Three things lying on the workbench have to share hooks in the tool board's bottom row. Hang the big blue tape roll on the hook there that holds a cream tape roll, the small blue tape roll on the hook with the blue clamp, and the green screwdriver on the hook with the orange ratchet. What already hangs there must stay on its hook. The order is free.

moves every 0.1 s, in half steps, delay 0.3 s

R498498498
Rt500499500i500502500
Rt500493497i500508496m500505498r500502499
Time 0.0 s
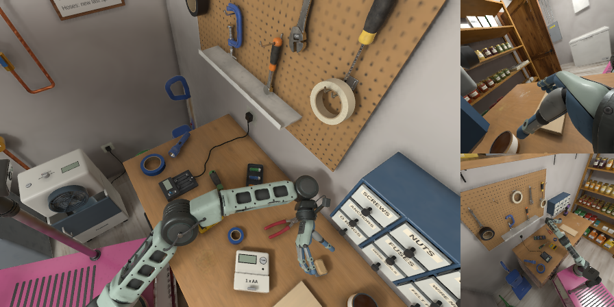C554 R568688290556537426423490437081t513490603i518589604m503590605r489590602l476588586e460682316

Rt500487493i500515492m500511494r500508496l500504497
Rt499484489i500519487m500517488r500512493l499509493
Rt500486489r500517488l498515486
Ri500509492m500509493r500513490l498513488
Rt500496496i500504496m500505496r500508493
Rt500498498r500504497
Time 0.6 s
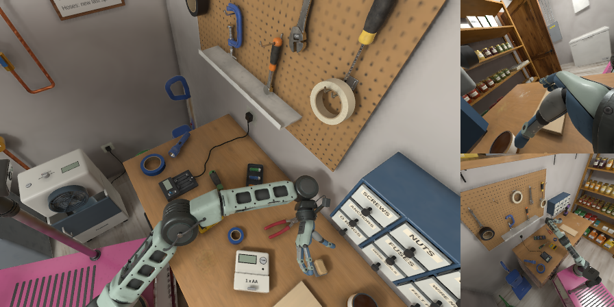C554 R568688290556537426423490437081t512475595i518604596m503603597r489600597l476592583e460682316

Rl499503496
R487498507500496502500m500501499
R469502519501490504500l499503496
R446504534499484506500
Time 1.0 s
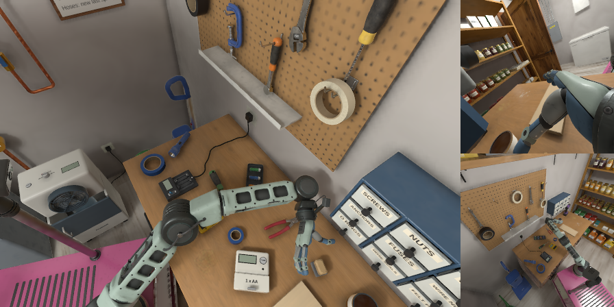C554 R568688290556537426423490437081t512469589i518610590m503610591r489611588l475602574e460682317

R426506546500476508500
R413508555500472510500
R408510558499470513500
R406512561499470515500e399442485
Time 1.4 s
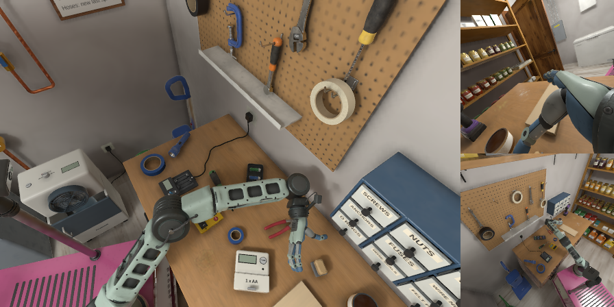C554 R560690296562539431430487430081t512469589i518610590m503611591r489611588l475603573e446672318

R406512561501470514500e405448477
R408510558501470512500
R406510559499470513500
R408510558499470513500
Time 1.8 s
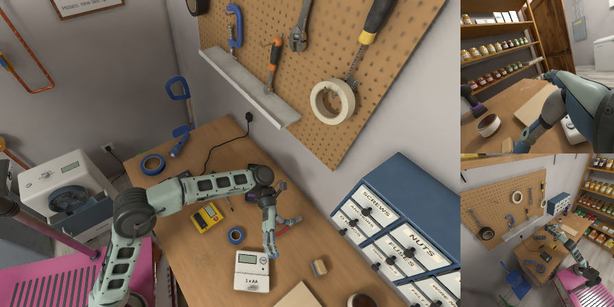C554 R541693309572545447450481416081t512469589i518610590m503611591r489611588l475603572e423658314

R406510561501470512500l500502497
R408510558501470512500
R410512558499470515500
R408510558499470515500
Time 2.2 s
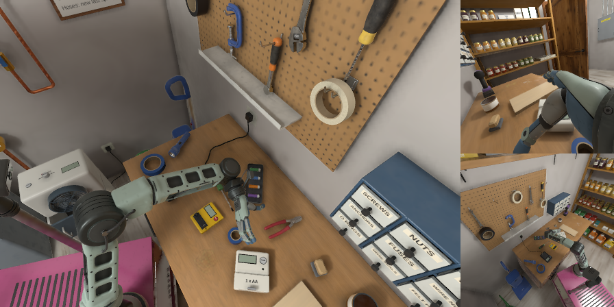C554 R521696323578551464473476407081t512469589i518610590m503611591r489611588l474603572e408649304

R408510558501470512500
R408510560501470512500
R408512560499470513500
R410512558499470513500
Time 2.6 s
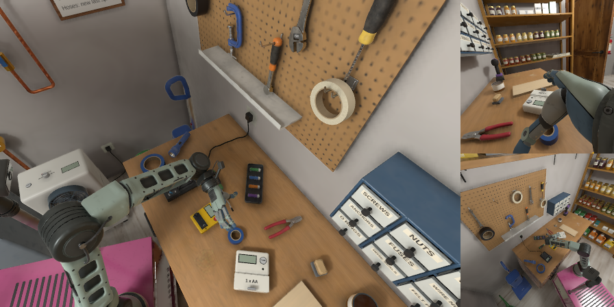C554 R501699336579559482497474403081t512469589i518610590m503611591r489611588l475603572e400644294

R412510557499470515500
R410510560501468514500
R410512560501468512500
R410512560499470513500
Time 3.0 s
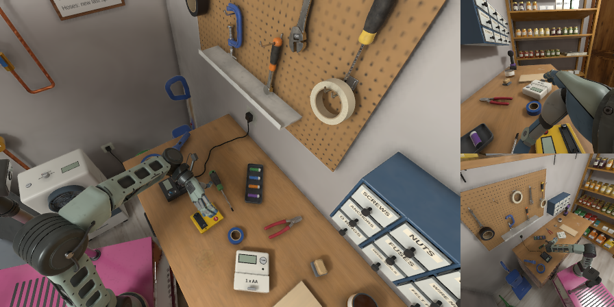C554 R482702350575566499522474406081t512469589i518610590m503611591r489611588l475604572e395642287

R412510559499470513500
R410512560499470515500
R410512560501468514500
R412512559501470512500e480500502
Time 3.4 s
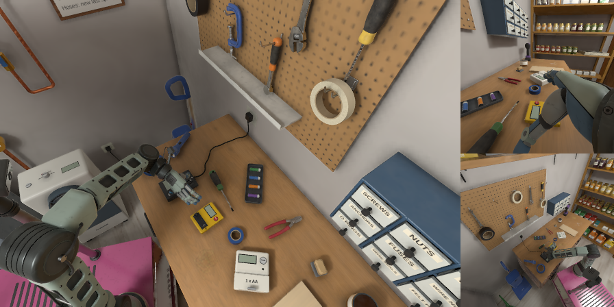C554 R462705364567573515545477414081t512469589i518610590m503611591r489611588l475604571e392641284

R412512559499470513500
R410512560499468513500
R412512559501468512500
R412512559501470512500
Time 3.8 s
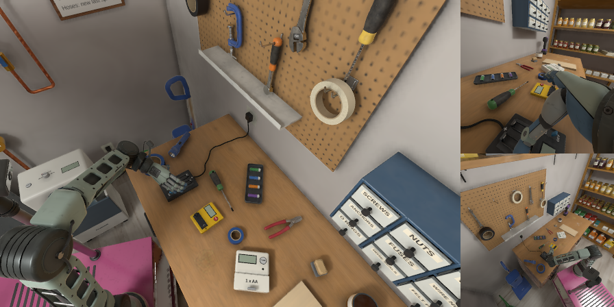C554 R442708377554579529566482427081t512469589i518610590m503611591r489611588l475604571e388641285

R412512559499470515500
R420510556499470513500
R427510550500474510500
R443508539500480508500
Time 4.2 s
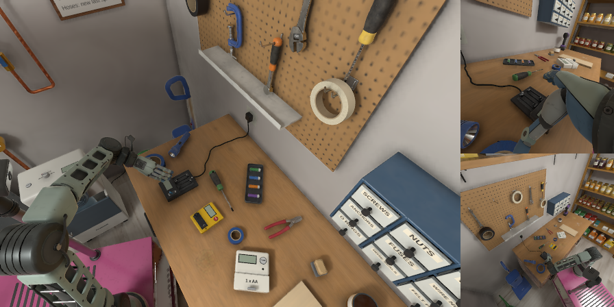C554 R422712391538584539583489445081t512469589i518610590m503611591r489611588l474604571e385642288

R463504526499486506500
R480500512501492504500
hold
R498498498
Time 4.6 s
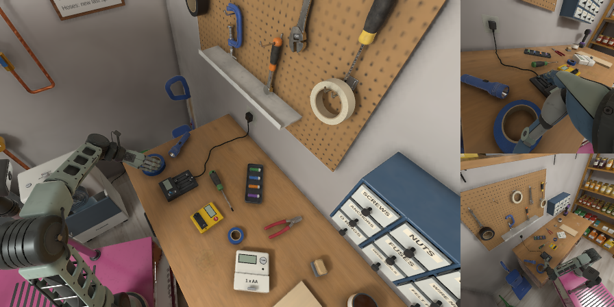C554 R408714401524586544592494460081t512469589i518610590m503611591r489611588l474605571e383643291

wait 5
R498496498
hold
hold
R500502498
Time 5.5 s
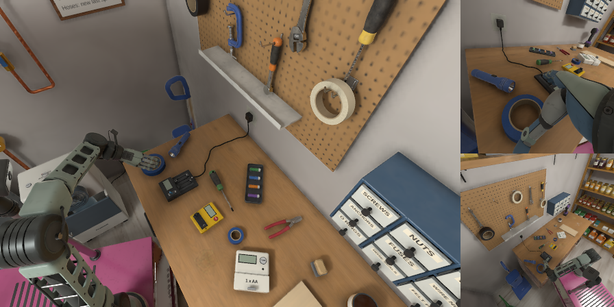C554 R406714402522586545593496462081t512469589i518610590m503611591r489611588l474605570e383643291

R503518504
R506536509
R509548512e489510527
R509552512
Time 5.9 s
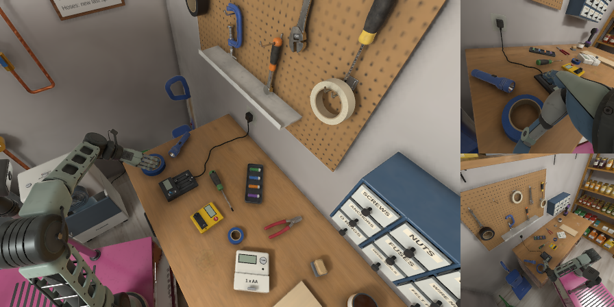C554 R406715402522586545593496462081t512469589i518610590m503611591r489611588l474605570e383643292

R506548509
R505540505
R503530504
R501522504
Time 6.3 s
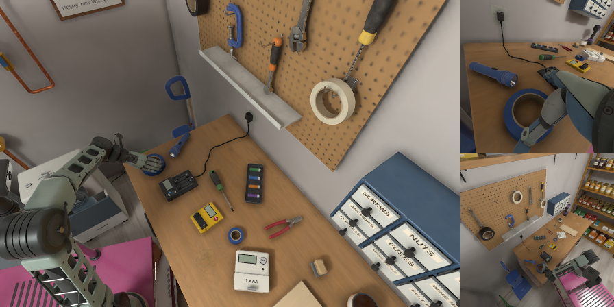C554 R408725405522586545593496462081t512469589i518610590m503611591r489611588l474605570e381646298

R500512502
R500504498
hold
hold
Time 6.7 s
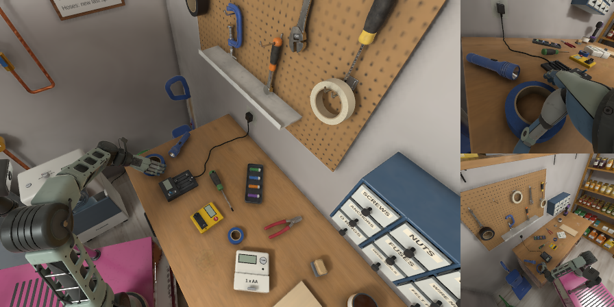C554 R409732406522586545593496462081t512469589i518610590m503611591r489611588l474605570e381647301

Rt500503503i500494504m500496504r500495504l501496505
Rt500505504i500493505m500495504r500494505
Rm500495504r500494504l501495505
Rt499504503i500496504m500495504r500494504l501495505
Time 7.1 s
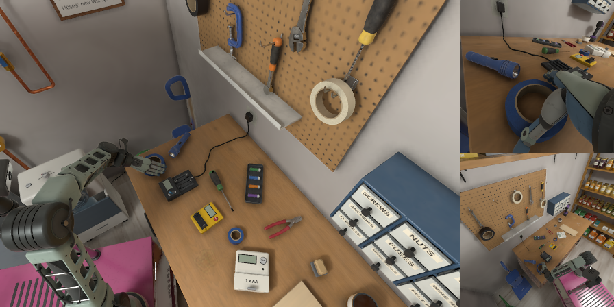C554 R409732406522586545593496462081t513469589i518609591m503610591r489610589l475604572e381647300

Ri500496503m500495503r500494504l501496504
Rt499503503i500495504m500495504l501496503
Rt499503502i500498501m500499500r500495503l500495504
Rt499504503r500495503l500495504
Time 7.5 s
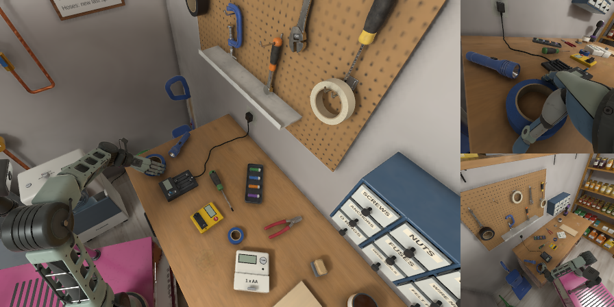C554 R409732406522586545593496462081t513473593i518602596m503604597r489602595l476598578e381647300

Rt500504503m500501499r500495503l500495504
Rt500502502i500498501r500498501l500499501
Rt499503501i500494503m500498501r500499500l500502499
Rt500509504i499492504m500496502r500498501
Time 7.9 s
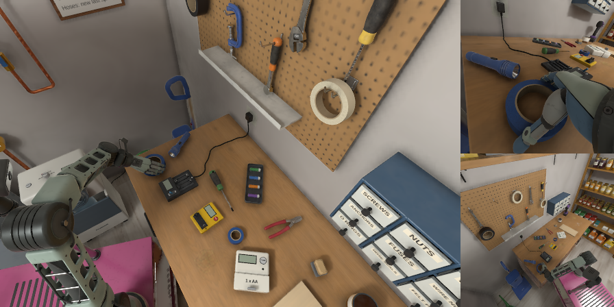C554 R409732406522586545593496462081t513476596i518601597m503603597r489597598l476592583e381647300

Rt500513505i499491504m500495502
hold
Rt500514505i499488505m500494503r500496501l500498501
Rm500493503
hold
R498500500
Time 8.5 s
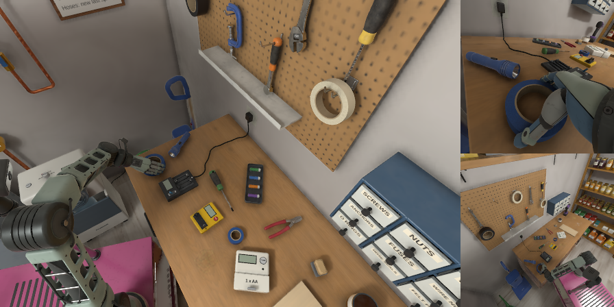C554 R409732406523586545593495462081t514481598i518599598m503601598r489597598l477592583e381647300

hold
R498496500t497512504
R498478500
R500456498
R500428498
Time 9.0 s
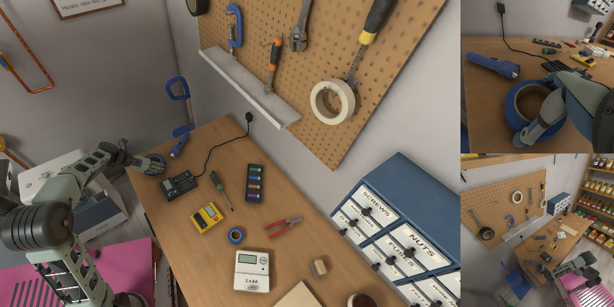C554 R409732406523586545592495462081t515481598i518599599m503600599r489596598l477590584e381647301

R504408499
R521400502505502495500
R542406504510504490500t496511504r501497501
R565418509516506487500
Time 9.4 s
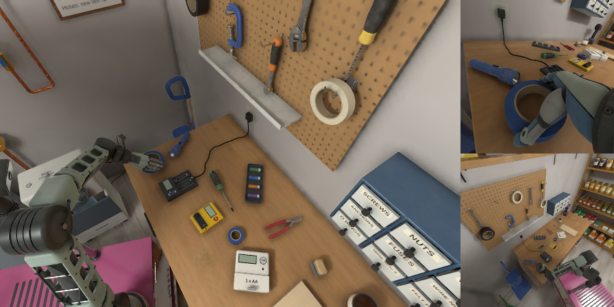C554 R409721406522587545593496462081t514481598i518599599m503600599r489596598l476590584e383645295

R580434510519508484500e504496491
R588442510521508481500
R588444510520506479500
R589444506520508479500t499512504i499490504m501495501
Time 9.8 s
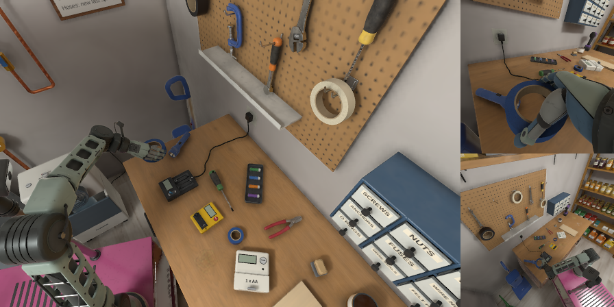C554 R420702408530580551591492459081t513480598i518598599m503600599r489595598l476590584e385643292

R587440504522508479500
R586440500522506479500
R587440496520506477500r501496502
R586436492520506477500
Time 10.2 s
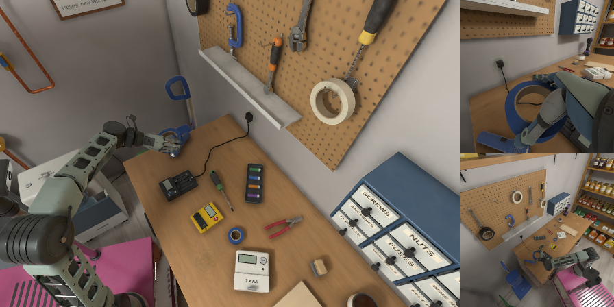C554 R441690410545566560586486452081t513481598i518598599m503600599r489596598l476590584e387643292

R581436489520504477500
R581434487518504478500t498511504r501494502
R582434483517504476500
R577434480517502476500e506500501
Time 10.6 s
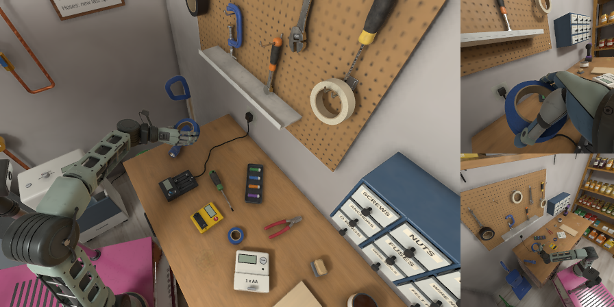C554 R460676410557548567581480445081t513481598i518598599m503600599r489596599l476590584e390643291

R579432475517502476500
R574430472515502476500
R575430468514502477500
R570430465513500475500
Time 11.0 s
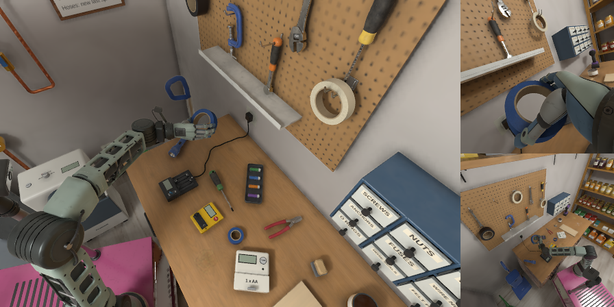C554 R479661407565528571576474441081t513480598i518598599m503600599r489595599l476590584e393643292

R569430461513500473500
R568428455511500473500
R566428453509498474500t500511503
R565426448509498474500
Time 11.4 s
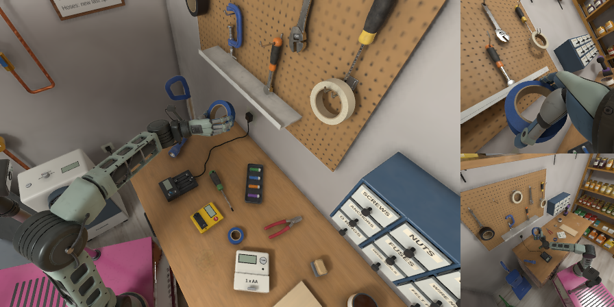C554 R495646400569509572570466437081t513480598i518598599m503600599r489595599l476590584e396643291

R560428446507498474500
R559430443504498472500
R557432439502498471500
R555432433500498471500t497509504i498490504r501493503
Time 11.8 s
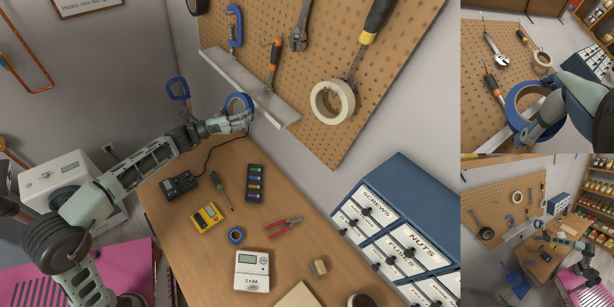C554 R512627388568488573562456435081t514481599i518599599m503600599r489595599l476590584e400643289

R551434430497496474500
R549436424493496475500e516498488
R548438418490498473500
R546444419486500474500
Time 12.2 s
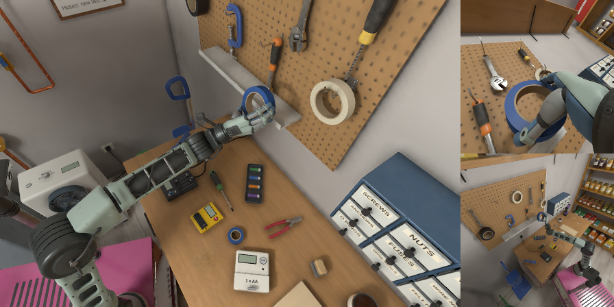C554 R523614376563476574554445436081t514480598i518598599m503600599r489595599l476590584e405643287

R548446416485500477500t498511504i499492503m501496501r501493502
R551452440488498482500
R555460468491500488500
R544474495494500493500
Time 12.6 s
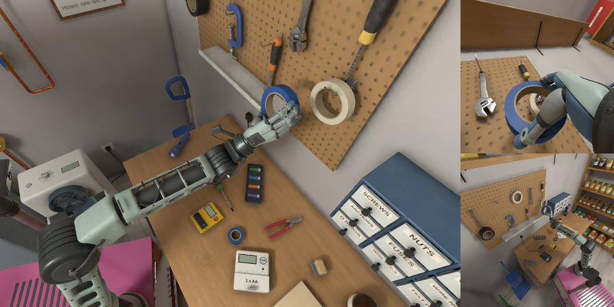C554 R534602359557471577543430442081t513479598i518598599m503599599r489595600l476590584e409643284

R528486506
R512492508
Rl500499500
hold
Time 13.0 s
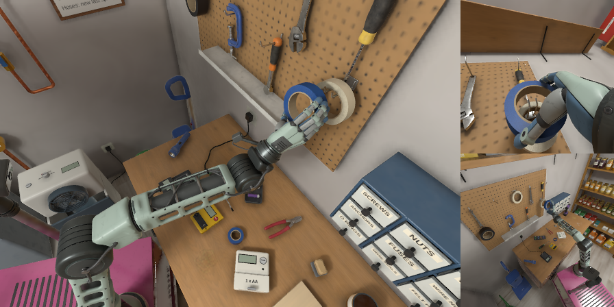C554 R544595354554472579538424447081t513480598i518598599m503600599r489594600l476590584e418646290

hold
hold
hold
R492496502
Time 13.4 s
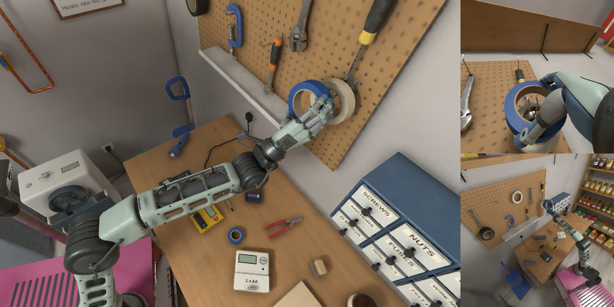C554 R546594354554471579537424447081t513480598i518598599m503599599r489594600l476589585e418646290

hold
R494496501
hold
hold
R516492497501502496500
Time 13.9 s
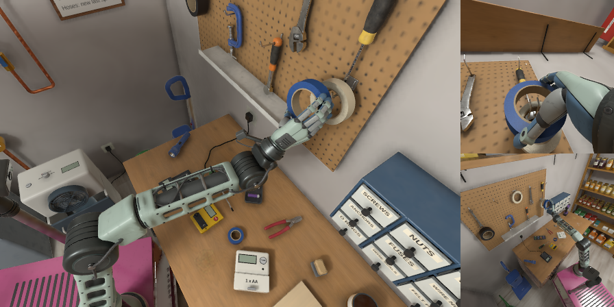C554 R545594355554471579537424447081t514480598i518598599m503599599r489594600l476588585e418646290

R532490495503504493500
R538492504503504493500
R537492513
R535498519t496510503i499493503m501497501r502493502e540528536
R530500518
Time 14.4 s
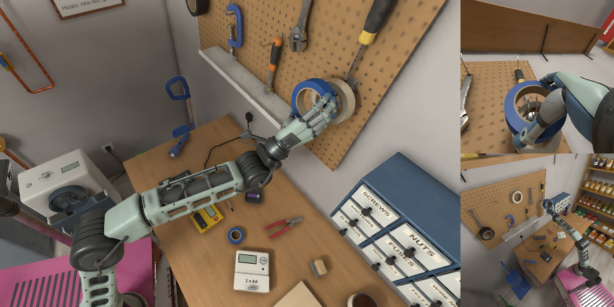C554 R550593355554469578534423446081t514480598i518598599m503599599r489594600l476589585e424649295

R522506516
R516510509
R509514506
R503514504
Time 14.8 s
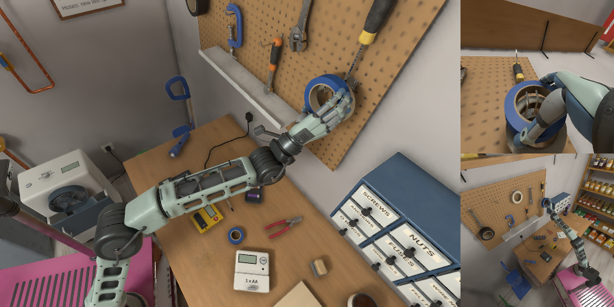C554 R557593359554468578533423445081t514481598i518598599m503600599r489594600l476589585e431654301

R500514502
R502512502t496509503m500496501l500499500
R500506500
hold
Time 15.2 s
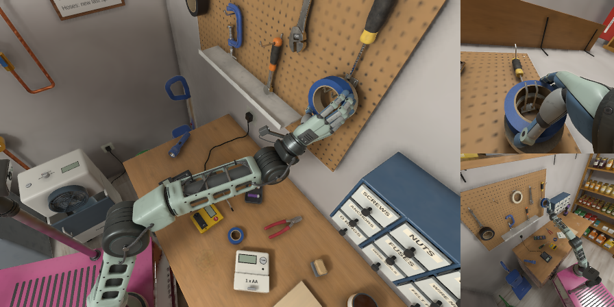C554 R560597360554468578533423445081t514481598i518599599m503600599r489595600l476589585e432655302

hold
hold
hold
hold
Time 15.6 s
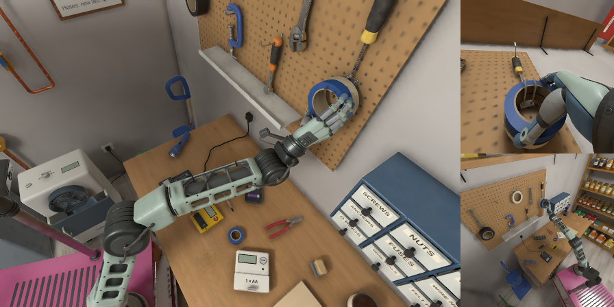C554 R560599361554468578533423445081t514480598i518598599m503600599r489595600l476588585e432655302

R500496498
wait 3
Rt498504502i500496501m500498500r501496501
Rt501500500i500500501m501500500r500500501
Rt499499499i500502499m500502499r500502499l500501499
Rt501498498i500502498m500503498r500503498
Rt499496498i500505496m500504497l500504497
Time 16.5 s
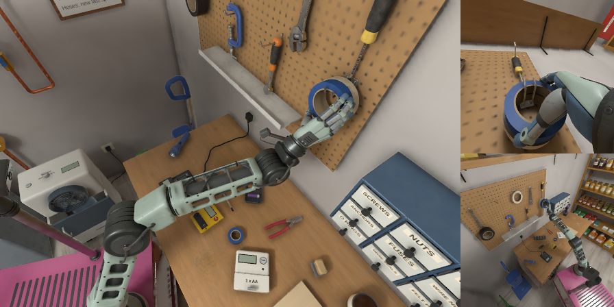C554 R560599360554468578533423445081t514479598i518599599m503600599r489595600l476588586e433655302

Rt497493495i500509493m500507494r500507494l500510492
R498498498t496491491i500512490m500508494r500511492l497519482
Rt497493490i500509491l498515485
Rt499496494i500504494r500508494l499508492
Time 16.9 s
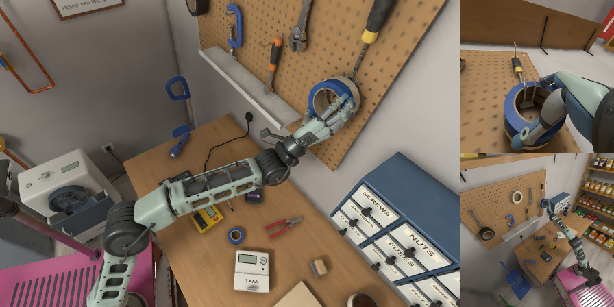C554 R560599360554468578533423445081t515476596i518601598m503604597r489598598l476589585e433655302

Rt500499499i500501497l500503497
hold
hold
hold
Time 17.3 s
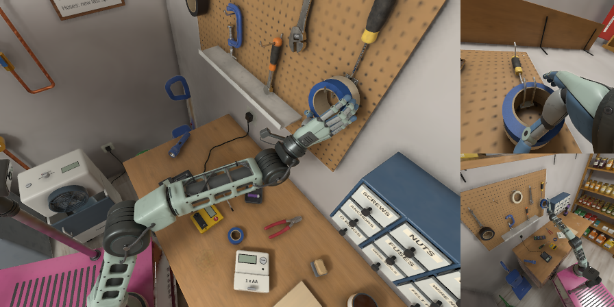C554 R560599360554468578533423445081t512469588i518610590m503611591r489610589l474605571e433655302

hold
R480498490t500507506i500491507m500490507r500491507l502492508
R463498477t500512510i500487510m500487510r500488509l502489511
R446498468502498500500i500487509m500487509r500488509l501489510
R442504465t500507505i500487509m500487508r500488508l500489508
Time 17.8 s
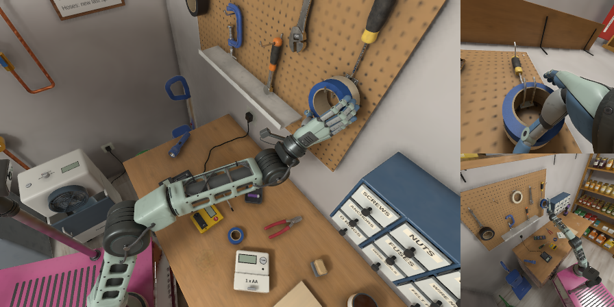C554 R560599360554468578533423445081t512469589i518610590m503611592r489611588l475604571e431654301

R428516458498500500500t500504502i500487507m500487505r500488506l500487507
R420532451493500504500t500504502i500488505m500487503r500487504l500491505
R425552454484500512500t500506503i500488502m500488501r500488501
R435570463477500519500t500508504i500493501m500495500r500494500
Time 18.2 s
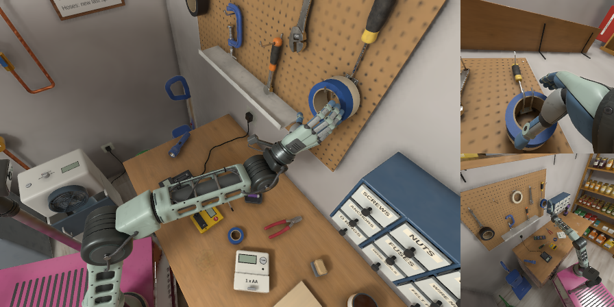C554 R549600353554467578533424445081t513481599i518594602m503594604r489595600l477587586e418646291

R445578473472500522500t500508504i500496500m500496500r500495500
R452580477470500525500t500512503
R457580478470500525500t500503501m500499500
R457580478468500525500t500514503i500492501m500495500
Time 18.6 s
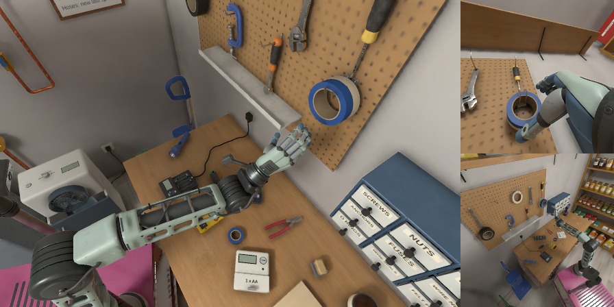C554 R534614344557483581541421454080t512488603i518580606m503581605r489582602l477580590e404639270

R457578480468500525500t500504501i500499500m500499500
R457578480470500525500t500514501i500495500m500497500e471502429
R459580480470500525500t501522499i500491500m500495500
R459582480468500525500t500497498i500504499m500502500
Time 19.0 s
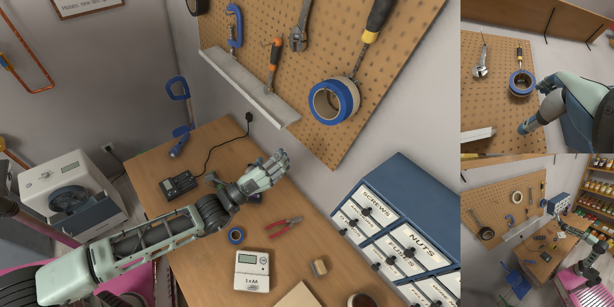C554 R525633339558512581555422472065t512499606i518575606m503577605r489580602l477580590e396638253

R459580482468500525500
R459580482470500525500
R459580482470500525500
R459580482470500525500
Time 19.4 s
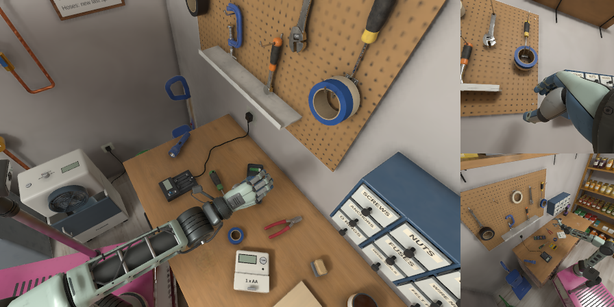C554 R517652335553540575569429489053t513509606i518574606m503576605r489580602l477580590e389639242

R461576482472500522500
R466572483474502522500
R466572485472502522500
R464574485472500522500
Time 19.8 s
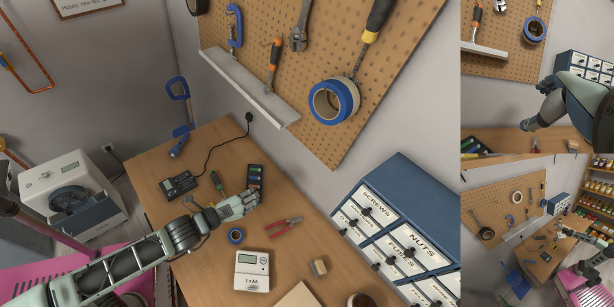C554 R508670331544564563581441503067t512500604i518579605m503579605r489580602l477580590e381639242

R463578481472500524500
R461580482470500525500
R461580482470502525500
R461582482470502525500
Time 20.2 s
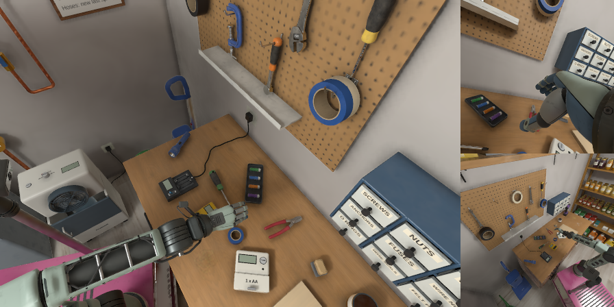C554 R499690326530584546591460514067t512500604i518579605m503579605r489580602l477580590e373640250

R464580483470500525500
R468572486474500522500
R473556487479500517500
R482536492486500511500
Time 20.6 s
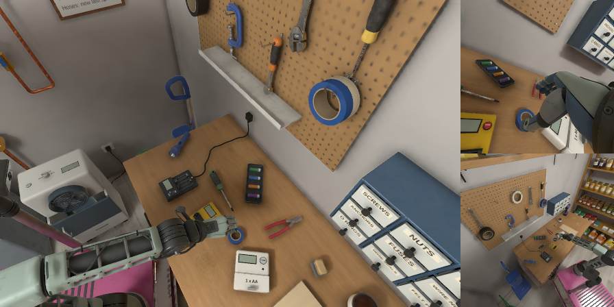C554 R492707322516595528596478520067t512500604i518579605m503579605r489580602l477580590e370640257

R489520496493500506500
R496506499496500503500
hold
hold
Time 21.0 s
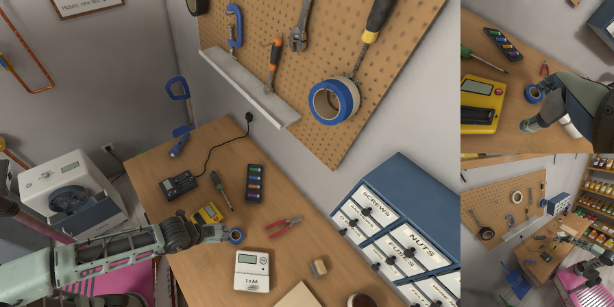C554 R487718320505599515597492522067t512500604i518579605m503579605r489580602l477580590e372640260

R498498500
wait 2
R500500502
hold
R498500500
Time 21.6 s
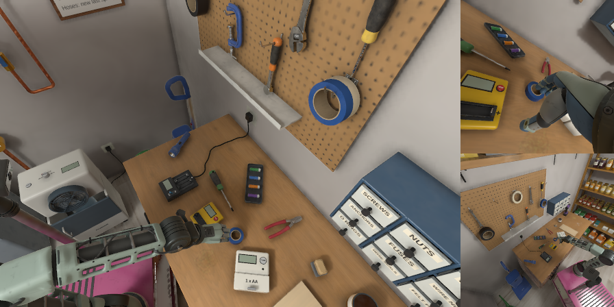C554 R486719320504599514597493522067t512500604i518579605m503579605r489580602l477580590e372640260

hold
hold
Rt502509500m500508500
Rt503522500m500514498
Rt502522501m500514498
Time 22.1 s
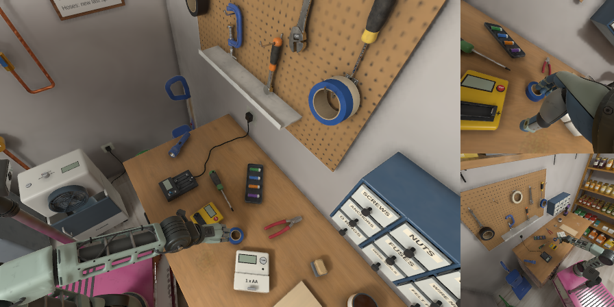C554 R486719320504599514597493522067t512500604i518579605m503579605r489580602l477580590e372639260

Rt503525498m500514497
Rt503524495m500513496
Rt503524493m500511496
Rt502517494m500508497
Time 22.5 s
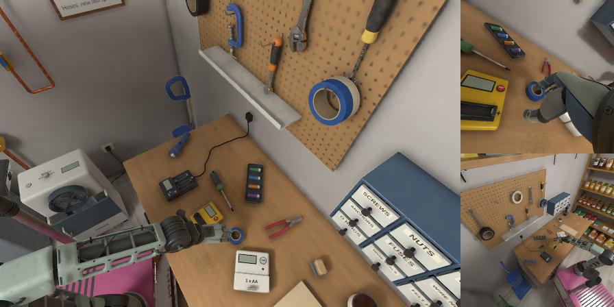C554 R486719320504599514597493522051t515523605i518579605m503595603r489580602l477580590e372639260

Rm500505499
Rt501504499m500504499
Rm500504499
Rm500504498
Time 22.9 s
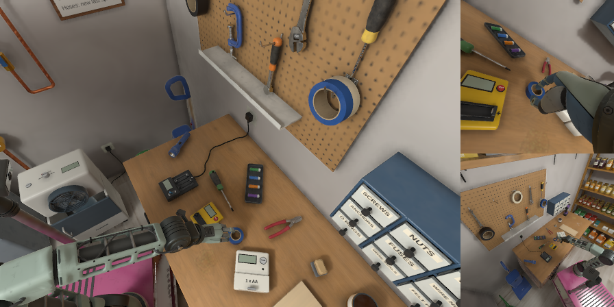C554 R486719320504599514597493522034t518547598i518579605m503608599r489580602l477580590e372639260

Rm500504499
R498500500m500503499
R498514498
R498530498
R500538498
R500540498
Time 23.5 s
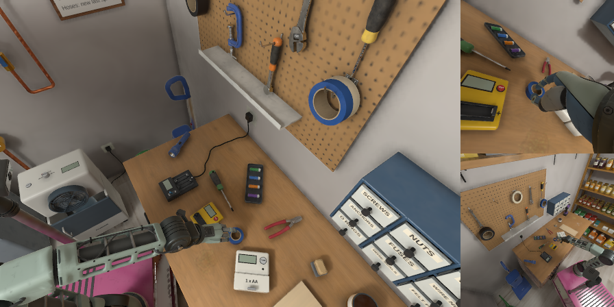C554 R486719320504599514597493522036t519548598i518579605m503614598r489580602l477580590e373639260

R498536498t499500500
R498530498t497500500
R498524500t497500500
R498520500t497500500
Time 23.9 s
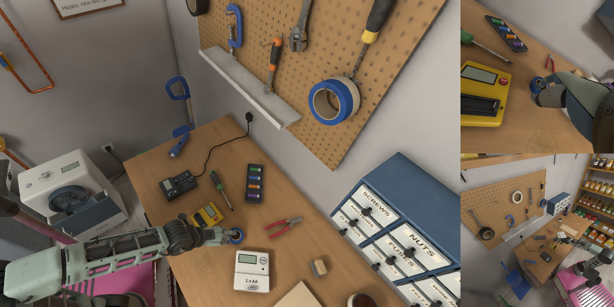C554 R486728319504599514597493522036t519548598i518579605m503614597r489580602l477580589e376639262

R498510498
R498502500t500500499
Rt503500500
hold
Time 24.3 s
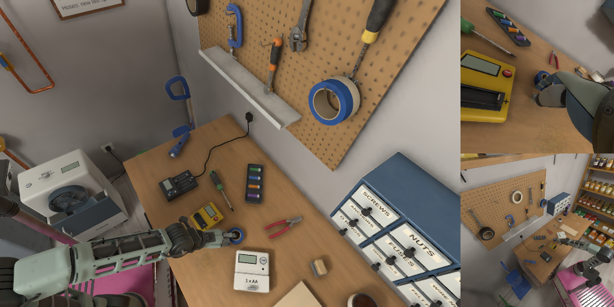C554 R486734319504599514597493522036t516548598i518579605m503614597r489580602l476580590e378639263

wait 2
Rm500489506
Rm500487507
Rm500486506
Rm499486505
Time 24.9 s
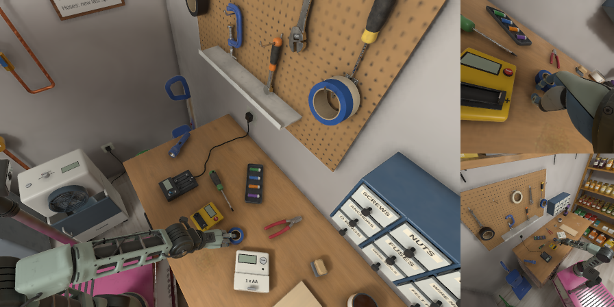C554 R486734320504599514597493522036t518549598i518579605m503614598r489580602l477580589e378639263

Rm498486504
Rm498486504
Rm497486504
Rm497486504r501503499
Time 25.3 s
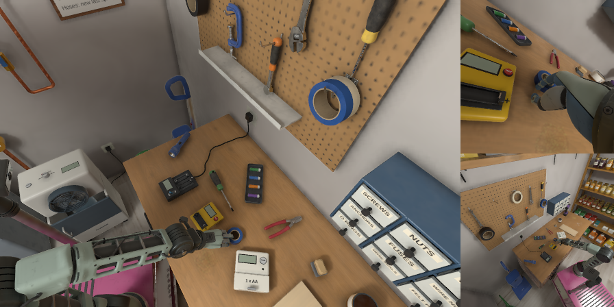C554 R486733320504599514597493522028t518549598i518578605m503601604r489578602l476580590e378639263

Rm497486504
Rm498486503r501505499
Ri500503500
hold
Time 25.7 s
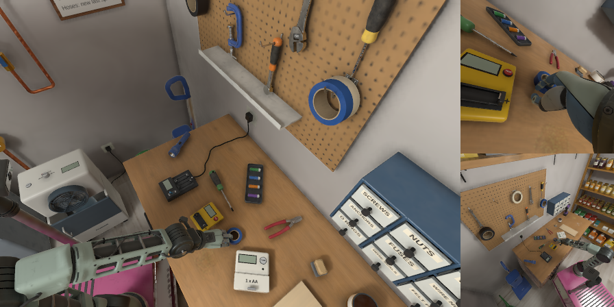C554 R486733320505599514597492522026t518549598i518577605m501599605r489576602l477580590e378639263

R498498498
R498480498r500506500
R500458500i500504499
R500432502i500505499
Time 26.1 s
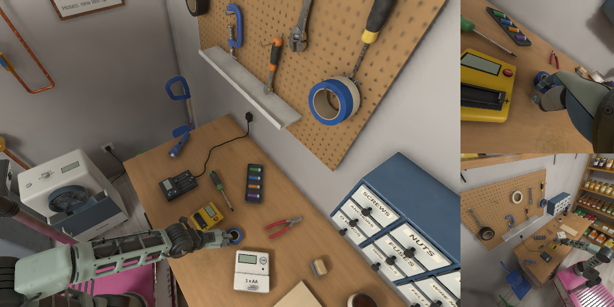C554 R486733319505599514597492522026t518549598i518576606m501598605r489576602l477580590e378639263

R498414502m499488503r501505499
R497404515501498496500
R497402533502496489500
R495412554502494481500
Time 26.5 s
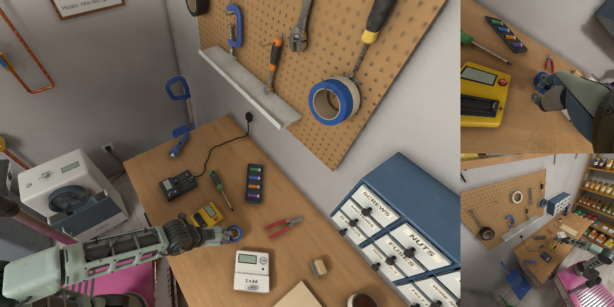C554 R486720319504599514597493522025t518549598i518576606m501597605r488576603l476580590e372639260

R492422571503490475500
R492428577504488472500
R493430581506488472500m500488503
R493434581506490472500
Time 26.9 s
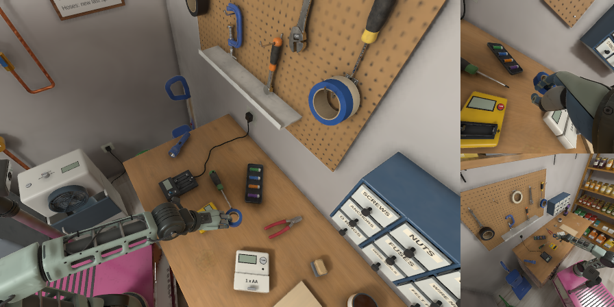C554 R486701330516597516594480526025t518549598i519576606m501597606r488576602l476580590e367640261

R493434581504490472500
R493432581504488471500
R493432581506488470500
R493432581506488472500
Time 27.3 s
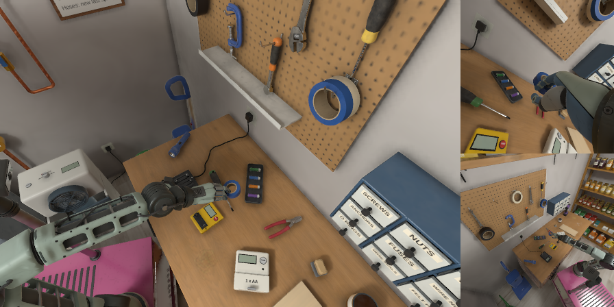C554 R485686348534592521586460533025t518549598i519576606m501597606r488576602l476580590e364642266

R495434581506488472500
R495434581506488470500
R493434581504488471500
R492434579504488472500
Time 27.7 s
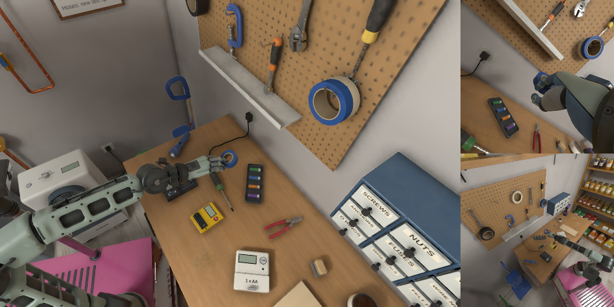C554 R484671367551581529572442538025t518549598i519576606m501597606r488576602l476580590e361643276

R494432579506488472500
R494432579506488472500
R495434581504488472500
R495432581504488471500
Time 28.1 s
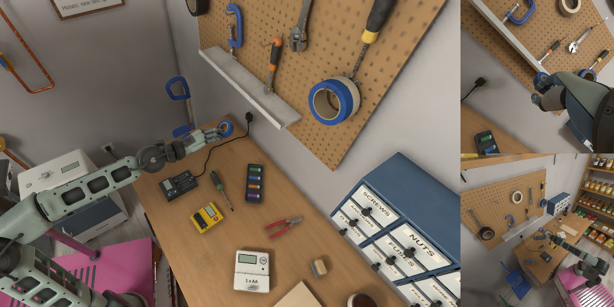C554 R483656385564568536554427541025t518549598i519576606m501597606r488576602l476580590e358647290

R494434577506488470500
R494434579506488470500m500487503
R496434578506488472500
R494432579506488472500
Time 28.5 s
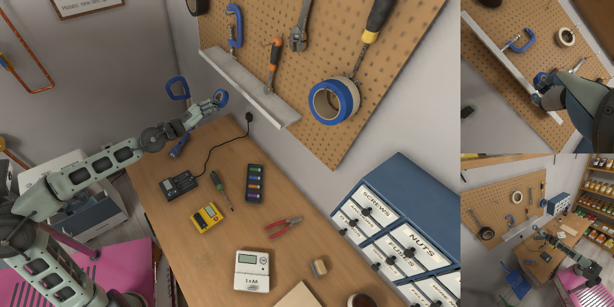C554 R482642403573552544534416543025t518549598i519576606m501597606r488576602l476580590e359653305

R494432579506490472500i499505500
R496434578506488472500
R498434578504488472500i499505499
R500432578504488472500
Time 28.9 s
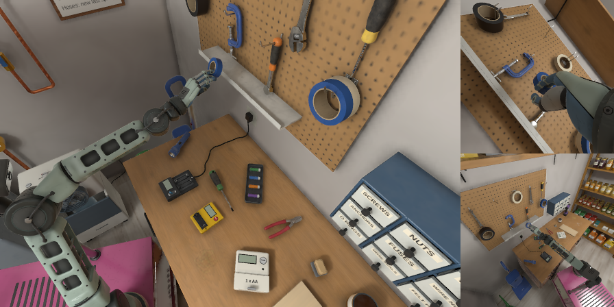C554 R481627421578534552512410541025t518549598i519576606m501597606r488576602l476580590e364660320

R504434577504490472500r501505500
R516444566506492478500m500488502
R526456556505494485500
R527470533
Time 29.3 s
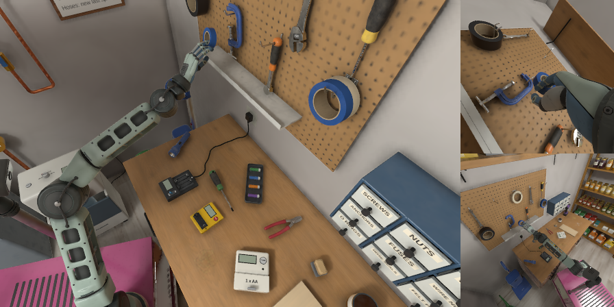C554 R481613439579517560490408539025t518549598i519575606m501596606r488576602l476580590e378668334

R522482516502498498500
R511488504
hold
hold
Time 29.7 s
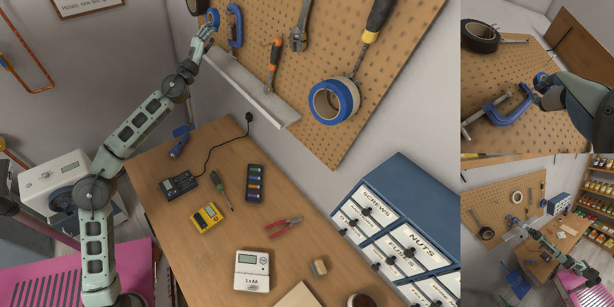C554 R487606448578511562483409537025t518549598i519575606m501596606r488576603l476580590e394672339

R497498496
R500498500
R508500511500496500500
R520502518500494500500i499506499r501504499
R525500521500494500500
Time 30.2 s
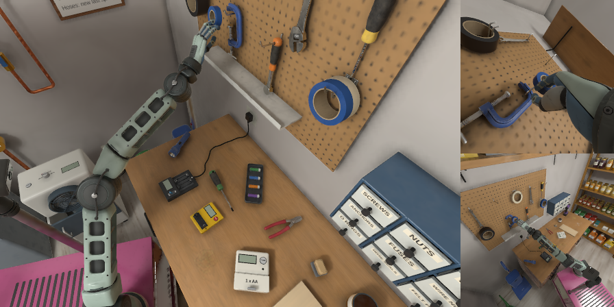C554 R487606449578510562483409537025t518549598i519575606m501596606r488576603l476580590e395672340

R525498519
R524496515502498500500m501488503r501505500
R521498514
R519502512
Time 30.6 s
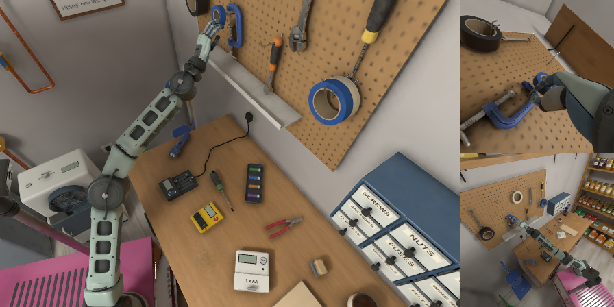C554 R492607453575511565482409536024t518549598i519575606m501596606r488575602l476580590e406674340

R516504509502500498500
R511508506503500495500r501504499
R505510505503498495500
R503508504503500495500
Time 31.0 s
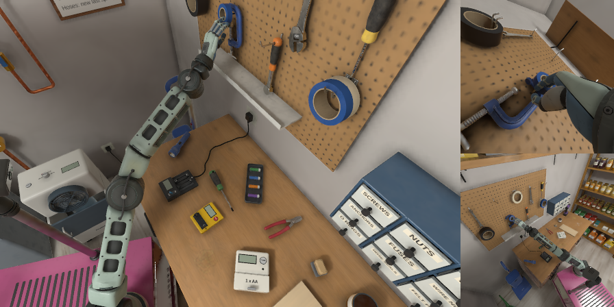C554 R497608457575510565482408535025t518549598i519575606m501596606r488576603l476580590e416678342

R504508501503500495500r501504500
R505510503503500495500
R502508502503500495500
R498504500
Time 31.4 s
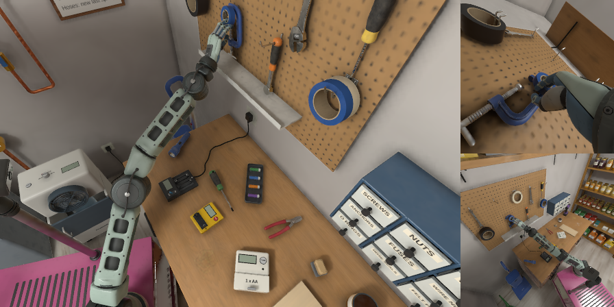C554 R499611459575506566478408534025t518549598i519575606m501596606r488575602l476580590e416683346

hold
hold
hold
hold
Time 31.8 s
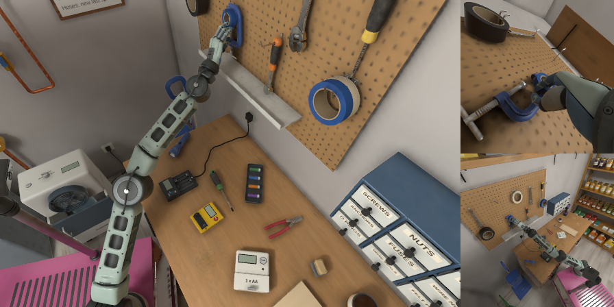C554 R500613459575504566476408532025t518549598i519576605m501596606r488575603l476580590e415686348

hold
R496494493
hold
R497494495
Rr501503500
hold
Ri499497500m498496502r501497499
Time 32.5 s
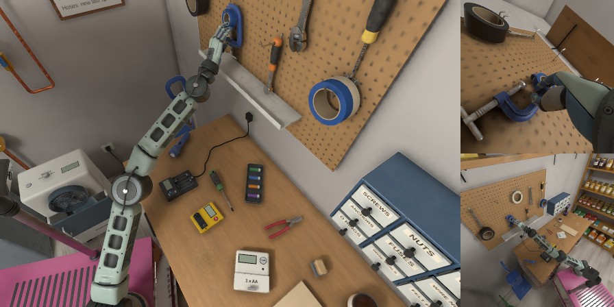C554 R500612459575504566476408532024t518549598i519575606m501596606r488576603l476580590e415685348

Ri498494499m498504499r502495499
Ri497493499m498508497r503495499
Ri499497500m499513495r502495499
Ri500501501m501509496r501499499
Ri501503501m503501499r499502500
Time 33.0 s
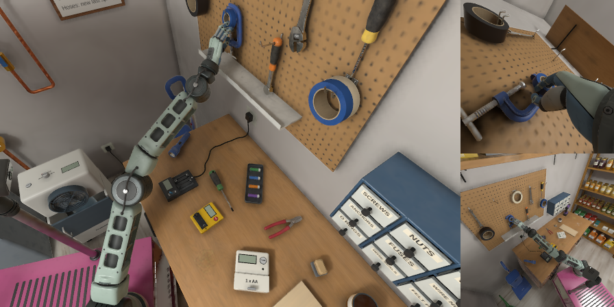C554 R500612459575504566476408532023t518549598i517571605m500598606r490572602l476580590e415685348

Ri501502500m503498500
Rm502497500r499502501
Rm501498500r499501501
hold
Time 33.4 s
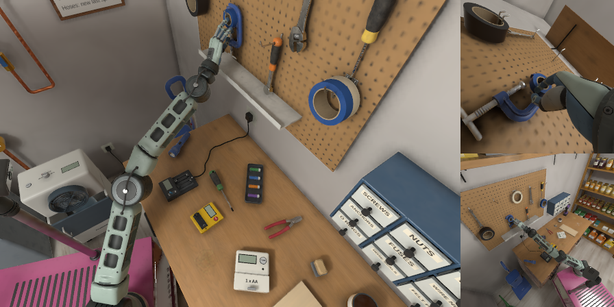C554 R500612459575504566476408532027t518549598i517571606m502606602r491571601l477580590e414685348

hold
R483496487t496474506m500472503l500493502
R464498477t494457507i500504500m500474504r500504500l500497502
R446500468502500500500l500499501
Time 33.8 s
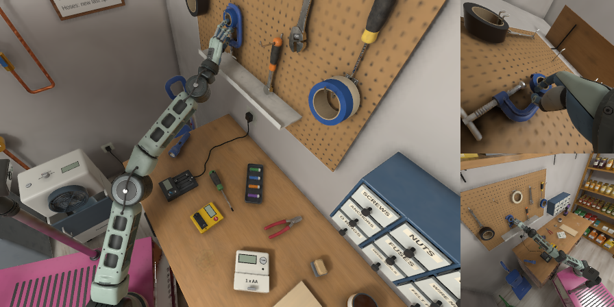C554 R500612459575504566476408532026t518549598i518572605m503604602r489572602l477580590e414685348

R442504459t497475500m500493499
R435506442502500502500t499489499
R437506425504502507500
R465496411505502515500
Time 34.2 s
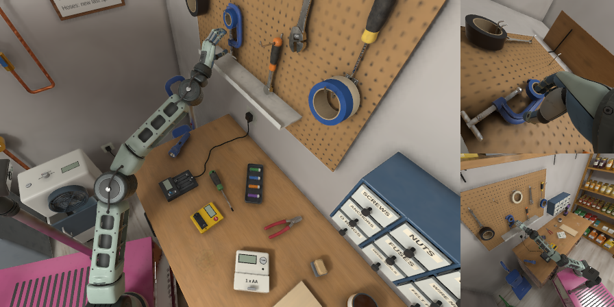C554 R490613453575503566476408531056t513508605i518575605m503578606r489576602l476578591e395682348

R499480396509502523500
R524474393510504527500
R530476398510504529500
R535482395510502530500
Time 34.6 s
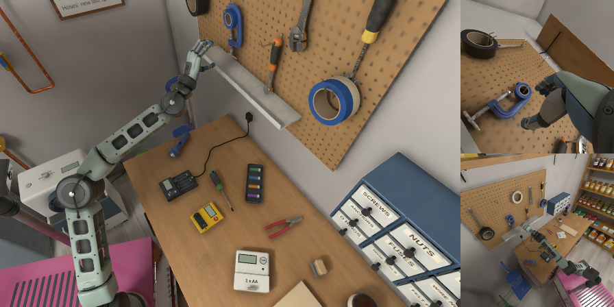C554 R484612431575509566488404526060t512503604i518575605m503576605r489576602l476577591e375671337

R540494398509502531500
R542506399509500533500
R543518403509500535500
R543534405508500537500
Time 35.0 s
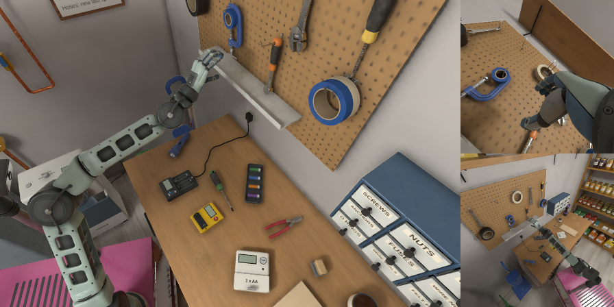C554 R491610412573519565508402520060t512503604i518575605m503576605r489576602l476577591e374657318

R540546416505498536500
R539558422505496536500
R537568431504496538500
R532578438504494538500
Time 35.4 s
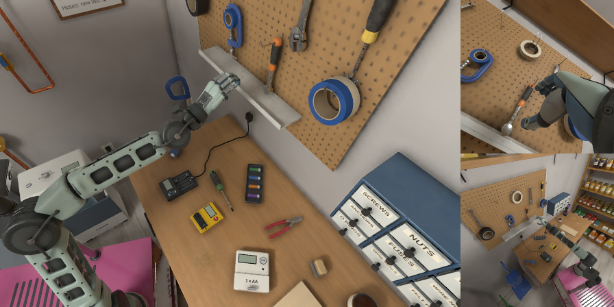C554 R502619390564536568537408514060t512503604i518575605m503576605r489576602l476577591e379645297

R526584448502494536500
R520592457500492537500
R513594465499492535500
R509584474500492529500
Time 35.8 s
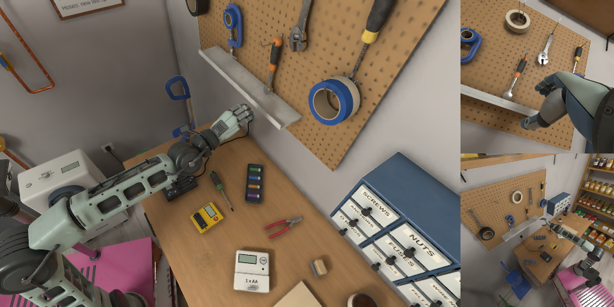C554 R508635379551549571558420514060t512503604i518575605m503576605r489576602l476577591e389639276

R501572485499494523500
R499568488499494523500
R496572489497492525500
R490586492498492527500
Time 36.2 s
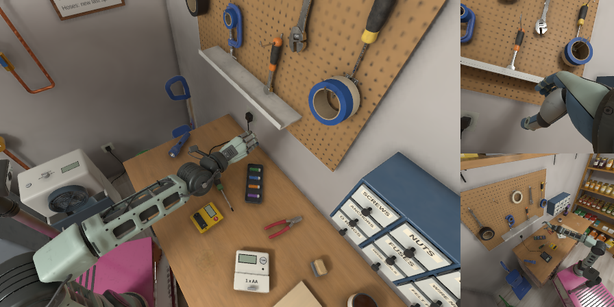C554 R510656373533560573575436518060t512503604i518575605m503576605r489576602l476577591e397638265

R481596496496490528500
R475602497496488528500
R469600498496488528500
R463600500496486528500
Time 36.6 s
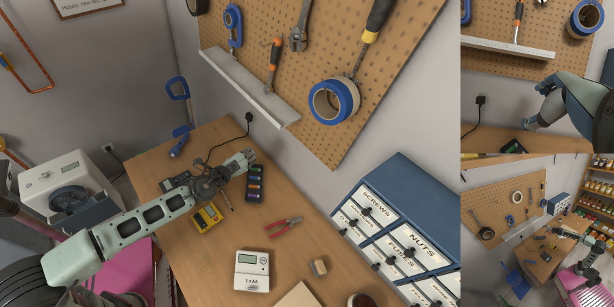C554 R508673371518566573583451524060t512503604i518575605m503576605r489576602l476577591e400638263

R458598503493486526500
R454598504493486526500e543506481
R454588506495486524500
R460576502494488520500
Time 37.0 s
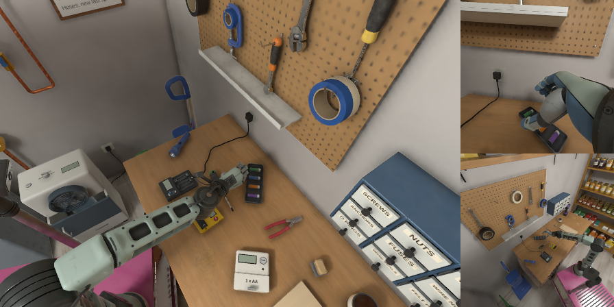C554 R499698371494570571589472536060t512503604i518575605m503576605r489576602l476577591e406639261

R466558505495490515500
R478540503496494511500
R486520501
R494506499
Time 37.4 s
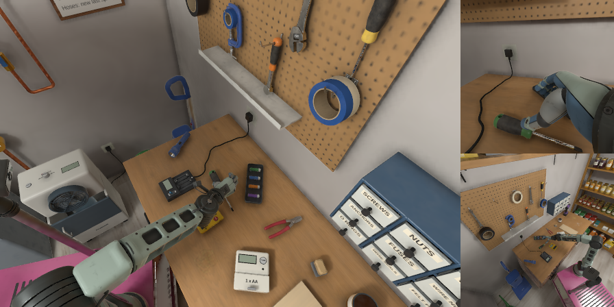C554 R491713372480571567589485543060t512503604i518575605m503576605r489576602l476577591e415640258

R498500498500498500500
hold
hold
hold
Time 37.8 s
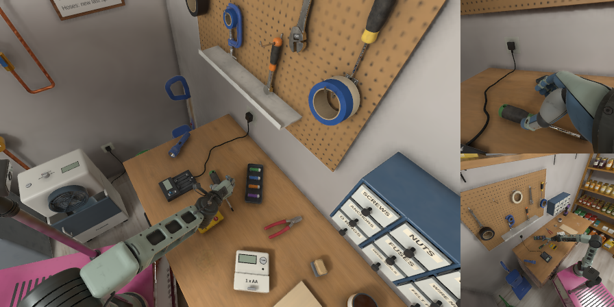C554 R490716372477571566589487545060t512503604i518575605m503576605r489576602l476577591e417641257

hold
hold
R498500502
R499500504
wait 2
R498500500
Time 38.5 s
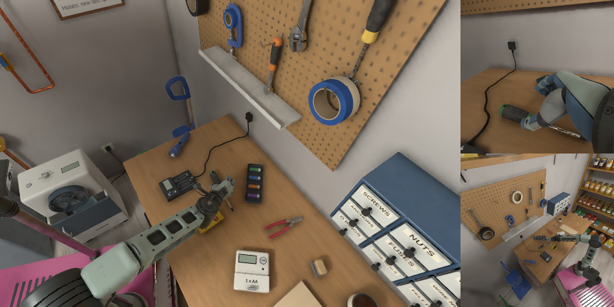C554 R490716372476571566588487545060t512503604i518575605m503576605r489576602l476577591e418641257

R491512508
R485526515
R483538518
R485542517498502500500
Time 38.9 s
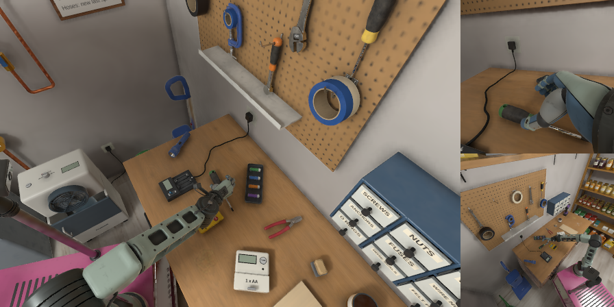C554 R490717372477571566588487545060t512503604i518575605m503576605r489576602l476577591e420641257

R489540515
R492534512
R495526507
R497520505
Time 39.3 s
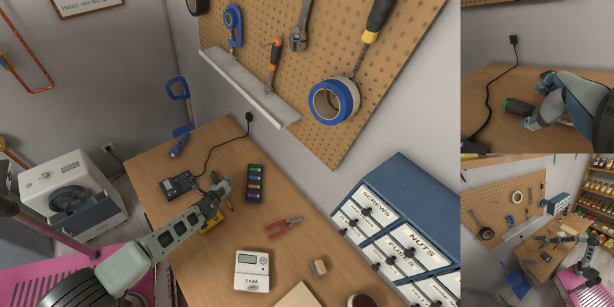C554 R487725376477571566589488544060t512503604i518575605m503576605r489576602l476577591e424643260

R498512502
hold
hold
hold
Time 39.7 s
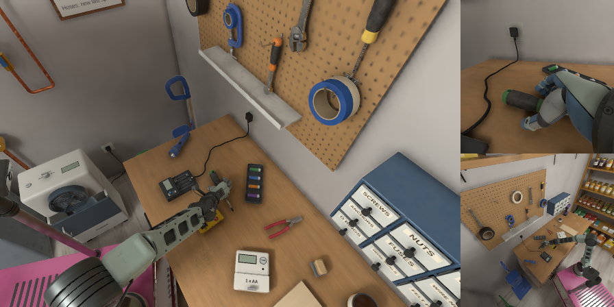C554 R486731378477571566589488544060t512503604i518575605m503576605r489576602l476577591e425643264

Rt500513500i500488500m500490500
Rt500522500i501492501m500493502
Rt500526498i502486499m500487498
Rt502525496i501487498m500487497
Rt503523494i500487497m500487496
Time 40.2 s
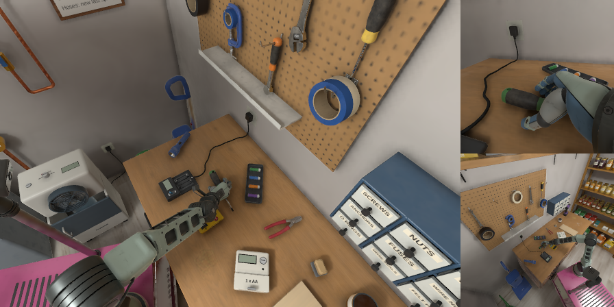C554 R486731378477571566589488544048t512509605i518569606m503571605r490576602l476577591e425643264

Rt504525491i499487497m501488495
Rm501488495
Rt503525491
Rt501525491
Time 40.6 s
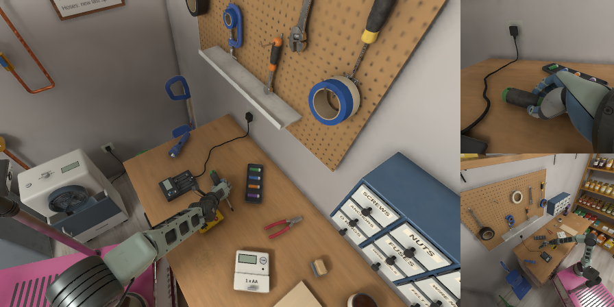C554 R486731378477571566589488544021t513528604i519562605m503561604r490576602l476577591e425643264

Rt500525491
Rt500525490i499487497
hold
R498494500
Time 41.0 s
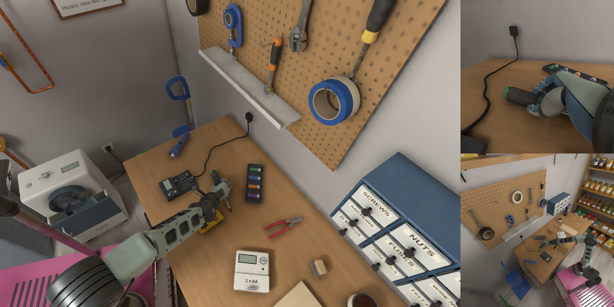C554 R486731378477571566589488544020t513528605i520562605m503560603r490576602l476577591e425643264

R498478500
R498454500500502498500
R502430502501510494500
R505414505500518490500
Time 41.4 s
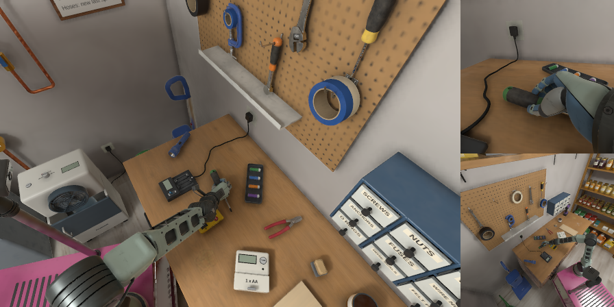C554 R486729378477571566589488544020t511528605i520561605m503561603r490576602l476577591e425643263

R503426505500518490500
R503446504500516492500
R503456504500514492500
R503454504500512492500
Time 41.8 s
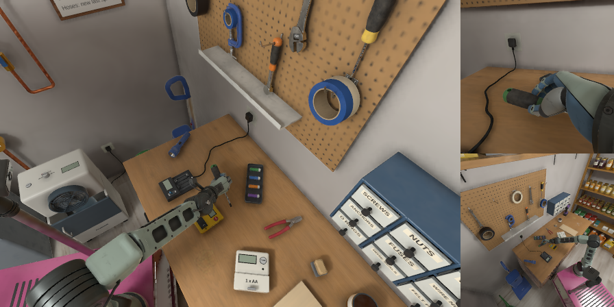C554 R487716379486572568592483536019t511529605i520560605m503561603r490576602l476577591e413640262

R503456504501510494500
R502468502501508496500
R498480500
R500486500500504498500
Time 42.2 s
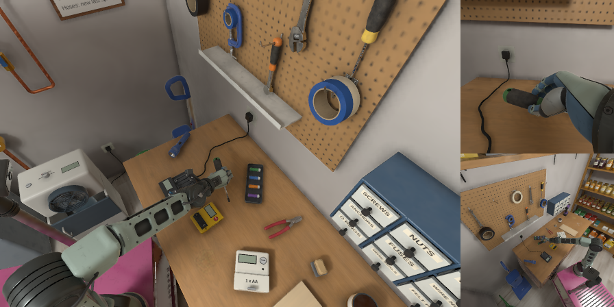C554 R489706380497573569594478527019t511529605i520560605m503561603r490576602l476577591e404639265

R502488500
R498488500502502498500
R500488498
R498486502502502498500
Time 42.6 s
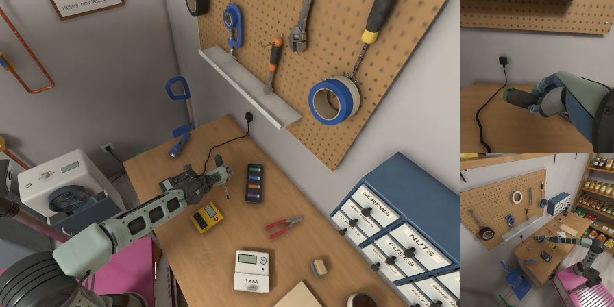C554 R490702380501572569594477524019t511529605i520560605m503561603r490576602l476577591e402639265

R500486500
R498486500502502500500
R498486500502502500500
R498488502500502498500
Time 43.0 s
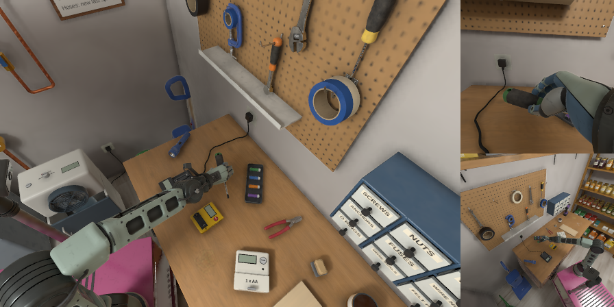C554 R490699380502572570594476522019t511529605i520560605m503561603r490576602l476577591e401639266

R498488502500502498500e491500506
R500486500502504498500e489500506
R500486500e489500504
R500486500502504498500e491500504
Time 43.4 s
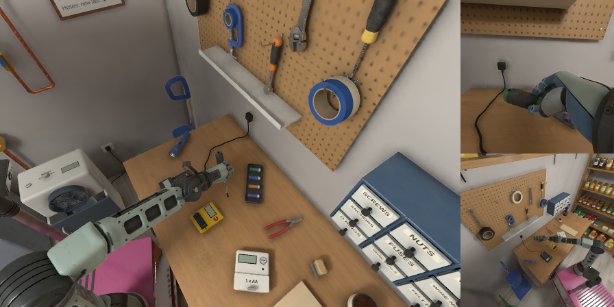C554 R490697381503572570595475521019t511529605i520560605m503561603r490576602l476577591e400639266

R500486500e493500504
R498488500502502498500e493500504
R500488500502502498500e495500503
R500484500502504498500e494500501
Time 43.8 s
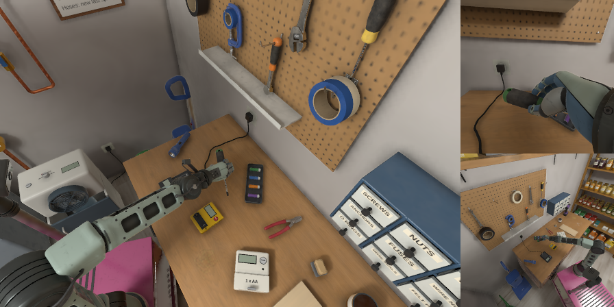C554 R490695381505571570595475519019t511529605i520560605m503561603r490576602l476577591e399639266

R503458504507506496500
R507420505513510495500
R509396506515512495500
R509390506516512497500e496500489
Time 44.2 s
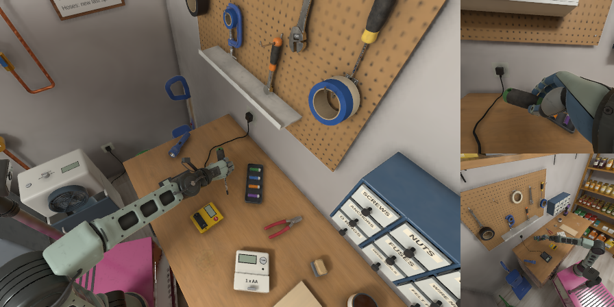C554 R491692381507570571595474517019t511529605i520560605m503561603r490576602l476577591e398638265

R509392506514510497500e500500490
R510376510518512496500
R514354509520514496500
R512354510520516496500
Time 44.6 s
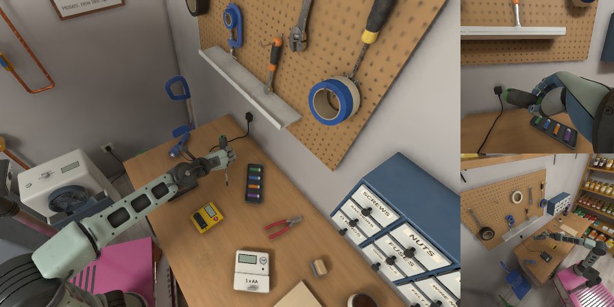C554 R493673382514563577595470507019t511529605i520560605m503561603r490576602l476577591e396638264

R509382506516514497500
R511394506514512497500
R510392508513510495500
R510392508513512495500
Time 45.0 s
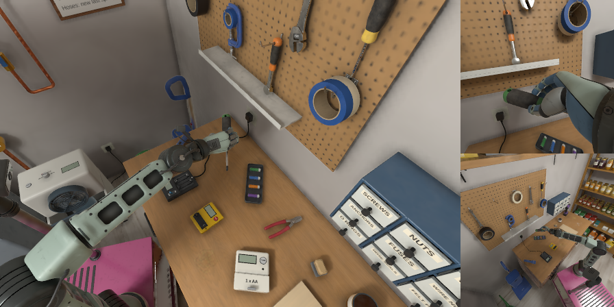C554 R496646384523552582594468494019t511529605i520560605m503561603r490576602l476577591e397638265

R510392508514512497500
R510392508514512497500
R510390508514512497500
R510392508514512497500e523510552
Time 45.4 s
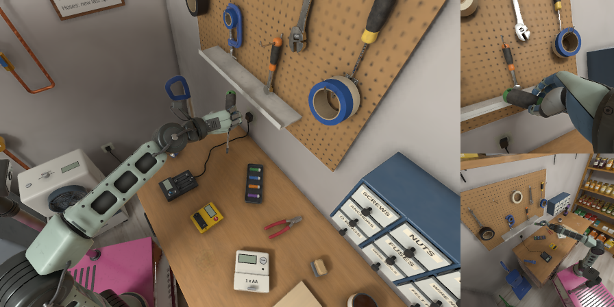C554 R499623386531544584593467483019t511529605i520560605m503561603r490576602l476577591e400639270

R515398511512512498500
R520406516511510496500
R535430521509508496500
R543452530506506499500
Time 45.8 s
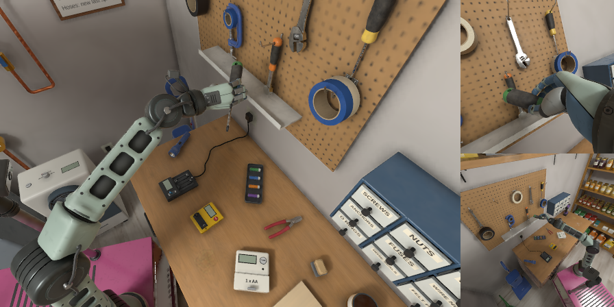C554 R502599388539535585590468471019t510529605i520560605m503561603r490576602l476577591e406642282

R543474528504504499500
R530488518
R514494509
hold
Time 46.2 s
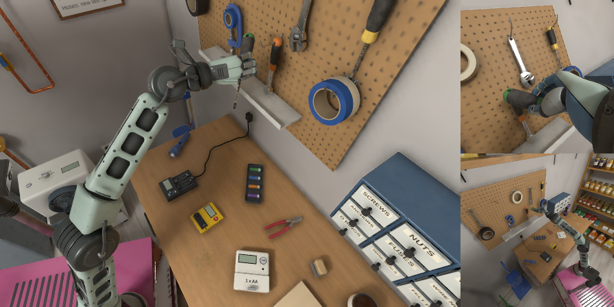C554 R510586394544530584588469465019t510529605i520560605m503561603r490576602l476577591e419649299

hold
hold
hold
hold
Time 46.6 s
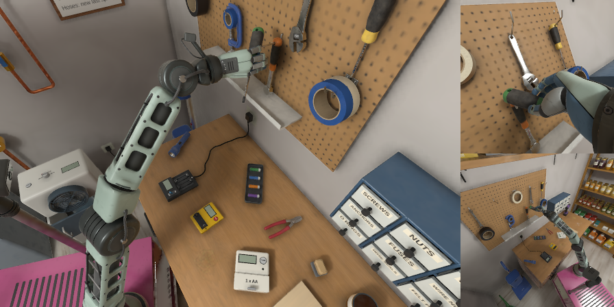C554 R514586396545529585588468464019t510529605i520560605m503561603r490576602l476577591e422652302

hold
R495496497
hold
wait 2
R498498498
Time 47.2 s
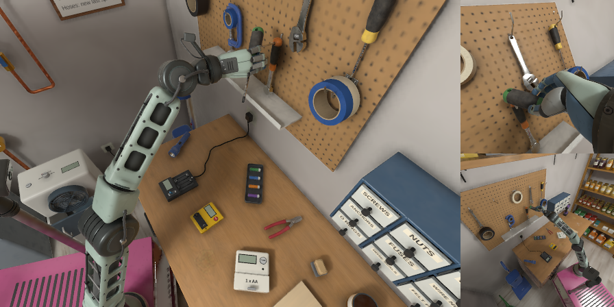C554 R513586396545529585588468464019t510529605i520560605m503561603r490576602l476577591e422651302

R500502498
R502504500
R502506500
R502506500
R502506500
R502506502
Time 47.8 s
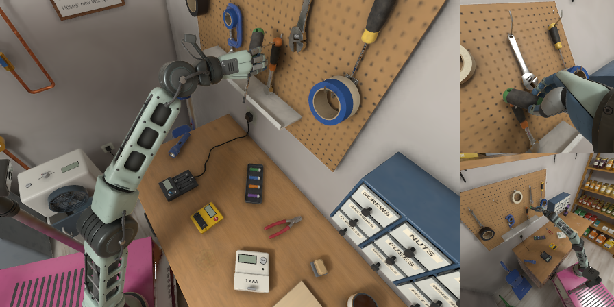C554 R514587396545529585588468464019t510529605i520560605m503561603r490576602l476577591e421651301

R500506502
R500506500
R500506500
R500506500
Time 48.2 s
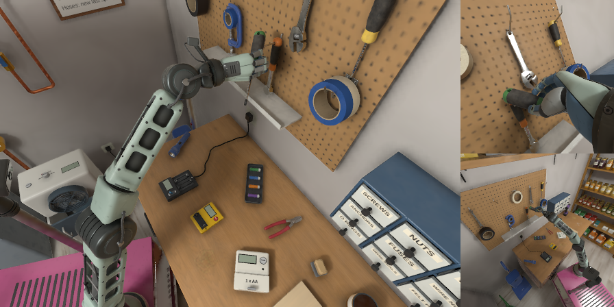C554 R515589396545529585588468464019t510529605i520560605m503561603r490576602l476577591e421650300

R502506502
R502506502
R500506502500502502500
R498506502
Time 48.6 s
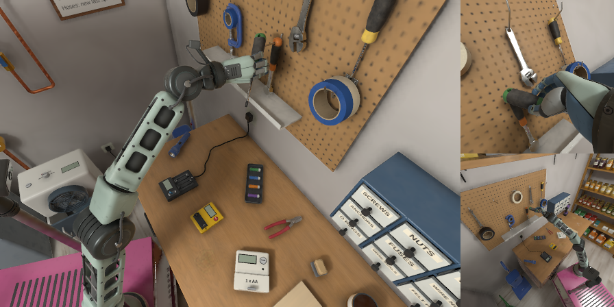C554 R516591397545529585588468464019t510529605i520560605m503561603r490576602l476577591e420650300

R500508502
R500506502500502500500
R500506502
R498506502502502500500
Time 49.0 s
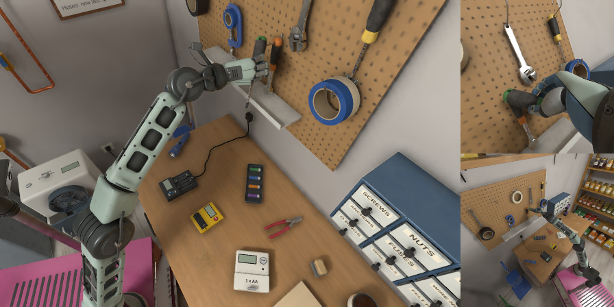C554 R517593398545529584588469463019t510529605i520560605m503561603r490576602l476577591e420650300

R496494499500500500500
hold
hold
hold
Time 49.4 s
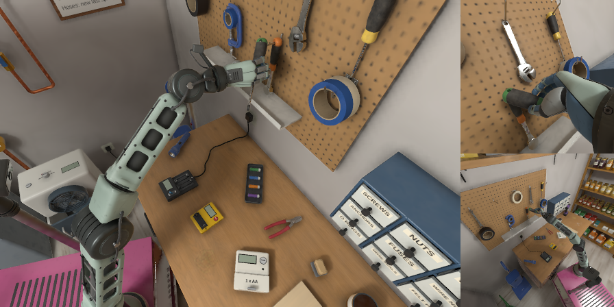C554 R517595398546529584587470462019t510529605i520560605m503561603r490576602l476577591e419650300

hold
hold
Rt503500499i501509500m500508500
Rt508480500i500513501m500510501
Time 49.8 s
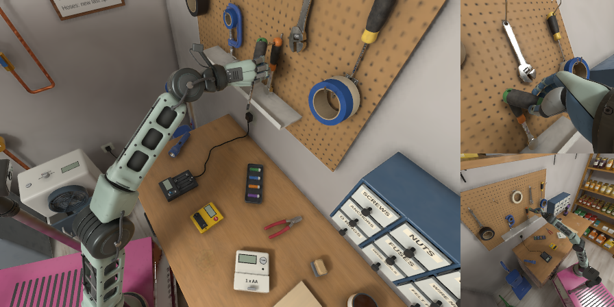C554 R517594398546529584588469463019t510529605i520560605m503561603r490576602l476577591e420650300

Rt511473500i500514501m500511501
R498498498t508472499i500514499m500511500
Rt498483498i499507499m500508500
Rt494494499i498502500m500504501
Rt494501500i498498501m500500501
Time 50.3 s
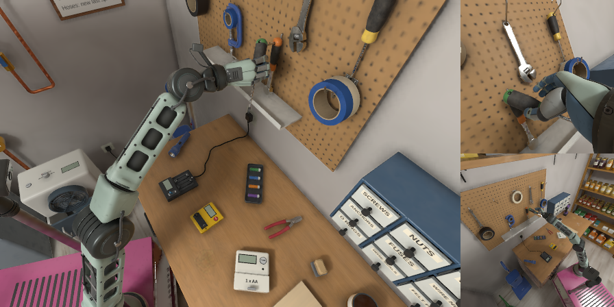C554 R517594398546529584588469463051t519509606i520574606m503572604r490576602l476577591e420650300

hold
Rt498503500
hold
hold
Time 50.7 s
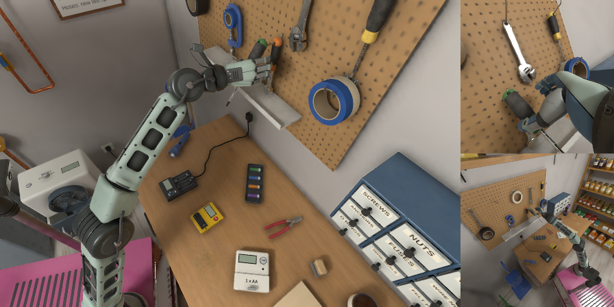C554 R517594398546529584588469463065t514500604i518578606m503577605r490576602l476577591e420650300

hold
R484486491502500500500
R472474483
R462464475
R457468472502502498500
R436474460
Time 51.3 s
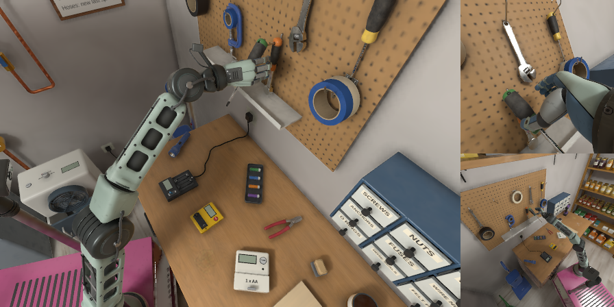C554 R514591396546529584588470462062t512502604i518577606m503577605r490576602l476577591e418649299

R425486452
R419492447
R427502454
R444504465
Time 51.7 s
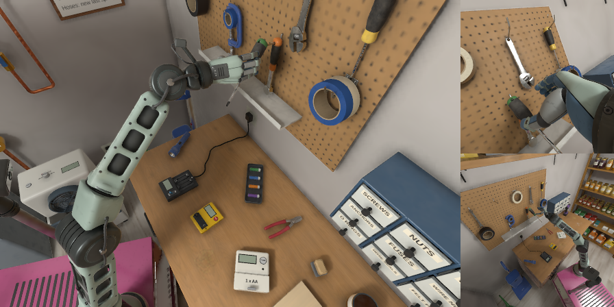C554 R505587390547527584587469461062t512502604i518577606m503577605r490576602l476577591e408643288

R463502477
R482500492
R493498497
hold
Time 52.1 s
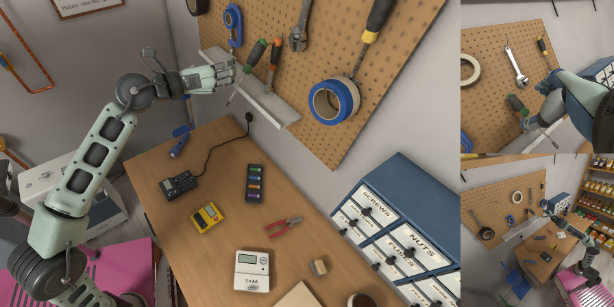C554 R491587381547527584587469461062t512502604i518577606m503577605r490576602l476577591e400640275

hold
hold
hold
R498498498
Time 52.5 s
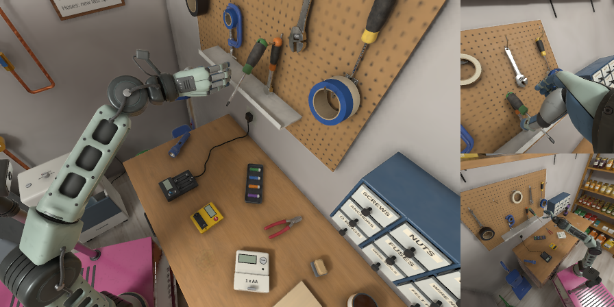C554 R490587380547528584587469461062t512502604i518577606m503577605r490576602l476577591e399640274

hold
hold
hold
hold
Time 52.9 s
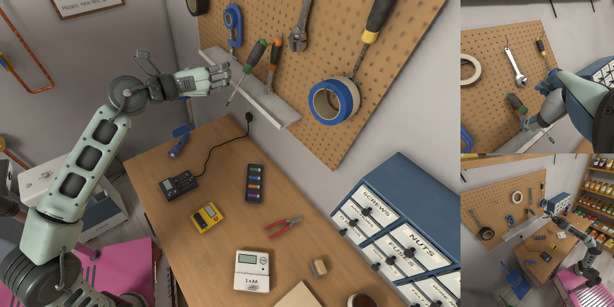C554 R490587380547528584587469461062t512502604i518577606m503577605r490576602l476577591e399639274

hold
hold
hold
hold
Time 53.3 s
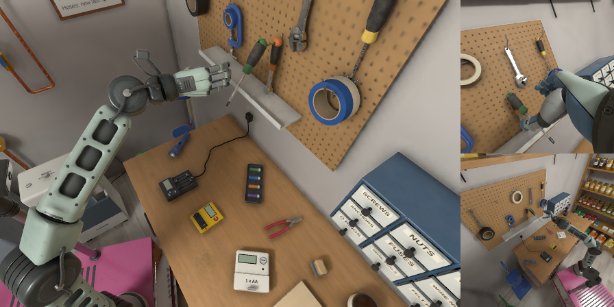C554 R490587380547528584587469461062t512502604i518577606m503577605r490576602l476577591e399639274

done
